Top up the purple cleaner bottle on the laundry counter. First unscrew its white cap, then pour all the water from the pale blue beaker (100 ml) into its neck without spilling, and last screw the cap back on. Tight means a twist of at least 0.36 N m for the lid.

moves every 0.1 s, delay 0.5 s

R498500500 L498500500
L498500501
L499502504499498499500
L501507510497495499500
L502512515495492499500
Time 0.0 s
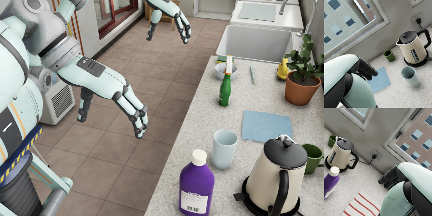C537 R476582351501600500598499481096t515488623i521606624m504606625r487607622e415560285 L503590462500600500402500518096t515512623i521394624m504394625r487393622e415569515

L504518520493489498500e502509505
L505524522491487498500e499512507
L506530522488485497500e499517509
L505535520486485497500e500523511
L504539516485485498500e501527511
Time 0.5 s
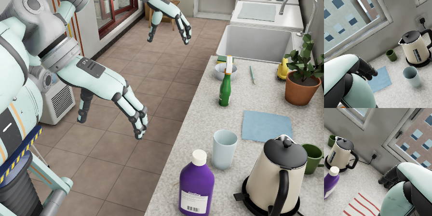C537 R476582351501600500598499481096t515488623i521606624m504606625r487607622e415560285 L505593465501600496401502512096t515512623i521394624m504394625r487393622e414573518

L503544510484486498500e504533510
L501547503483487498500e501533509
L500544495484490497500e497510503
L499540487486493496500e498502501
L497535480487495495500e508520501
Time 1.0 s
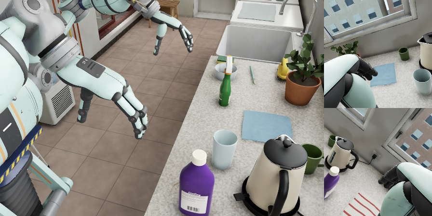C537 R476582351501600500598499481096t515488623i521606624m504606625r487607622e415560285 L509609474509596475401506485096t515512623i521394624m504394625r487393622e410588526

L497532469486497495500e522547501
L497526461485499494500e529561498
L496519457486502494500e532571495
L494513456486503495500e534572489
L493507456488504495500e533565486
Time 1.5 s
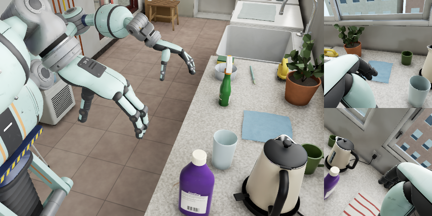C537 R476582351501600500598499481096t515488623i521606624m504606625r487607622e415560285 L513631466521585452405505468096t515512623i521394624m504394625r487393622e408600529

L492503460490504496500e531552484
L492499468492504497500e526538485
L494499478494503498500e520527488
L495499489
hold
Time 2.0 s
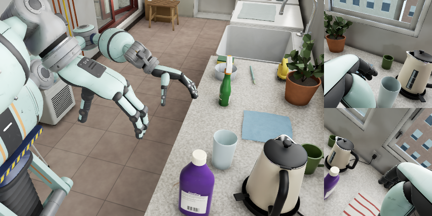C537 R476583351501600500598499481096t515488623i521606624m504606625r487607622e415560285 L514639442527569432405506469096t515512623i521394624m504394625r487393622e418621528

hold
L498500502499500499500
hold
R501501502t500502501i500498501m500498500r500498500 L499501500t500498501i500502501m500502500r500502500
R511507509t500505501i500495501m500494500r500495500 L499504493498498500500t500496501i500505501m500505500r500505500
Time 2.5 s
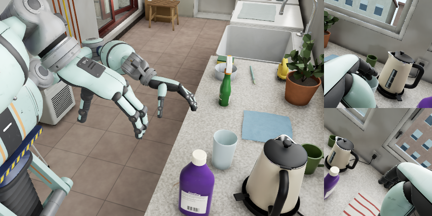C537 R476582351501600500598499481096t515488623i521606624m504606625r487607622e415560285 L512638431525562426404507473096t515512623i521394624m504394625r487393622e423628525

R522515516500500501500t500508501i500492501m500491500r500492500 L499509485496497500500m500505500r500505500
R531521521t500510501i500491500m500490500r500490500 L499514478494497499500t500497501i500503501m500501500r500504500
R536524523t500510500i500490500m500490500r500490500 L500517474493496499500t500491502i500504501m500501500
R536525524t500510500i500490500m500490500r500490500 L499518472492496499500t500498500i500502500m500502500
R535524524500501499500t500510500i500490500m500490500r500490500 L499516471492496499500t500496501i500502500
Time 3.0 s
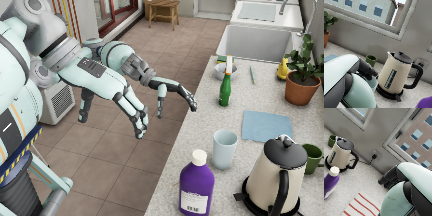C537 R478584352501600500598499481096t515491624i521603625m504604625r488604622e416561286 L512639429526561425404507472096t515510624i521397625m504396625r488396622e424631524

R534523524t500505500i500495500m500495500r500495500 L499516472492495499500t500488501i500506501m500505500
R535524524t500504500i500496500m500495500r500495500 L501516472493495499500t500502499i500499499m500501500
R536525524t500500499i500499500m500499500 L502516475493496499500i500497499
R535526524t500510500i500493500m500497500 L503514477494497499500
R533528522t500501500i500499500m500499500 L504512480495497499500e507524472
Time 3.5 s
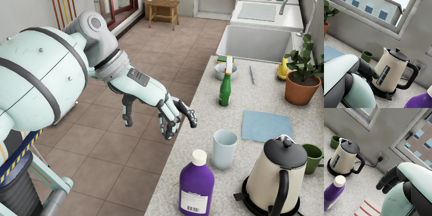C537 R497596364500600500598500480065t515506625i521586625m504587625r488588622e430565298 L513647416533550420407504465088t515504625i521402626m504400625r488400622e431651514

R529530520t500505500i500497500m500497500 L503510483495497499500e507519475
R522530516500501499500t500497500i500502500m499500500 L503508487496498499500
R515530512i500502500m500501500 L502506490497498499500
R507526507m500501500 L501502495
R502521502 L499500498
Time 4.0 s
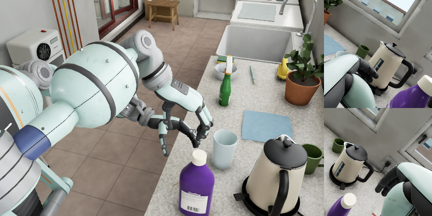C537 R516610376500600500598500480052t515514624i521580626m504582625r488583622e442572314 L515655402539540417409501458089t515505624i521401625m504401625r488400622e434668499

R498511501
hold
hold
R498499500
hold
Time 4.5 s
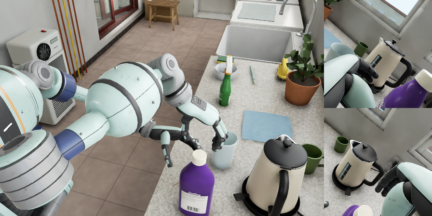C537 R524624382500600500598500479056t515512624i521582625m504582625r488583622e447579321 L517658398542536417411500455089t515505624i521401625m504401625r488400622e434674493

hold
R497499500 L498499500
R496498500
L498499501
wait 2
R498501500 L498499500
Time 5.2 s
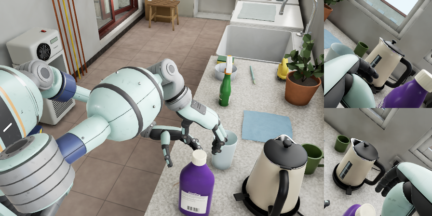C537 R524626382500600500598500479056t515511624i521582625m504582625r488583622e447581320 L517657398542536417411500455089t515505624i521401625m504401625r488400622e434674493

R498507500
R498513500
R498517500
R498518500t500502500i500498500m500498500r500498500
R498517500t500504500m500499500r500497500
R498515500t501513499i500493500m500496500r500494500
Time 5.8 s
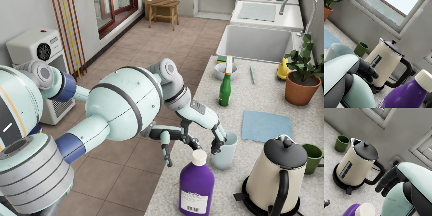C537 R524626382500600500598500479056t515511624i521582625m504582625r488583622e447581320 L516657398542536417411500455089t515505624i521401625m504401625r488400622e434673493

R498512500t500502500i500498500m500497500r500498500
R497510500t500502500i500496500m500494500r500496500
Rt499503500i500494500m500493500r500494500
Rt499508500i500491500m500490500r500491500
R498499501t500509500i500494500m500495500r500495500
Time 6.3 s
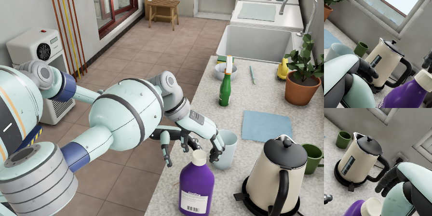C537 R524634382500600500598500479053t515513624i521581625m504581625r488581622e448584319 L516657398542536417411500455089t515505624i521401625m504401625r488400622e434674493

Rt500501500i500497500m500499500r500495500
Rt502518495i500489497m500495498r500496500
Rt504533488i499479494m501489496
Rt505541482i499474491m501486495
R498499500500502500500t503533487i499478493m501489496
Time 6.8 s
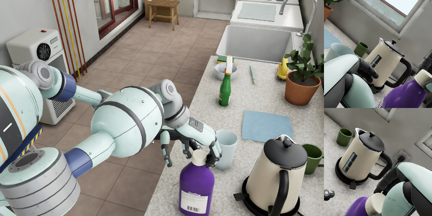C537 R524638381500600500598500479035t515522624i521572626m504572626r488571622e449586319 L516657398542536417411500455089t515505624i521401625m504401625r488400622e434674493

R499499500500515500500t502527491i499482495m500490497
R500499500500530500500t502526491
R499499501500537500500t503528490i499481494e509514542
R498498502500538500500t503526491i499482495e510525543
R498499500500538500500t506529489i499481494m501488496
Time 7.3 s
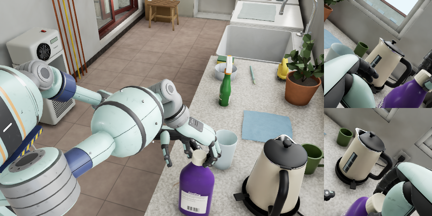C537 R524638382500600500598500479031t516525624i521571626m504571625r488566622e449586319 L516657398542536417411500455089t515505624i521401625m504401625r488400622e434674493

R497499499499536500500t507532487i498479493m501487495
R496499499499523500500t508534487
hold
Rt507532488i499480494m500488496
Rt505525492i500484496m500491497
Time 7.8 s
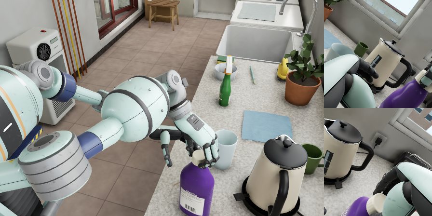C537 R525638382500600500572500430032t512525624i522570625m504572626r488566622e452591336 L516657398542536417411500455089t515505624i521401625m504401625r488400622e434673493

hold
hold
R498498500t503525492
hold
Rt503526491i498483495m501491497
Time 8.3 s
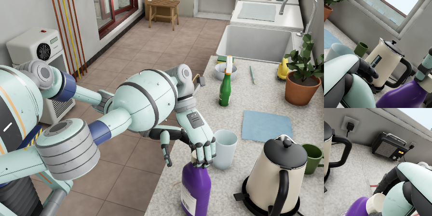C537 R524639382500600500551500414032t515525624i521570625m503571625r488566622e452592343 L516657398542536417411500455089t515505624i521401625m504401625r488400622e434673493

Rt503530489i498480494m501489497
Rt503527491i499482495m501490497
Rt503529489i499481494
R498499500 L501502496
Rt503533487i499479493m501488496 L505506489500501500500
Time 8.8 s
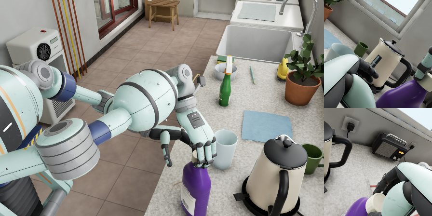C537 R525638382500600500551500414031t516525624i522571625m503571625r488566622e452592344 L516657398542536417411500455089t515505624i521401625m504401625r488400622e434673493

Rt504536485i499476492m501487495 L509509482500502500500t500496500i500504500m500504500r500503500
Rt502529489i499480494m501489496 L510511479t500494500i500505500m500505500r500505500
Rt502526492i498483495m501490497 L509510478i500505500m500505500r500505500
Rt502525492 L508508479t500490501i500505501m500503500r500504500
L507507482t500498500i500501500m500501500r500501500
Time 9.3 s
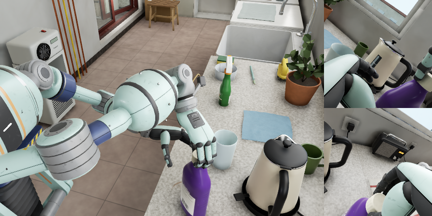C537 R525638382500600500551500414031t516525624i521571625m503571625r488566622e452592344 L517658397542536417411500455089t515505624i521401625m504401625r488400622e434674493

L505506486t500497500i500503500m500504500r500503500e510501483
L503503491t500496499i500506499m500507500r500507500
L501500496t500492500i500509500m500510500r500510500
Lt500490500i500510500m500510500r500510500
Rt501527491 Lt500501500i500505500m500505500r500505500
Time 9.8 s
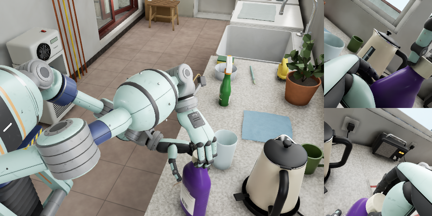C537 R525638382500600500551500414032t516525624i521571625m504571625r488566622e452592344 L522663387540536416410500457076t515498625i521408626m504407625r488405622e438678482

Li500505500m500505500r500505500
Lt501482498i500508499m500504499r500505500
Lt502463493i500517497m500507498
Lt504451487i499523495m500511497
Lt503455488r500507499
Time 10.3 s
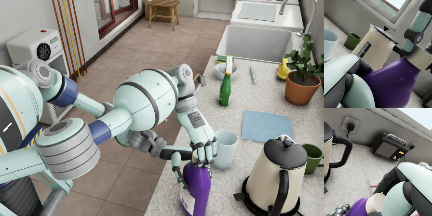C537 R525638382500600500551500414032t516524624i521571625m504571625r488566622e452592344 L524665382540536416410500457058t515492624i521418626m504418625r488417622e440679478

Rt502529490i500481494m501490496 Lt503457488i499524495m500513497r500507499
Rt503533488i500479494m501488496 Lt503463491i500521496m500512498r500506499
Rt503536485i499477492m501487495 Lt502469494i500517498m500510499r500505499
Rt503535486i498478493 Lt501475496i500513498m500507499r500503500
R497499499500491500500t502527491i498483495m501490497 Lt500483498i500509499m500505499r500502500
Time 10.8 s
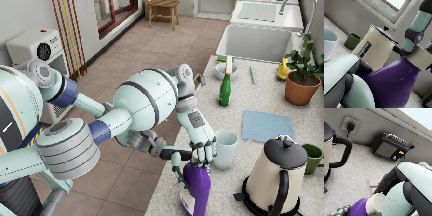C537 R525638382500600500551500414032t515525624i521571625m504571625r488566622e452592344 L524665382540536416410500457053t515489624i521421625m504420625r488421622e440679478

R497499499500473500500t502525492 Lt500487499i500507499m500504499
R497499499500460500500t502529489i499481494m501489496e503507458 Lt500488499i500506499m500503499
R497499498501451500500t502533488i499479494m501488496e503515450 Lt500482498i500508499m500504499
R497499499501446500500t503536485i499477492m501487495 Lt501473496i500513498m500507499r501503500
R497499499501444500500t503537485 Lt502463492i499519497m500511498r501505499
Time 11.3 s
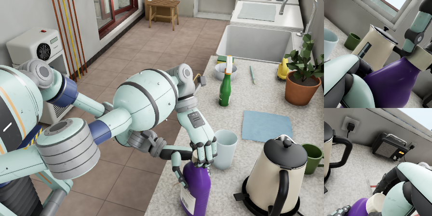C537 R525638382500600500552500414031t515525624i521570625m504571625r488566622e452591342 L524665382541536416410500457054t515490624i521421625m504420625r487421622e440679478

R497499500500444500500t503536485 Lt502462492i499520497
R497499499501449500500e495512471 Lt502464492i500519497
R498499499501456500500e496506483 Lt502467493i500517497m501509498
R498499499501461500500t502529490i498482495m501489497 Lt501470495i500515498m501508499r500504500
R498499500501474499500t501512498i499493499m500496499 Lt501473496i499514498
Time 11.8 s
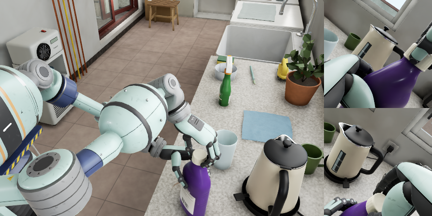C537 R524638382500600500595500468031t515525624i522570625m504571625r488566622e452593321 L524665382541536416410500457055t515490624i521421625m504420625r487421622e440679478

Rt501500500i501500500m500501500 Lt501476496i499512498m500507499r500503500
R498500500500498500500t500500499i501500500r500501500 Lt500478497i500511498m500506499
Rt500500499i500500499m500501500r500502500 Lt500479498i500511499
Ri499500500r500502500 Lt500478497
R499499500500502500500t500498500i499502500m500503500r500503500 Lt501475496i499513498
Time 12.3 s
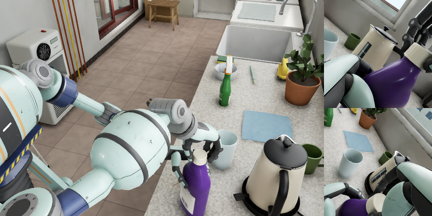C537 R524638381500600500583500555031t515525624i522570625m504572626r488566622e449597305 L524665383541536416410500457054t515490624i521421625m504420625r488421622e440679478

R499499500500515500500t500493500i499507500m500506500r500508500 Lt501472496i499514498m500508499r500504499
R498500500500529500500t499492501i499508500r500510500 Lt501471495i500515497m500508498
R498499502499539500500t500495501i499504500m500502500e506494523 Lt501470495
R499499502499545500500i500499500
R499499502500549500500t500501500 Lt501471495
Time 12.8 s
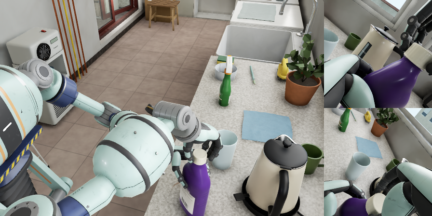C537 R524638381500600500581500559036t515522623i522573625m504574626r488568622e449598305 L524665383540536416410500457055t515490624i521421626m504420625r488421622e440679478

R500499501500550499500
R500499501499549499500e510505553
R499499500499549500500e510516556
R498500500500547500500t500503500i500498500m500497500r500497500
R498501500500542500500t500507499i500496499m500497499
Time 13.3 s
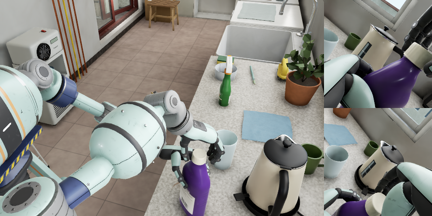C537 R524638382499600500599501510049t515515624i521579625m504579626r488578622e449592311 L524665383540536416410500457054t515490624i521421625m504421625r488422621e440679478

R497500500499537500500t500501500i500499500m500499500r500499500
R496500499499526500500t500503500i500498500m500498500r500499500
R495500499500512500500t500498500i500500501m500499500
Rt500499500
Rt500499500i500499500
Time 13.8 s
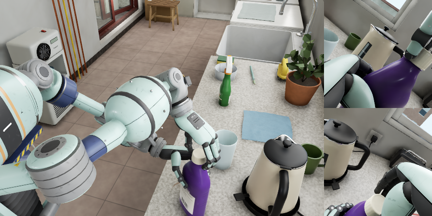C537 R525638382500600500565500424045t515517624i521577625m504577626r488577622e452593339 L524665383540536416410500457054t515490624i521421625m504421625r488422621e440679478

Rt500504500i500496499m500496500r500496500
Rt500507500i500494499m500495500r500495500
Rt500504500i500495500m500495500r500495500
Rt500499500i500501500m500499500r500495500
Rt501517496i499492498m500496498
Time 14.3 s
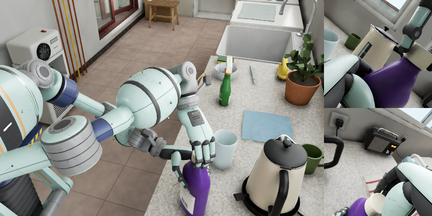C537 R524638382500600500539500408041t515519624i521575626m504575625r488576622e452594348 L524665383540536416410500457054t515490624i521421625m504421625r488422621e440679478

Rt503534489i499482495m501491497
Rt505543481i499476492m501487495
Rt504540482
R497500500500491500500t504540482i499474491m500484495r500498500
R498500500500477500500
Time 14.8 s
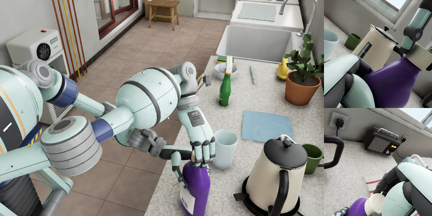C537 R524638382500600500539500408036t515521624i521572625m504571625r488569622e452594348 L524665383540536416410500457054t515490624i521421625m504421625r487422621e440679478

R498500499500468500500
R498500498501461500500t504538483i499475492m501485495
R498500499501455501500t504536485i499476493e500505454
R497500499500451501500t504535486i500477493m501486495
R497500499501450500500t503534487
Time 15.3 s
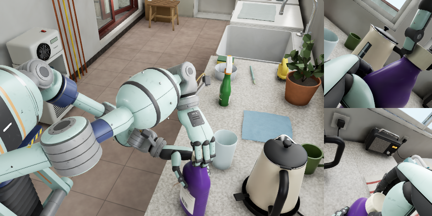C537 R525638382500600500548500412031t515526624i521571625m503572625r488566622e452593343 L524665383540536416410500457054t515490624i521421625m504421625r487422621e440679478

R497500499501450500500t503532487i500478493
R497500499501451500500t502532488i499479494m501487496 Lt500472495i499514498
R498501499501453500500t502531489
R498501499501456500500e500518487
R499500499501465500500t501518495i499488497m500493498
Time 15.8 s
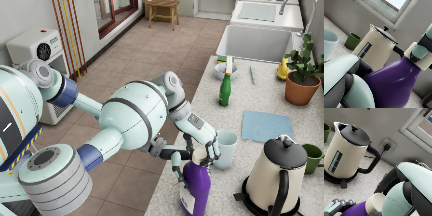C537 R524637382500600499596500471031t515525624i521571625m503571625r488565622e451592318 L524665383540536416410500457054t515490624i521421625m504421625r487422621e440679478

R499500500500482500500t500502500i500499500m500499500
Rt501500500i500501500m500501500r500501500
hold
Rt500501499i500501500m500501500r500502500 L499500500
Rt500500499i500501500m500501500r500502500
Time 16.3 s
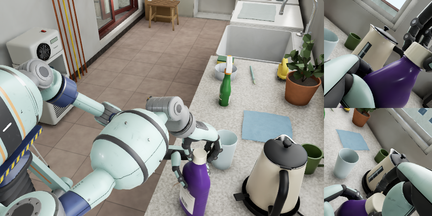C537 R524637381501600500586500551032t515525624i522571625m504572626r488565622e449598305 L524665383540536416410500457054t515490624i520421625m504421625r487422621e440679478

Rt500497500i500504500m500504500r500504500
Rt500497500
R498500500500507500500t500494500i500505500m500504500r500506500
R498500500500523500500t500494500i500504500m500503500r500509500
R498499501500535500500t500496500i499502500r500507500e506500517
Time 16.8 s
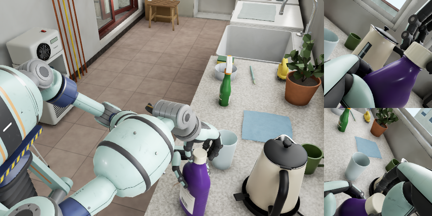C537 R524637382501600500581500559036t515523624i522573625m504573626r488567622e449599305 L524665383540536416410500457054t515490624i520421625m504421625r487422621e440679478

R499498502500543500500i499500500m500499499e510509526
R499499502500549500500i500498500
R500500501499554500500i500498500
R500499501499557500500
R499499501499555499500t500503500i500497500m501498500r500498500 Lt500473496
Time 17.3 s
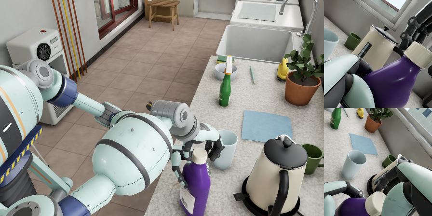C537 R524638381500600500592500540049t515516624i522580625m503579626r488577622e449597307 L524665383540536416410500457054t515490624i520421625m504421625r487422621e440679478

R499499501499550499500t500505500i500498500m501499500
R498499500499544500500t501514498i500493499m500497499r500498500
R497500499499527501500t500501500i500499500m500499500
R496500499500510500500t500506500i500496500m500498500r500496500
Rt499495501i500502500m500500501r500499500
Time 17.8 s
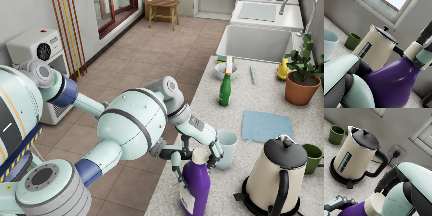C537 R525638382500600501587500450048t515515624i521578625m504578625r488578622e453594329 L524665383540536416410500457054t515490624i520421625m504421625r487422621e440679478

Rt499497501i500499500r500499500
Ri500501500m500496500r500496500 Lt500472495
Rm500495500r500495500
Rm500495500r500494500
Rm500495500r500495500
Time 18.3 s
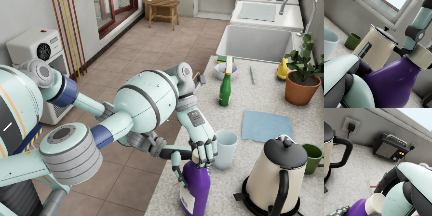C537 R525637382500600500551500414037t516523624i521573625m504575625r488574622e453595343 L524665383540536416410500457054t515490624i520421625m504421625r487422621e440679478

Rt500502500m500500499r500498500
Rt502519496i500491498m500496498
Rt503534489i499482496m500492497
R498500500500497500500t502527492i499486497
R498500500500482500500t502525492i499486497m501490497e503507486
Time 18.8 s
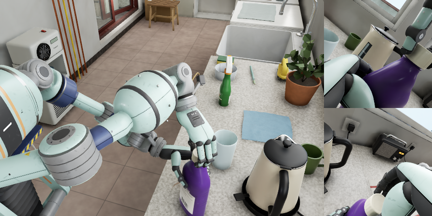C537 R525637382500600500551500414039t515519625i521574625m504571625r488568622e453595343 L524665383540536416410500457054t515490624i520421625m504421625r487422621e440679478

R498500499500465500500t502527491i500484496m501489497
R498500498501454501500t502529490i500483496
R497500499501447501500t503533488i499481495m501487496
R497500500501456500500t503537485i499479494m501486495
R498500500500477500500t504538483i499478492m501485494
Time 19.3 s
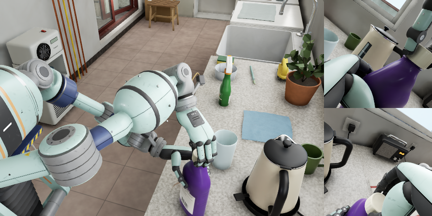C537 R525637382500600500555500417032t515525624i521571625m503571625r488567622e453595339 L524665383540536416410500457054t515490624i520421625m504420625r487422621e440679478

R499500501500494500500 Lt499473496
Rt503531488i498482494m500487495
Rt502525491i498485496m500488496
R498500499
R498500499500496500500m501489496
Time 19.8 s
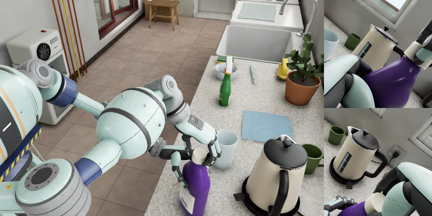C537 R524637382500600500598500478031t515525624i522571625m504571625r488567622e452595317 L524665383540536416410500457054t515490624i520421625m504420625r487422621e440679478

R498500500500478500500
R498500500501459501500 Lt499472495m501508499
R498500498501453501500t502529490i499484496e495507477
R498500497501456500500t502533488i499481495m501487496e496503485
R498499499501462500500t503536485i499479494m501486495
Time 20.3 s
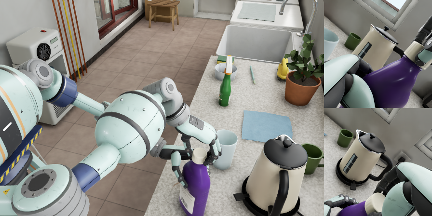C537 R524637382500600500598500480031t515525624i521571625m503570625r488567622e452595317 L524665383540536416410500457054t515490624i520421625m504421625r487422621e440679478

R499496500501477500500t503538484i499477493m501485495
R499493500500492500500
Rt503534487i499480494m501486495
R497497500500500500500t502527491i499484496m501488496
Rt502526492i499485496
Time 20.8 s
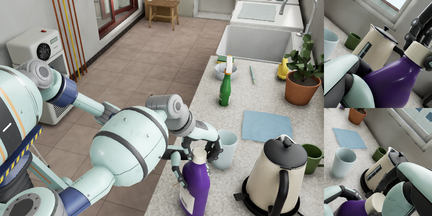C537 R524637381500600500588500547031t515525624i521571625m504571625r488567622e449597305 L524665383540536416410500457054t515490624i520421625m504420625r487421621e440679478

Rm501489496
Lt500473496
hold
R498500500
hold
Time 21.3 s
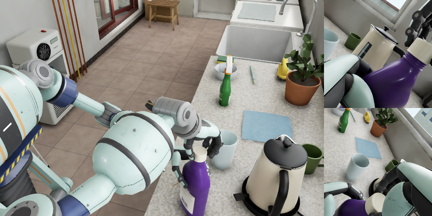C537 R523635381500600500581500559031t514525624i521571625m504571625r488567622e449598305 L524665383540536416410500457054t514490624i520421625m504420625r487421621e440679478

hold
R498497499 Lt501474496i500513499
R498484498 Lt500487499i500506500m500504500r500502500
R497470494500501500500 Lt499500500i499500500m500500501r500499500
R492469479500505500500 Lt499500500i500499500m500499500
R486476463500510500500 Lt500499500r500499500
R484482452500513500500 Lt500499500i500499500m500499499r500499500
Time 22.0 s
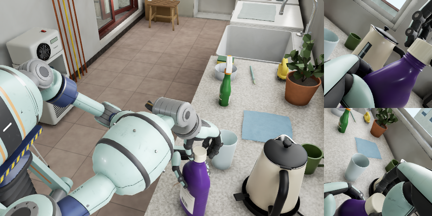C537 R524635381500600500581500559032t514525624i521571625m504571625r488567622e449598305 L524665383540536416410500457054t514490624i520421625m504420625r487421621e440679478

R484485451500513500500 Lt501500500i500498500m500498500r500498500
R485487456500512500500t503526491m501487496 Lt501503500i500494500m500494500r500494500
R486488463500511500500 L498498503t501506500i500491500m500491500r500490500
R489490471499509501500 L492493515t501509500i500490500m500490500r500488500
R491493478499506501500 L487487528t500509500i500489500m500489500r500489500
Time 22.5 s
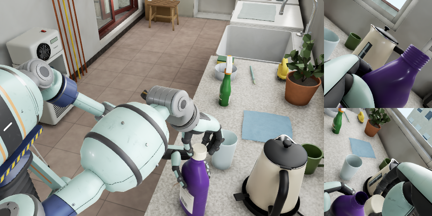C537 R520623371500600500586500551031t514525624i521570625m504571625r488567622e443591295 L524665383540536416410500457058t514493624i521420625m504419625r487420621e440679478

R494496488500503500500 L487481539499496499500t500509500i500489500m500489500r500490500
R496498497500501500500 L493479544499492499500t500509499i500490499m500489500r500490500e494488525
L507479542499488499500t500507499i500493499m500491500r500491500
R499499501 L522480538499485499500i500496499
L531483534499483499500
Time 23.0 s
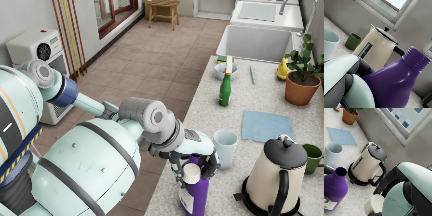C537 R514618350500600500594500533031t515525624i521570625m504571625r488567622e434589282 L522663386541536416410500457078t515501624i521408626m504408625r487407621e438677484

L536487533499483499500e517497486
L537493532499483499500e517497485
L536497533499483499500e516499483
L533499530499484499500e514500481
L529502527499486499500e513501481
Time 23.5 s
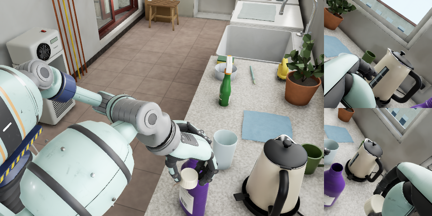C537 R513617348500600500595500531031t515525624i521570625m504571625r488567622e433589282 L527653408557534425420500440096t515512623i521395624m504394626r487394622e436674490

L524501521499489499500e512500483
L517502516500492499500e511500485
L509499509500495499500e509499489
hold
hold
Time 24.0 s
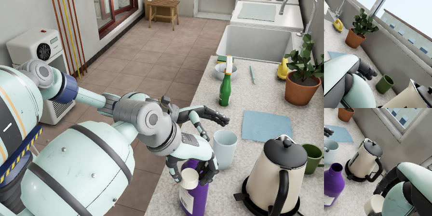C537 R513617348500600500595500531031t515525624i521570625m504571625r488567622e433588282 L547651425576532444441500419096t515512623i521395624m504394626r487393622e442673485

hold
hold
L499513501
L499528501
L498540500e491512492
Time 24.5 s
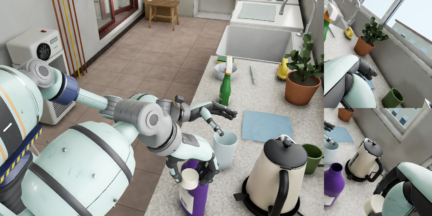C537 R513617348500600500595500531031t515525624i521570625m504571625r488567622e433589282 L553652431582531452449500414096t515512623i521395624m504394626r487393622e444673483

L498542500t500494502i500502501m500502500r500502500e491512492
L498540501i500505501m500505500r500505500e492511491
L498535501t500494501i500506501m500506500r500506500e494510489
L498527500t500493500i500507500m500508500r500508500e498507489
Rt501525492m500487495 L498521500t500492500i500508500m500509500r500509500
L498512501t500491500i500509500m500510500r500510500
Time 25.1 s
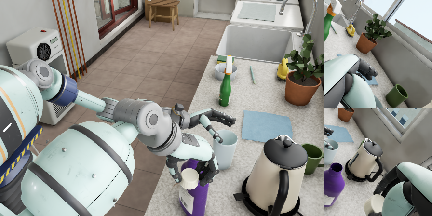C537 R513617348500600500595500531031t515525624i521570625m504571625r488567622e433589282 L553664431582531452449500414096t515512623i521395624m504394626r487394622e438678482

L499503501t500490500i500510500m500511500r500510500
Lt500500499i501500500m500499500r500504500
Lt500493501i500503501m500499500r500501500
Lt500485501i500507501m500501500
Lt501481500i499510500m500504499
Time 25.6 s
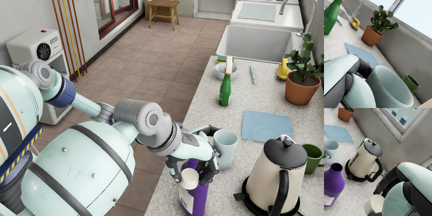C537 R513617348500600500595500531031t515525624i521570625m503571625r488567622e433589282 L553680431582531452449500414079t515500625i521407625m504406625r487406622e433682481

Li499511500r500504500
Lt501482499i500513500m500506499
Lm500506500
hold
Lm500505500
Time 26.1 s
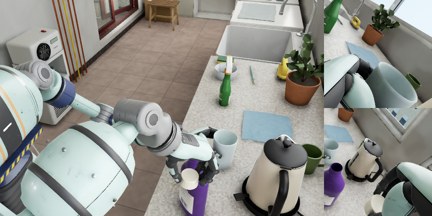C537 R513617348500600500595500531031t515525624i521570625m503571625r488567622e433589282 L553680431582531452449500414073t515496625i521408626m504409626r487411622e433682481

hold
L498497500
L498490500
L498480500
L498469500502500498500
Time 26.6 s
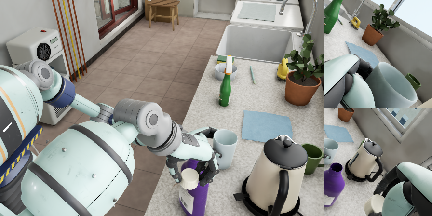C537 R513617348500600500595500531031t515525624i521570625m503571625r488567622e433589282 L553680431582531452449500414072t515496624i521409625m504410625r487412622e434682481

L496461498506500497500e517489498
L493456493510500494500e519487498
L490454488514501491500e518488496
L486458484516501490500e516492492
L484463482516500490500e514494490
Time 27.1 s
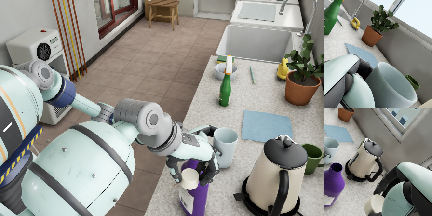C537 R514617348500600500595500531031t515525624i521570625m503571625r488567622e433589282 L553675431582531452449500414072t515496624i521409625m504410625r487412622e435681481

L483469480516500490500e513495489
Rt500525492m502487495 L483471479516500490500e513495489
L483474479516500490500e512495489
L483474479516501490500e512495490
L483476478516501490500e512495490
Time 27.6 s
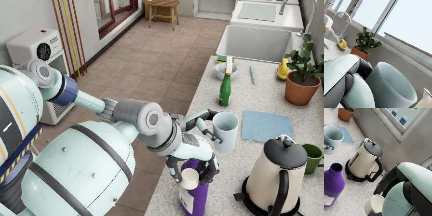C537 R514617348500600500595500531031t515525624i521570625m503571625r488567622e433589282 L549654426586530458451526417072t515496624i521409625m504410625r487412622e441676482

L482479477516501490500e511496490
L482483477516500490500e510496489
L482486477516500490500e509496490
L484490478514501490500e508497491
L486493480513501491500e507498491
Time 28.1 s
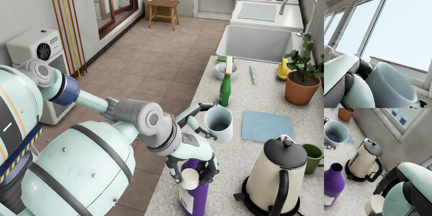C537 R514617348500600500595500531031t514525624i521570625m504571625r488567622e433589282 L541639415591526467458557430072t515496624i521409625m504410625r487412622e446674479

L488495484510500494500e506498492
L491497489507500496500
L494498494504501497500
hold
Rt503525492
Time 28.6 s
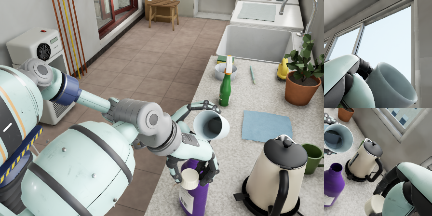C537 R513617348500600500595500531031t514525624i521570625m504571625r488567622e433589282 L534632404594519472469579447072t515496624i521409625m504410625r487412622e448672477

hold
Lt499481500i499512500r501503500
hold
hold
hold
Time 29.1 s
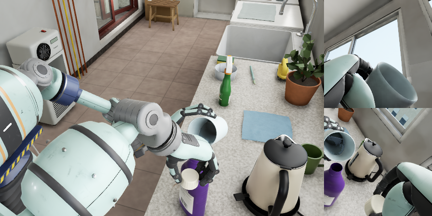C537 R513617348500600500595500531031t514525624i521570625m504571625r488567622e433589282 L531631399595515474474587457072t516496624i521409625m504410625r487412622e449672476

hold
hold
hold
hold
hold
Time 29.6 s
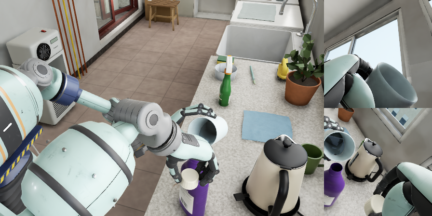C537 R513617348500600500595500531031t515524624i521570625m504571625r488567622e433589282 L531631399595515474474586457072t515497624i520409625m504410625r488413622e449672476

hold
hold
L498497497505499497500
L497497494509499495500
L496496495509500494500
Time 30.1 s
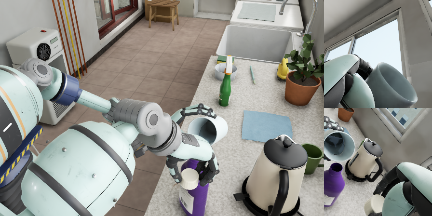C537 R514617348500600500595500531031t515524624i521570625m504571625r488567622e433589282 L531631399595515474474586457072t515497624i520409625m504410625r488413622e449672476

L496496497508501495500t501479499i500512500m500505499r500503500
L497496498506500496500
L497497499505500497500
L497497499505500497500
L498497499504500497500
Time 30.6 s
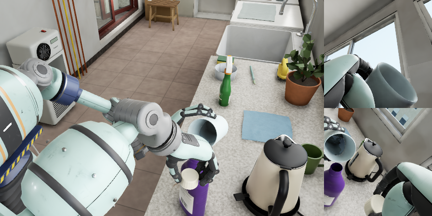C537 R514617348500600500595500531031t515524624i521570625m504571625r488567622e433589282 L531630397596513476478591464072t515497624i520409625m504410625r488413622e449671476

L498498499503500498500
L498498500503500498500
L498497500503500498500
L498497501503500498500
L498498501503501498500
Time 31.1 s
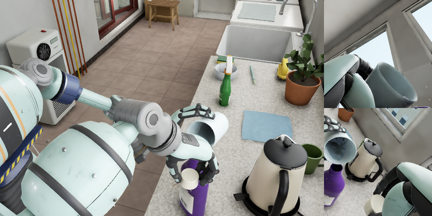C537 R513617348500600500595500531031t515524624i521570625m504571625r488567622e433589282 L530629397597510477484595474071t515496624i520409625m504410625r487413622e450670478

hold
L499498500501500499500
hold
L498498500501500499500
L498498501501500499500
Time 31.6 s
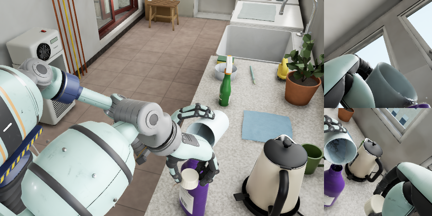C537 R513617348500600500595500531031t515524624i521570625m504571625r488567622e433589282 L530629397597508477487597479072t515496624i520409625m504410625r487413622e450669480

hold
L498498501501500499500
hold
hold
L498498500501500500500
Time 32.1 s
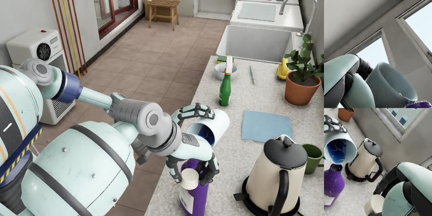C537 R514617348500600500595500531031t515524624i521570625m504571625r488567622e433589282 L530628396597507477488597480071t515496624i520409625m504410625r487413622e450669480

hold
L498498500501500499500
hold
L498499500501500499500
hold
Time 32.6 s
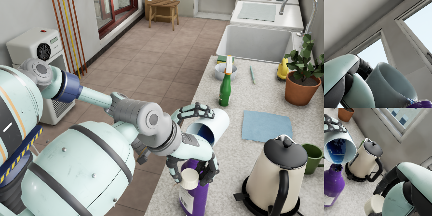C537 R514617348500600500595500531031t515524624i521570625m504571625r488567622e433589282 L530628397597507477489598482071t515496624i520409625m504410625r487413622e450668480

L498498500
L498498500501500499500e505496496
Le506495497
hold
L498499500501500500500
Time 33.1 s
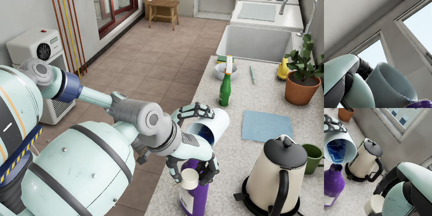C537 R514617348500600500595500531031t515524624i521570625m504571625r488567622e433589282 L530628397597506477490598483071t515496624i520409625m504410625r487413622e450668481

hold
L498498500501500499500
hold
L498498500501500499500
hold
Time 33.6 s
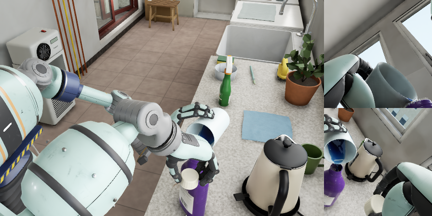C537 R513617348500600500595500531031t515524624i521570625m504571625r488567622e433589282 L530628397597506477491598484071t516496624i520409625m504410625r487413622e451667481

Rt503525493i499485496
L498498500501500499500
hold
hold
L498499500501500500500
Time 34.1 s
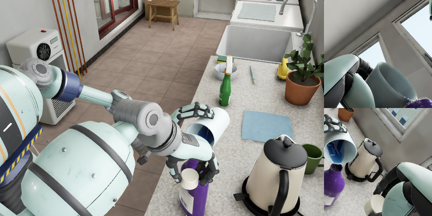C537 R513617348500600500595500531031t515524624i521570625m504571625r488567622e433589282 L530628396597505477492599486071t516496624i520409625m504410625r487413622e451666482

hold
L498498500501500499500
L498498500501500499500
L498498500501500499500
L498498500501500499500
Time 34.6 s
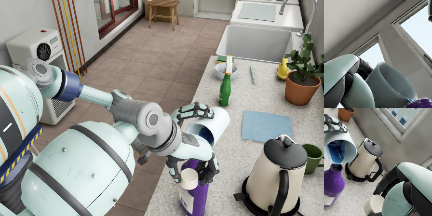C537 R513617348500600500595500531032t515524624i521569625m504570624r488567622e433589282 L530627396597505477492599487071t516496624i520409625m504410625r487413622e451666482

hold
hold
hold
L498499500501500500500
L498499500501500499500
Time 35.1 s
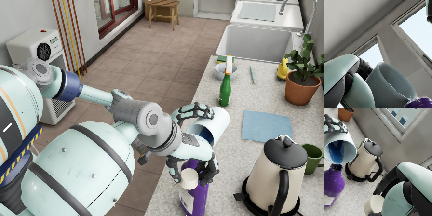C537 R513617348500600500595500531032t515524624i521569625m504570624r488567622e433589282 L530627396597504477493599489071t516496624i520409625m504410625r487413622e451666482

L498498500501500499500
hold
Rt502527492 L498498500501500499500
hold
L498498500501500499500
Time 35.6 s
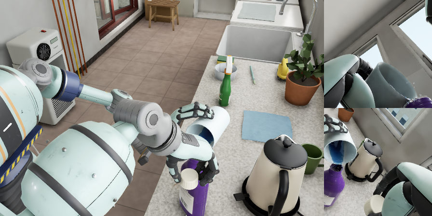C537 R513617348500600500595500531032t515524624i521569625m504570624r488567622e433589282 L530627396597504478493599490071t516496624i520409625m504410625r487413622e451666482

hold
L498499500501500499500
L498499500
L498498500502500500500
hold
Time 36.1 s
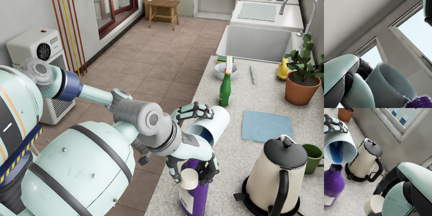C537 R513617348500600500595500531031t515524624i521570625m504571624r488567622e433589282 L530627396597503478495599491071t516496624i520409625m504410625r487413622e451666483

L498498500501500499500
hold
L498499500501500499500
hold
L498498500501500499500
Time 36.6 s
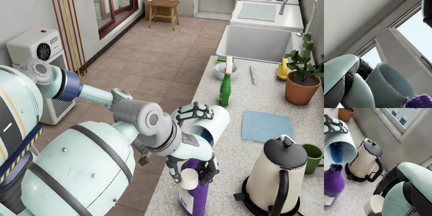C537 R514617348500600500595500531031t515524624i521570625m504571624r488567622e433589282 L530627396597503478495600493071t516496624i520409625m504410625r487413622e451665483

L498498500501500499500
L498498500501500499500
L498498500501500499500
L498498500501500499500
Rt501526492m500488496 L498498500502500499500
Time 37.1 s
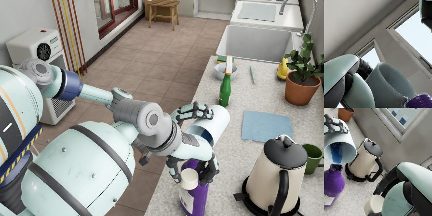C537 R514617348500600500595500531031t515524624i521570625m504571624r488567622e433589282 L530627396597502478496600495071t516496624i520409625m504410625r487413622e451665483

L498498500502500499500
L498498499502500499500
L498498499502500499500
L498498499503500498500
L497497500503500498500
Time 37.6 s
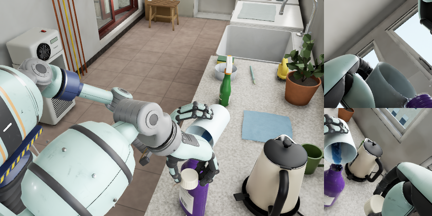C537 R513617348500600500595500531031t515524624i521570625m504571624r488567622e433589282 L529626396597501478498600496071t516496624i520409625m504410625r487413622e451665484

L497497500504500497500
L497496499504500497500
L497496498505500497500
L497496497506500496500
L497496498507500496500
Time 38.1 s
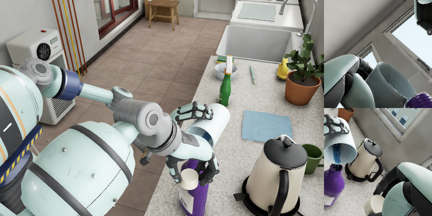C537 R513617348500600500595500531031t515524624i521570625m503570624r488567622e433589282 L529626395598500478500600501071t516496624i520409625m504410625r487413622e451664484

L497496498507500496500
L496496498507500496500
L497496498506500496500
L497496498505501497500
L497497499503501498500
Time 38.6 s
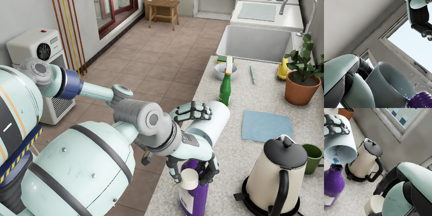C537 R513617348500600500595500531031t515524624i521570625m503570624r488567622e433589282 L529624394597496478506599510071t516496624i520409625m504410625r487413622e452662486

L497498499502500498500
hold
hold
hold
hold
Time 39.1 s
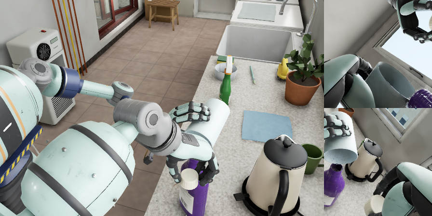C537 R513617348500600500595500531031t515524624i521570625m503570624r488567622e433589282 L528623393597493477512597521071t516496624i520409625m504410625r487413622e452660488

hold
L498498500
hold
hold
L503498508494500504500e503499496
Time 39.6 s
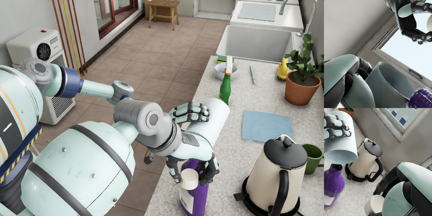C537 R513617348500600500595500531031t515524624i521570625m503570624r488567622e433589282 L528623393597492477513597522071t516496624i520409625m504410625r487413622e452660488

L508498516488500508500e502501496
L510499520484500509500e500504495
L510501520484500509500e500506494
L510502519484499509500e500506494
L510504519484499510500
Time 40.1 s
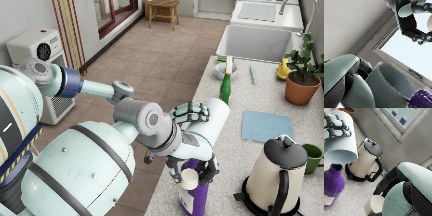C537 R513617348500600500595500531031t515524624i521570625m503570624r488567622e433589282 L528623393597492477513597521071t516496624i520409625m504410625r487413622e452659488

R498499500 L510505518484500510500
L510507518484500509500
L510509518484499509500
Rt500526491m502488496 L510511518484499510500
L509513517485500510500
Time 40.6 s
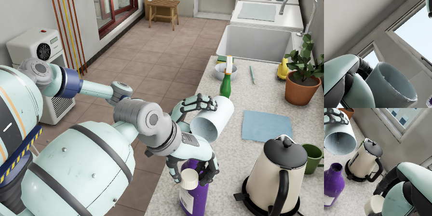C537 R513617348500600500595500531031t515524624i521570625m503570624r488567622e433589282 L534624403597503478496600493071t516496624i520409625m504410625r487413622e450662488

L508514516485500509500e500505494
L508515516484499509500e500505493
Rt503526492 L508516515484499510500e500506492
L508517514484500510500e499507492
L508518513485500509500e500507492
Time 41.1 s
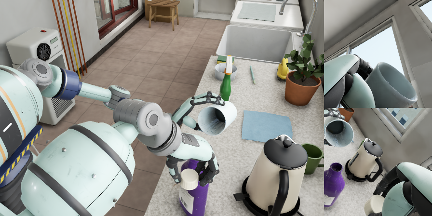C537 R513617348500600500595500531031t514524624i521569625m504571624r488567622e433589282 L540629412596512476480592467071t516496624i520409625m504410625r487413622e448665488

L507517513485499509500e500506492
Rt504526492m500488496 L507517514484499510500
L507518513484500510500
L507520513484500510500
L507520512484499509500
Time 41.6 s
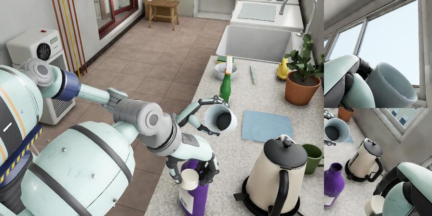C537 R513617348500600500595500531032t513524624i521569625m505571625r488567622e433589282 L545640420593522470464572440071t516496624i520409625m504410625r487413622e445668487

L506521511484499509500e501504493
L505524510485500510500
L504525510485500510500
L503530507484500509500
L502533505485499509500
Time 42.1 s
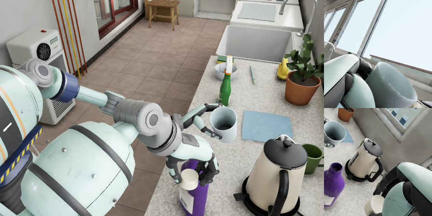C537 R513617348500600500595500531032t514524624i521569625m504571625r488567622e433589282 L550651427589528463454544423071t516496624i520409625m504410625r487413622e442672487

L500534503488499507500e499508490
L499531501492500505500
Rt504526492 L499526501
L498518500
L498509501
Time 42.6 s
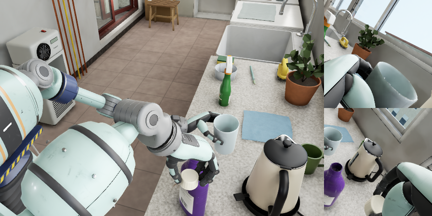C537 R513617348500600500595500531032t514524624i521569625m504571625r488567622e433589282 L553666431584530455449511415071t516496624i520409625m504410625r487413622e439675486

L498502500
hold
hold
Lt500482499i500511500m500505500r500502500
Lt500493500i500505500m500502500r500501500
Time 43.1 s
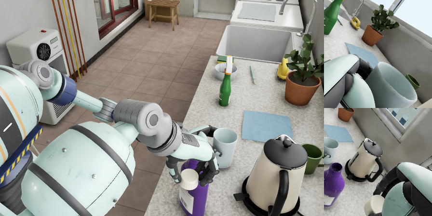C537 R514617348500600500595500531032t515524624i521569625m504570625r488567622e433589282 L553680431582531452449500414071t515496624i520409625m504410625r487413622e436678484

Lt500501500i500499500m500499500r500499500
hold
Li500499500m500499500r500499500
Lt501500500i500499500m500499500r500499500
Lt500502500i500498500m500498500r500497500
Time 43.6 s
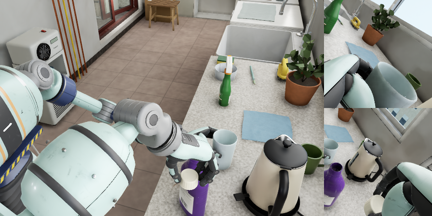C537 R513617348500600500595500531031t515524624i521569625m504570625r488567622e433589282 L553680431582531452449500414072t515496624i520409625m504410625r487412622e436678484

Lt500506500i500495500m500494500r500493500
Lt500508500i500494500m500493500r500490500
Lt500505500
hold
hold
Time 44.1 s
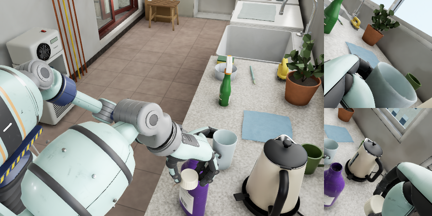C537 R513617348500600500595500531031t515524624i521569625m504570625r488567622e433589282 L553680431582531452449500414076t515499624i520406625m504408625r487411622e436678484

hold
L498486501t500503500i500497500m500496500r500496500
L498468501t500506499i501494499m500493500r500493500e515490498
L499453500e520484499
L499447500e522482498
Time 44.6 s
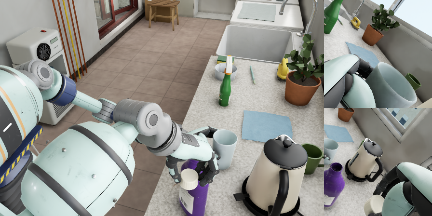C537 R513617348500600500595500531031t515524624i521569625m504570625r488567622e433589282 L553680431582531452449500414091t515506624i521400625m504401625r487400622e436678484

L495445497500506500500e520479504
L489448494501512501500e516476513
L478462486501516501500e509480515
L466478476501517501500e501489511
L459492469501517501500e497496508
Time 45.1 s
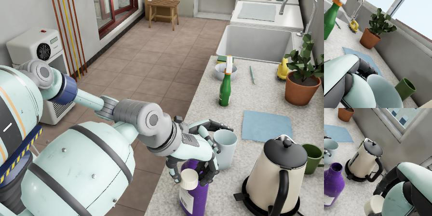C537 R513617348500600500595500531031t515524624i521569625m504570625r488567622e433589282 L553669431582531452449500414096t515511623i521395624m504395625r487394622e439675486

L457499467501517501500t500499500i500505501m500502500r501501500e496499506
Re505502506 L458507468501516501500t500496501i500507501m500505500r501504500e494502505
L459513470501516501500t500495501m500506500r500505500e493503503
L463517473500516501500t500492502i500503501m500502501r500505500e492504502
L468520476500514501500t500497500i499500500m500502500e493505501
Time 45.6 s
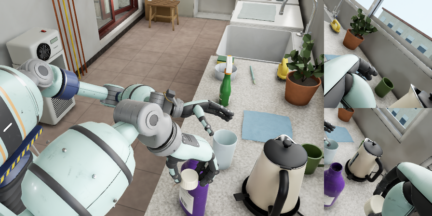C537 R513617348500600500595500531031t515524624i521569625m504570625r488567622e433589282 L542647422568533435431500428096t515512623i521394624m504394625r487393622e442665495

L474518481501510501500
Rt501527492i499485495 L480514485t500501500i500499500
L487508491500502500500
L494503496
hold
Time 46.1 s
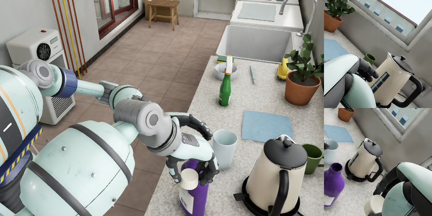C537 R513617348500600500595500531031t515524624i521569625m504570625r488567622e433588282 L522653406546535419413500451090t515505625i521401626m504399625r488399622e436666500

hold
hold
hold
Rt504527492i499486496
L499500501
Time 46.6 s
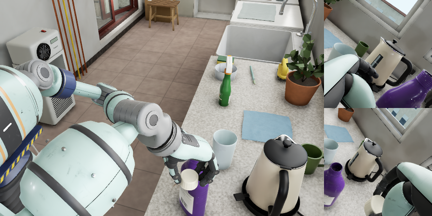C537 R513617348500600500595500531031t514523624i521569624m504570625r488567622e433588282 L514658400540536416410500457090t515506625i521400626m504401625r488400622e433668499

hold
hold
hold
L499499500
R499500503500501500500 L500500498
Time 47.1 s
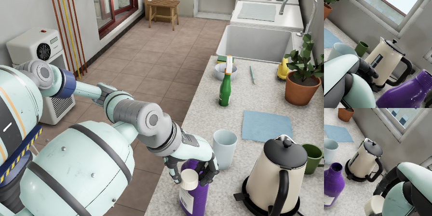C537 R513617348500600500595500531031t514523624i521569624m504570625r488567622e433588282 L515658400540536416410500457090t515505625i521401626m504401625r488400622e433668499

R502503511499503502500 L503503490500498500500
R506507520497506504500 L506507482500496500500t500499500i500502500m500503501r500502500
R510510526496508505500 L509509477500496500500t500496500i500504500m500506501r500505500
R511512530496509506500 L511509477500497500500i500504500m500505500
R511512531496509507500 L510508479t500497500i500504500m500503500r500504500
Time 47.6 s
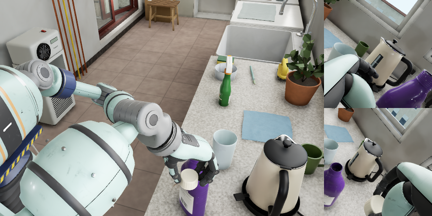C537 R513617348500600500595500531031t515523624i521569624m504570625r488567622e433588282 L515658400540536416410500457090t515505625i521401626m504401625r488400622e434669499

R510512531496509506500 L508507482t500496500i500505500m500504500r500505500e512505477
R509511529496509506500 L506506486t500493500i500508500m500507500r500507500e511502482
R508510527497508505500 L504504490t500491500i500509500m500509500r500509500e509501485
R507509523497507504500 L501502494t500491500i500510500m500510500r500510500
R505508519498506504500 Lt500491500i500505500m500505500r500505500
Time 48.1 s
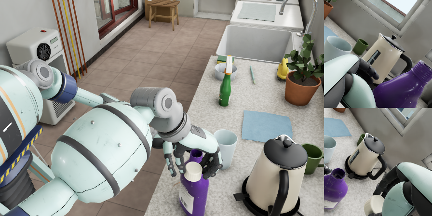C537 R518621358492600496597509520031t515523624i521569624m504570625r488567622e440586294 L519662391544536418412500452082t515502625i521405626m504406626r488404622e437675487

R504506516498505503500 Lt500504500i500504500m500505500r500505500
R502504512498503502500 Lt500499500i500502500m500502500r500506500
R500502506 Lt501480498i500511499m500506499
Lt502462492i500520496m500511497r500505499
Lt503454488i499524494m500513496r500507499
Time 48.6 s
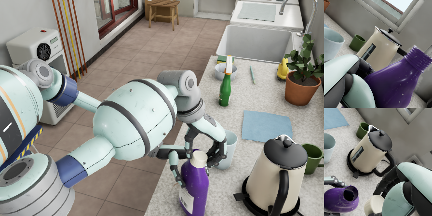C537 R523628373479597491598521503031t515523624i521569624m504570625r488567622e449586319 L523665384544536418412500452059t515492625i521418626m504418626r488417622e440678480

Lt503457489i499523495
Li499525494m501516496
Lt503463491i500522495m501514497
Lt501470494i500518497m501511498r500504499
Lt500477496i500513498m500508499
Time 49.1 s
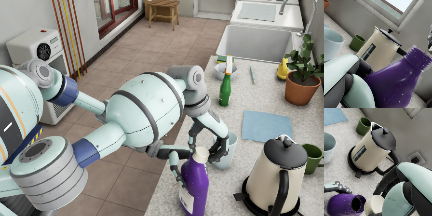C537 R525630377476597490597524499031t515523624i521569624m504570625r488567622e450587325 L523665384545536418412500452054t515490625i521421625m504420625r488421622e440678480

Lt500482498i500510499m500506499r500502500
Lt500485498i500507499m500505499
R497499501 Lt500484499
Lt500479498i500510499m501506499
Lt500473497i500513498m501508499r500503499
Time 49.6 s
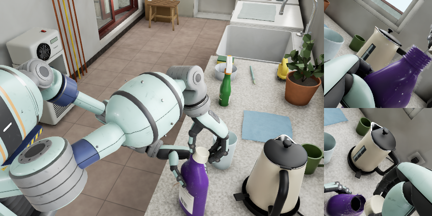C537 R525630377476597490597524499031t515523624i521569624m504570625r488567622e450587325 L523665384545536418412500452054t516491625i521422625m504422625r487422621e440678480

Lt501469495i499515497m500509498r501504499
Lm500509498
Lt501471496i499514498
Lr500503500
Lt500473496i500513498m501508498
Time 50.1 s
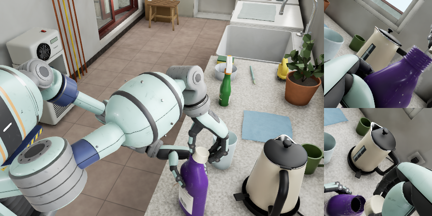C537 R525629377476597490597524499031t515523624i521569624m504570625r488567622e450587325 L523665384545536418412500452055t515492624i521422625m504422625r487422622e440678480

hold
Lt500474497i500512498
Lt500475497m500507499
hold
hold
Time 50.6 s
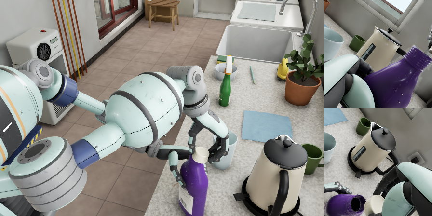C537 R525629377476597490597524499031t515523624i521569624m504570625r488567622e450586325 L523665384545536418412500452054t515492624i521422625m504422625r488423621e440678480

R498502511
R498505519
R498507519500500500500
R498505511
R497505504
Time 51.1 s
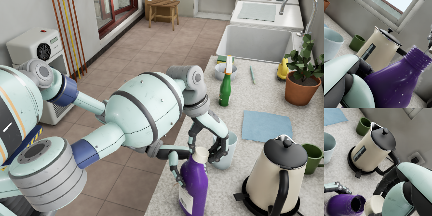C537 R525629377476597490597524499031t515523624i521569624m504570625r488567622e450587325 L523665384545536418412500452055t515492624i521422625m504422626r488422622e440678480

R496505500501499500500
R494504499502495501500
R493503499503489501500t503531489i499484495m501488496
R492504499503485501500t504535487i499481494m501486495
R492504499504482502500t503539484i499478492m501485494
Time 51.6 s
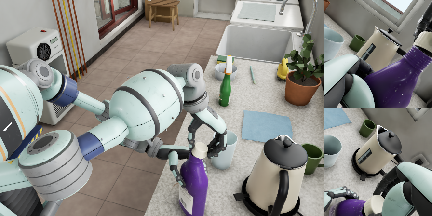C537 R525632384476597490597524499031t515523624i521569624m504570625r488567622e451588331 L523665384545536418412500452055t515492624i521422625m504422626r488422622e440678480

R493504499505481502500 Lt501473496m500508498
R495504500506481500500t503538485 L499500502500500500500
R496502499506482497500
R496500499506483494500
R495501499506485491500 L497499501
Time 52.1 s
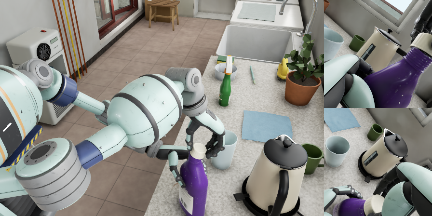C537 R523633383477597491596525516031t516524624i521569624m504570625r488567622e451590324 L523665384545536418412500452055t515492624i521423625m504422626r488422622e440678480

R496501500506488490500t503537485i499479493m501485495
R496502500505491489500 Lt501475497
R496502500505494490500t502530490i498483495m501488496
R497500500503497493500t501524493i498487496m501489496
hold
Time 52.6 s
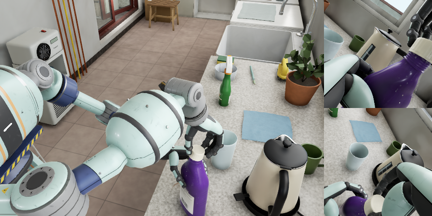C537 R523634383484599494586517548031t515524624i521569624m504570624r488567622e451595314 L523665384545536418412500452054t515492624i521422625m504422626r488422622e440678480

hold
Rt502528491i499486496
Rt502527492
R497500500
R497503501
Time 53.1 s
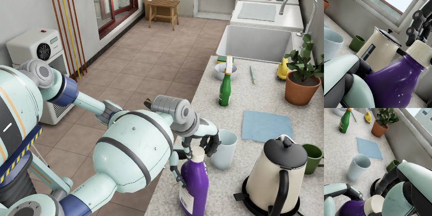C537 R522635383501600500581500559032t515523624i521569624m504570625r488567622e449598305 L523665384545536418412500452054t515491624i521422625m504422626r488422622e440678480

R497505501
R498505501
R498505500500506500500t502532489i499484495m500488496
R499505500500521501500t503536486i499481494m500487496
R499505500500534501500t503540484i500479493m501486496e506501517
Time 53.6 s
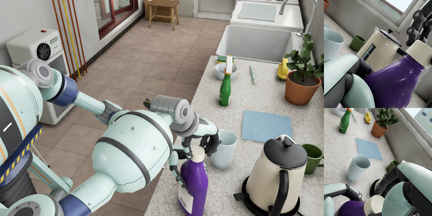C537 R522635383500600500581500559032t515523624i521569624m504570625r488567622e449598306 L523665384545536418412500452054t515491624i521422625m504422625r488422622e440678480

R500504500499543500500i500479493m501486495e507500524
R500504500499548500500t503539484
R500504500499551500500
R500504499500551500500
R499504499500551500500
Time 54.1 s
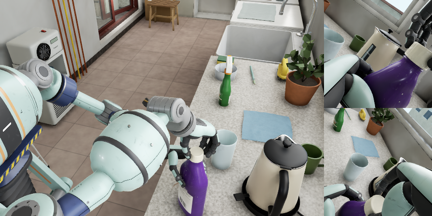C537 R522636383500600500588500548031t515523624i520569624m504570624r488567622e449597306 L522665384545536418412500452054t515491624i521422625m504422625r488422622e440678480

R499503498499551500500 Lt499476497
R498503499499547500500t505537485
R497503499499542500500
R496503498499535500500t503527492i499486496m501490497
R496503498499522500500t500508498i500496499m500497499
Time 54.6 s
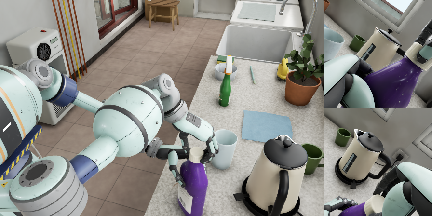C537 R523636383500600501591500458031t514524624i522569624m504570624r488567622e452591326 L522665384545536418412500452054t515491624i521422625m504422625r488422622e440678480

Rt499500500i500501500m500501500
Rt499500500r500501500
Rt500501500i500501500m500501500r500502500
R496502499t500500499i500501500m500501500r500502500
R496502500500496500500t500498499i500503500m500504500r500504500 Lt501475497
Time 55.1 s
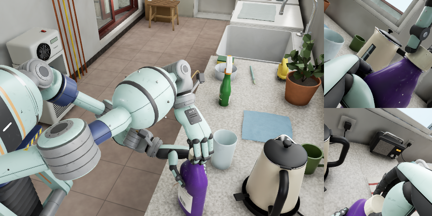C537 R523637383500600500539500408031t515524624i522569624m504570624r488567622e452594349 L522665384545536418412500452054t514492624i521422625m504422625r488422622e440678480

R497501500500483500500t500492500i500509501m500508501r500509500
R498500500501471500500t501493501i499509501m500506501r500509500
R498500499501462500500t501497501i499505501
R497500500501455500500i499500500m500499500r500502500e502504456
R496500501501452500500i500498500
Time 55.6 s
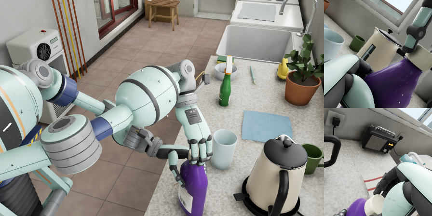C537 R523637383500600500536500407036t514521624i522571624m504573624r488569622e452594348 L523665384545536418412500452054t514492624i521422625m504422625r488422622e440678480

R496500501501451500500i500498500
R497500501500450500500
R497500500500450501500
R497500499501452501500t500503500i500497500m500497500r500497500
R498499499501455501500t501507499i500496500m500498500e498516482
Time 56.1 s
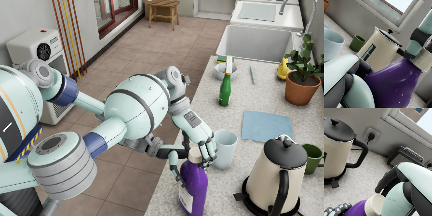C537 R523638383500600500584500446049t515515625i521579625m504579625r488579622e452592325 L523665384545536418412500452054t514491624i521422625m504422625r488422622e440678480

R498499500501460500500t500501500i500499500m500499500r500499500
R499498500501475500500t499500500i501500500m500499500r500499500
R498500500501490500500t500499500i500501500
hold
Rt500501500i500498500m500499500r500498500
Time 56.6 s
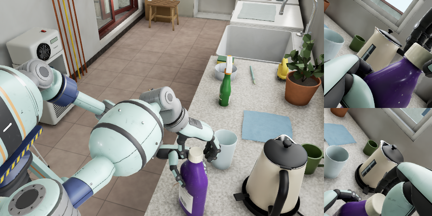C537 R522638383500600499595500532045t515517625i521576625m504576625r488577622e449597307 L523665384545536418412500452054t514491624i521422625m504422625r488422622e440678480

Rt500505500i500494500m500496500r500495500
Rm500495500r500494500
Rt500505500i500494500m500495500r500494500
R498499500t500499500i500499500m500498500r500495500
Rt501515497i500492498m500497499
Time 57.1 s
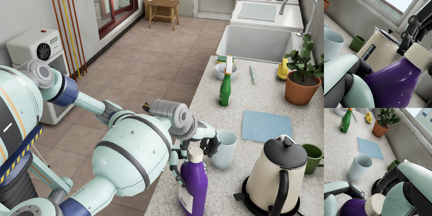C537 R522638383500600500581500559042t515519624i521576625m504575625r488576622e449600305 L523665384545536418412500452054t514491624i521422625m504422625r488422622e440678480

Rt503532490i499483495m500492497
Rt505544481i499475491m501488495
R498499500500502500500t505542481m501487495
R498499501500515500500t505542481i499473490m501485495r500497500
R498499501499530500500e504497514
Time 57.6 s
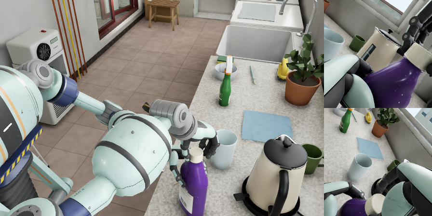C537 R522638383500600500581500559035t515521625i521571626m504571625r488567622e449600305 L523665384545536418412500452054t514491624i521422625m504422625r488422622e440678480

R498499502499540500500t504539483i498474491m501486495
R499499502499546500500t504535486i498477493m501487496
R500499501499549499500t504532488i498479493m500488496e509494540
R499499501499550499500t503529490i498481495m500489497
R499500500500551500500t503527491i498482495
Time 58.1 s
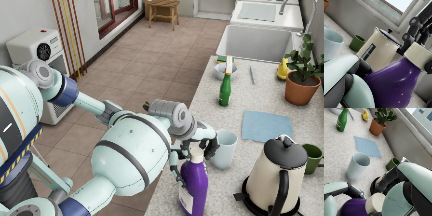C537 R522638383500600500588500547031t515525624i522570625m504571625r488565622e449597306 L523665384545536418412500452054t515491624i521422625m504422625r488422622e440678480

R499499500500551500500t503525492i499482495m501490497
R499499500499548500500t502524493i499483495
R498499500499543500500t502524493m501491497
R497500499499538500500t502525492i499483495
R496500498499526500500t502529491i499481495m501490497
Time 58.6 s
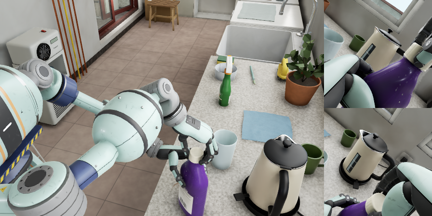C537 R522638383500600500593500464031t515525624i521570626m503571625r488563622e452592324 L523665384545536418412500452054t515492624i521422625m504422625r488422622e440678480

R495499499t503532489i499479494m501489497
R496499499500502499500t503534487i499478493m501488496
Rt503533488
R497499499500500500500t503532488i499479493
Rt502531489 Lt502474497r500504499
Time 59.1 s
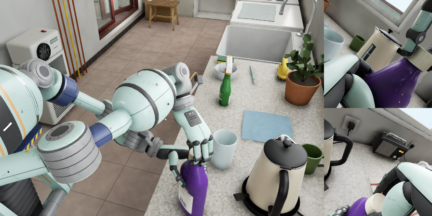C537 R523638383499600500540500409031t516524624i521570626m504571625r488563622e452594348 L523665384545536418412500452054t515492624i521422625m504422625r488422622e440678480

hold
Rt502530489i499480494m501489496
Ri499481494
Rt502529490
R497499498
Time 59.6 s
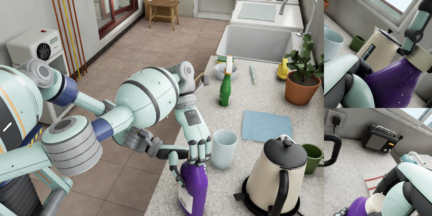C537 R523638383500600500536500407031t516524624i521570626m504571626r488563622e452594349 L523665384545536418412500452054t515492624i521422625m504422625r488422622e440678480

hold
hold
R497499499
Rt501521494i500487497m500492498
Rt500506499i500496499m500498499
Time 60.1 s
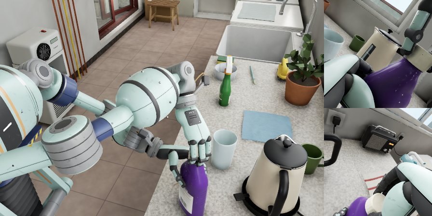C537 R523638383500600500536500407031t515524624i521570626m504571625r488563622e452595349 L523665384545536418412500452054t515492624i521422625m504422625r487423621e440678480

Rt500499500i500501500m500501500
Rr500501500
Ri499501500m500501500r500502500
Rt500500499m500501500r500502500
Rt500498500i500503500m500504500r500504500
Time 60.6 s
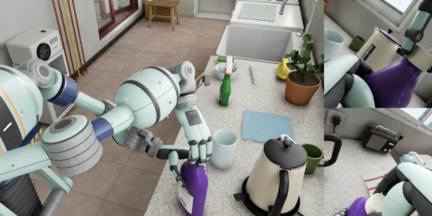C537 R523638383500600500536500407032t515524624i521570626m504571626r488563622e452595349 L523665384545536418412500452054t515492624i521422625m504422625r487423621e440678480

Rt500497500i500504500r500504500
Ri500503500m500502500
Rt500498500i500500499m500499500r500502500
R497500499500497500500t500498500i500501500m500501500r500507500
R497500500501484500500t500497500i500503500m500503500r500509500
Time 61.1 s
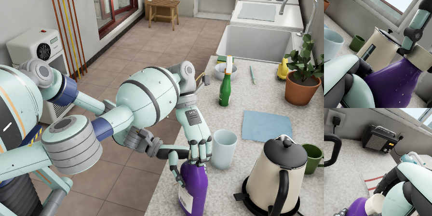C537 R523638383500600500536500407037t515521624i521572626m504573626r488565622e452594349 L523665384545536418412500452054t515492624i521422625m504422625r487423621e440678480

R498499500501471500500
R498499499501463500500 Lt500474497i499513498r501504499
R497499499500457500500
R496500500500452500500
R497500501501450500500e499512455 Lt501472496
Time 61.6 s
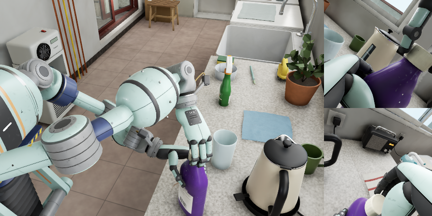C537 R523638383500600500540500408044t515517624i521576625m504576626r488573622e452594346 L523665384545536418412500452054t515492624i521422625m504422625r487423621e440678480

R497500501501450501500
R497500500501450501500
R498499499501452500500t500503500i500497500m500497500r500498500
R498499499501456500500t500506500m500498500e498516481
R498499499501459501500t500502500i500499500
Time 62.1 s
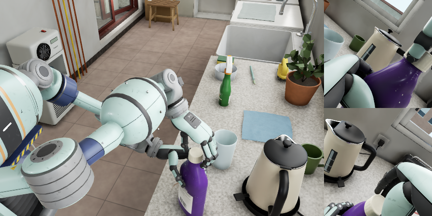C537 R522638383500600499592499461048t515516624i521578625m504578626r488578622e451592321 L523665384545536418412500452054t515492624i520423625m503422625r488423621e440678480

R498499500501473500500i500499500m500499500
R499500500501489500500
hold
Rt500501500i500499500m500498500r500498500
Rt500504500i500495500m500495500r500495500
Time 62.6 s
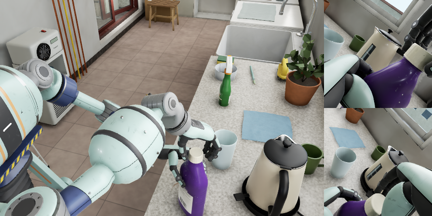C537 R522638383500600499590500544042t515519624i521575626m504576626r488576622e449598306 L523665384545536418412500452054t515492624i520423625m504422625r488423621e440678480

Rt500508500i500495500m500494500r500494500
Rt500504500i500494500m500494500r500494500
Rt500500499i500499500m500497500r500494500
Rt501514497i500492498m500496498r500495500
Rt503531490i500483495m501492497
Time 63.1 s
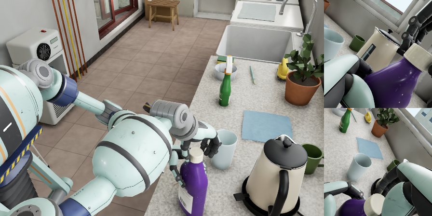C537 R522638383500600500581500559041t515519624i521574626m504574626r488575622e449599305 L523665384545536418412500452054t515492624i520423625m503422625r488423621e440678480

Rt505544481i499475491m501488495
Rt505542482
R498499500499513500500t505542482i499473491m501486495r500498500
R498500501499529500500i499473491
R498500502499539500500t505539484i498475491e507502521
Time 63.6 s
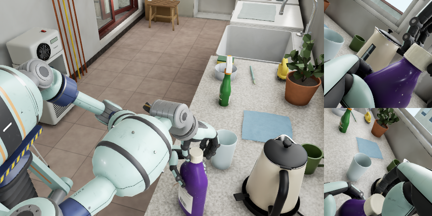C537 R522638383500600500581500559033t515522624i521570625m504569625r488566622e449599305 L523665384545536418412500452054t515492624i520423625m503422625r488423621e440678480

R498500501500545500500t505536486i498477492m500487495
R499500501500550500500t504530490i499481494m500489496
R500500500499553499500t503528491i499482495m500490497
R500499501499552499500t503526492i499483495m501491497
R499499501499543500500t503525492i499484495 Lt499473496i501514498r500503500
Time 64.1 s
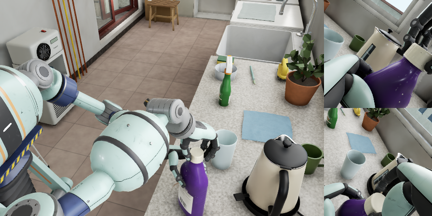C537 R522638383500600500591500542031t515524624i522570626m504569625r488563622e449596306 L523665384545536418412500452054t515492624i520422625m503422625r488423621e440678480

R498499500500533500500t503526492
R498499498500528500500t507529491i499483495m500489497
R498499498500525500500t511532490i498482495m500488496
R498499500499516500500t514532489m500487496 Lt501474497i499513498
Rt518532489
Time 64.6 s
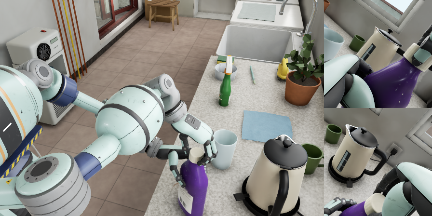C537 R523638383500600500586500449031t514523624i521570625m504569625r488563622e452592329 L523665384545536418412500452054t515491624i520422625m503422625r488423621e440678480

Rt520531490i498485495
R497499498t521530491m500488496 Lt503475497
Rt522529491i498486496
Rt522527492i498487496m500489496
Rt521526492i498488496
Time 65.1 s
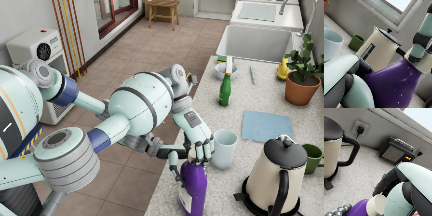C537 R523638383500600500560500420030t504524623i522567625m504571626r488563622e453593339 L523665384544536417412500453054t513491624i521422626m504421626r488421622e440677480

Rt520525493m500490497 Lt504475498
hold
R498500499t521529491i497485496m499489496
Rt521530490i497484495 Lt505474497
Rt521531489 Lt505472496i499514497m500510497
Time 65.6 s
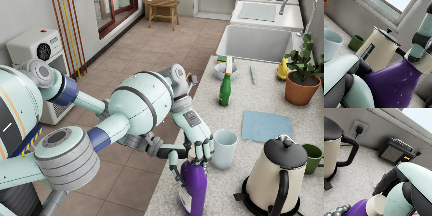C537 R523638383500600500560500420031t507523624i522568625m504570626r488563622e453593339 L523665384543536417411500454054t513491624i521422626m504421626r488421622e440677481

hold
hold
hold
hold
hold
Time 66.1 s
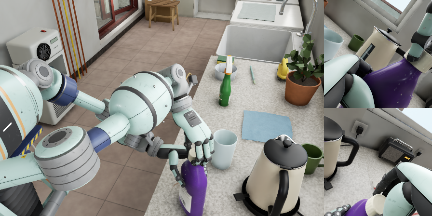C537 R523638383500600500560500420031t508523624i521569625m503570625r488563622e453593339 L523665384543536417411500454054t513491624i521422626m504421626r488421622e440677481

hold
hold
hold
Lt506473496r500505499
hold
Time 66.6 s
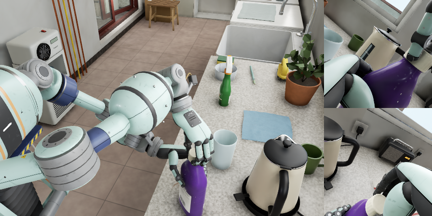C537 R523638383500600500561500420031t508523624i521569625m503570625r488563622e453593339 L522665384543536417411500454054t514491624i521422626m504421626r488421622e440677481

hold
hold
hold
hold
hold
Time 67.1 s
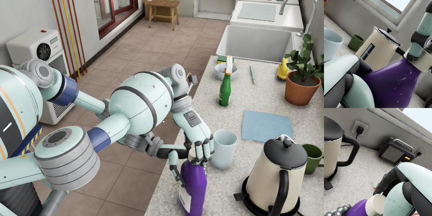C537 R523638383500600500561500420031t508523624i521569625m503570625r488563622e453593339 L522665384543536417411500454054t514491624i521422626m504421626r488421622e440677481

Lt506474497m500509498
hold
hold
hold
R498499500500504500500t515524493i499487496m500492497
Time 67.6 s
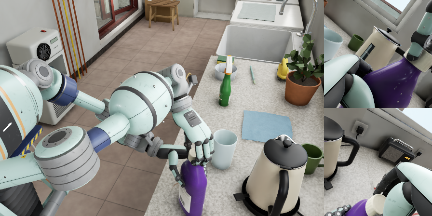C537 R523638383500600500561500420031t508523624i521569625m503570625r488563622e453593339 L522665384543536417411500454054t514491624i521422626m504421626r488421622e440677481

Rt506508499i499496499m500497499
R497499499500504500500t500499500i499500500m500500501
R497498499i499501500m500501500r500501500 Lt504480498i500510498m500507498r500503499
Rt501499500r500502500 L499499500t500493500i500503500m500502500r500501500
Ri500501500m500502500r500502500 Lt498500500i500499500m500499500r500498500
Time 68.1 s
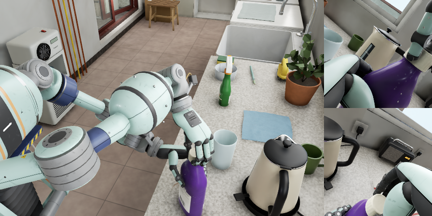C537 R523638383500600500560500420031t508523624i521569625m503570625r488563622e453593339 L522665384543536417411500454054t515491624i521422625m504421626r488421622e440677481

Rt502497500i500502500m500503500r500504500 L499498501m500499500
R498498500t504493500i500507500m500506500r500508500 Lt499499500i500499500m500498500r500498500
R498497500t507490501i500509500m500508500r500512500 Lt500499500i500499500r500498500
R497494500t506491501i500511500m501510500r500513500 L498499501t500501500i500497500m500497500r500496500
R497483500r500512499 Lt500504500i500492500m500492500r500491500
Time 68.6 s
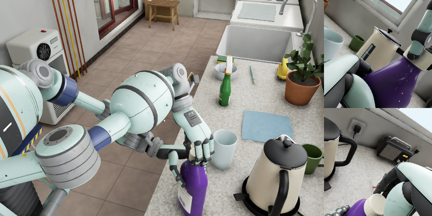C537 R523638383500600500557500418035t507521623i521571625m503572626r488564622e453593340 L523665384544536418412500452056t516493624i521422625m503422625r488422621e440678480

R497472499i500503500 L497498504t501507500i500489500m500489500r500489500
R492465496500495500500r500504500 L492492513t501509500i500488500m501488500r500489500
R487464493500489500500 L485486523t501510500i500489500m501489500r500490500
R481467486500486500500 L481480530t500504500r500493500
R475474481501485500500e492482462 L479478533t500499500m500497500e494481532
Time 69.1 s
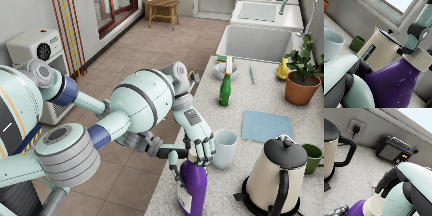C537 R523636383500600500557500418058t514510624i521583626m504582626r488579622e452591341 L523665385545536418412500452063t514496624i521419625m503418625r488418621e440678480

R474479480501485500500t501501500e488479461 L481480532t500496500
R476482482500486500500e487482467 L483482528
R480485486500489501500 L486486523
R485488489500492501500 L490489518
R491493494500495501500 L494494510
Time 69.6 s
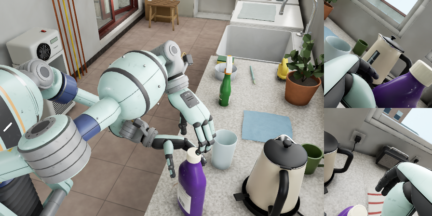C537 R517619379500600500569500428061t514509625i521584626m504585626r488585622e448580328 L517658395545536418412500452091t515508624i521402625m504402626r487402621e436672493

L497498503
hold
hold
hold
hold
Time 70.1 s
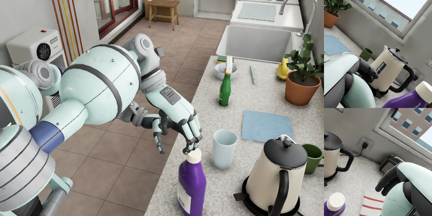C537 R508611371500600500583500444060t515509625i521584626m504585626r488585622e442573314 L510651407545536418412500452088t515504624i521401625m504402626r487401621e431664505

hold
R498499501
hold
hold
hold
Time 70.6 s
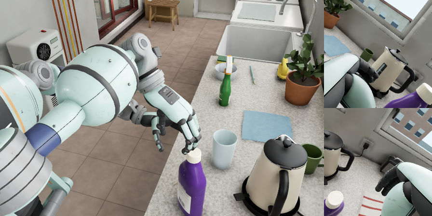C537 R508611371500600500583500444060t515509625i521584626m504585626r488585622e442573314 L510651408545536418412500452088t515504624i521401625m504402626r487401621e431664505

hold
hold
hold
hold
hold
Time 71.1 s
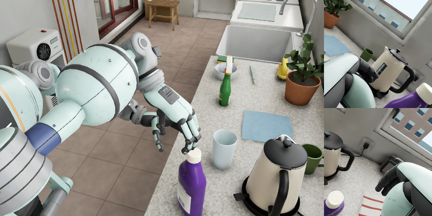C537 R508611371500600500583500444060t515509625i521584626m504585626r488585622e442573314 L510651408545536418412500452088t515504624i521401625m504402626r487401621e431664505

hold
hold
hold
hold
hold
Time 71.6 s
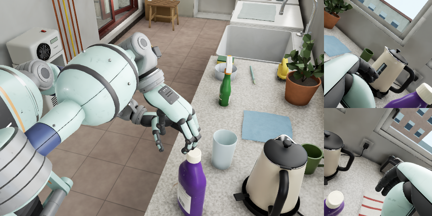C537 R508611371500600500583500444060t515509625i521584626m504585626r488585622e442573314 L510651408545536418412500452088t515504624i521401625m504402626r487401621e431664505

hold
hold
hold
hold
hold
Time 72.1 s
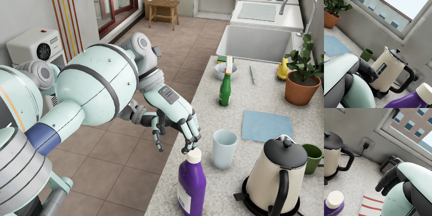C537 R508611371500600500583500444060t515509625i521584626m504585626r488585622e442573314 L510651408545536418412500452088t515504624i521401625m504402626r487401621e431664505

hold
hold
hold
hold
hold
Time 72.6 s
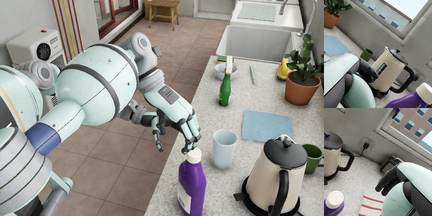C537 R508611371500600500583500444060t515509625i521584626m504585626r488585622e442573314 L510651408545536418412500452088t515504624i521401625m504402626r487401621e431664505

done
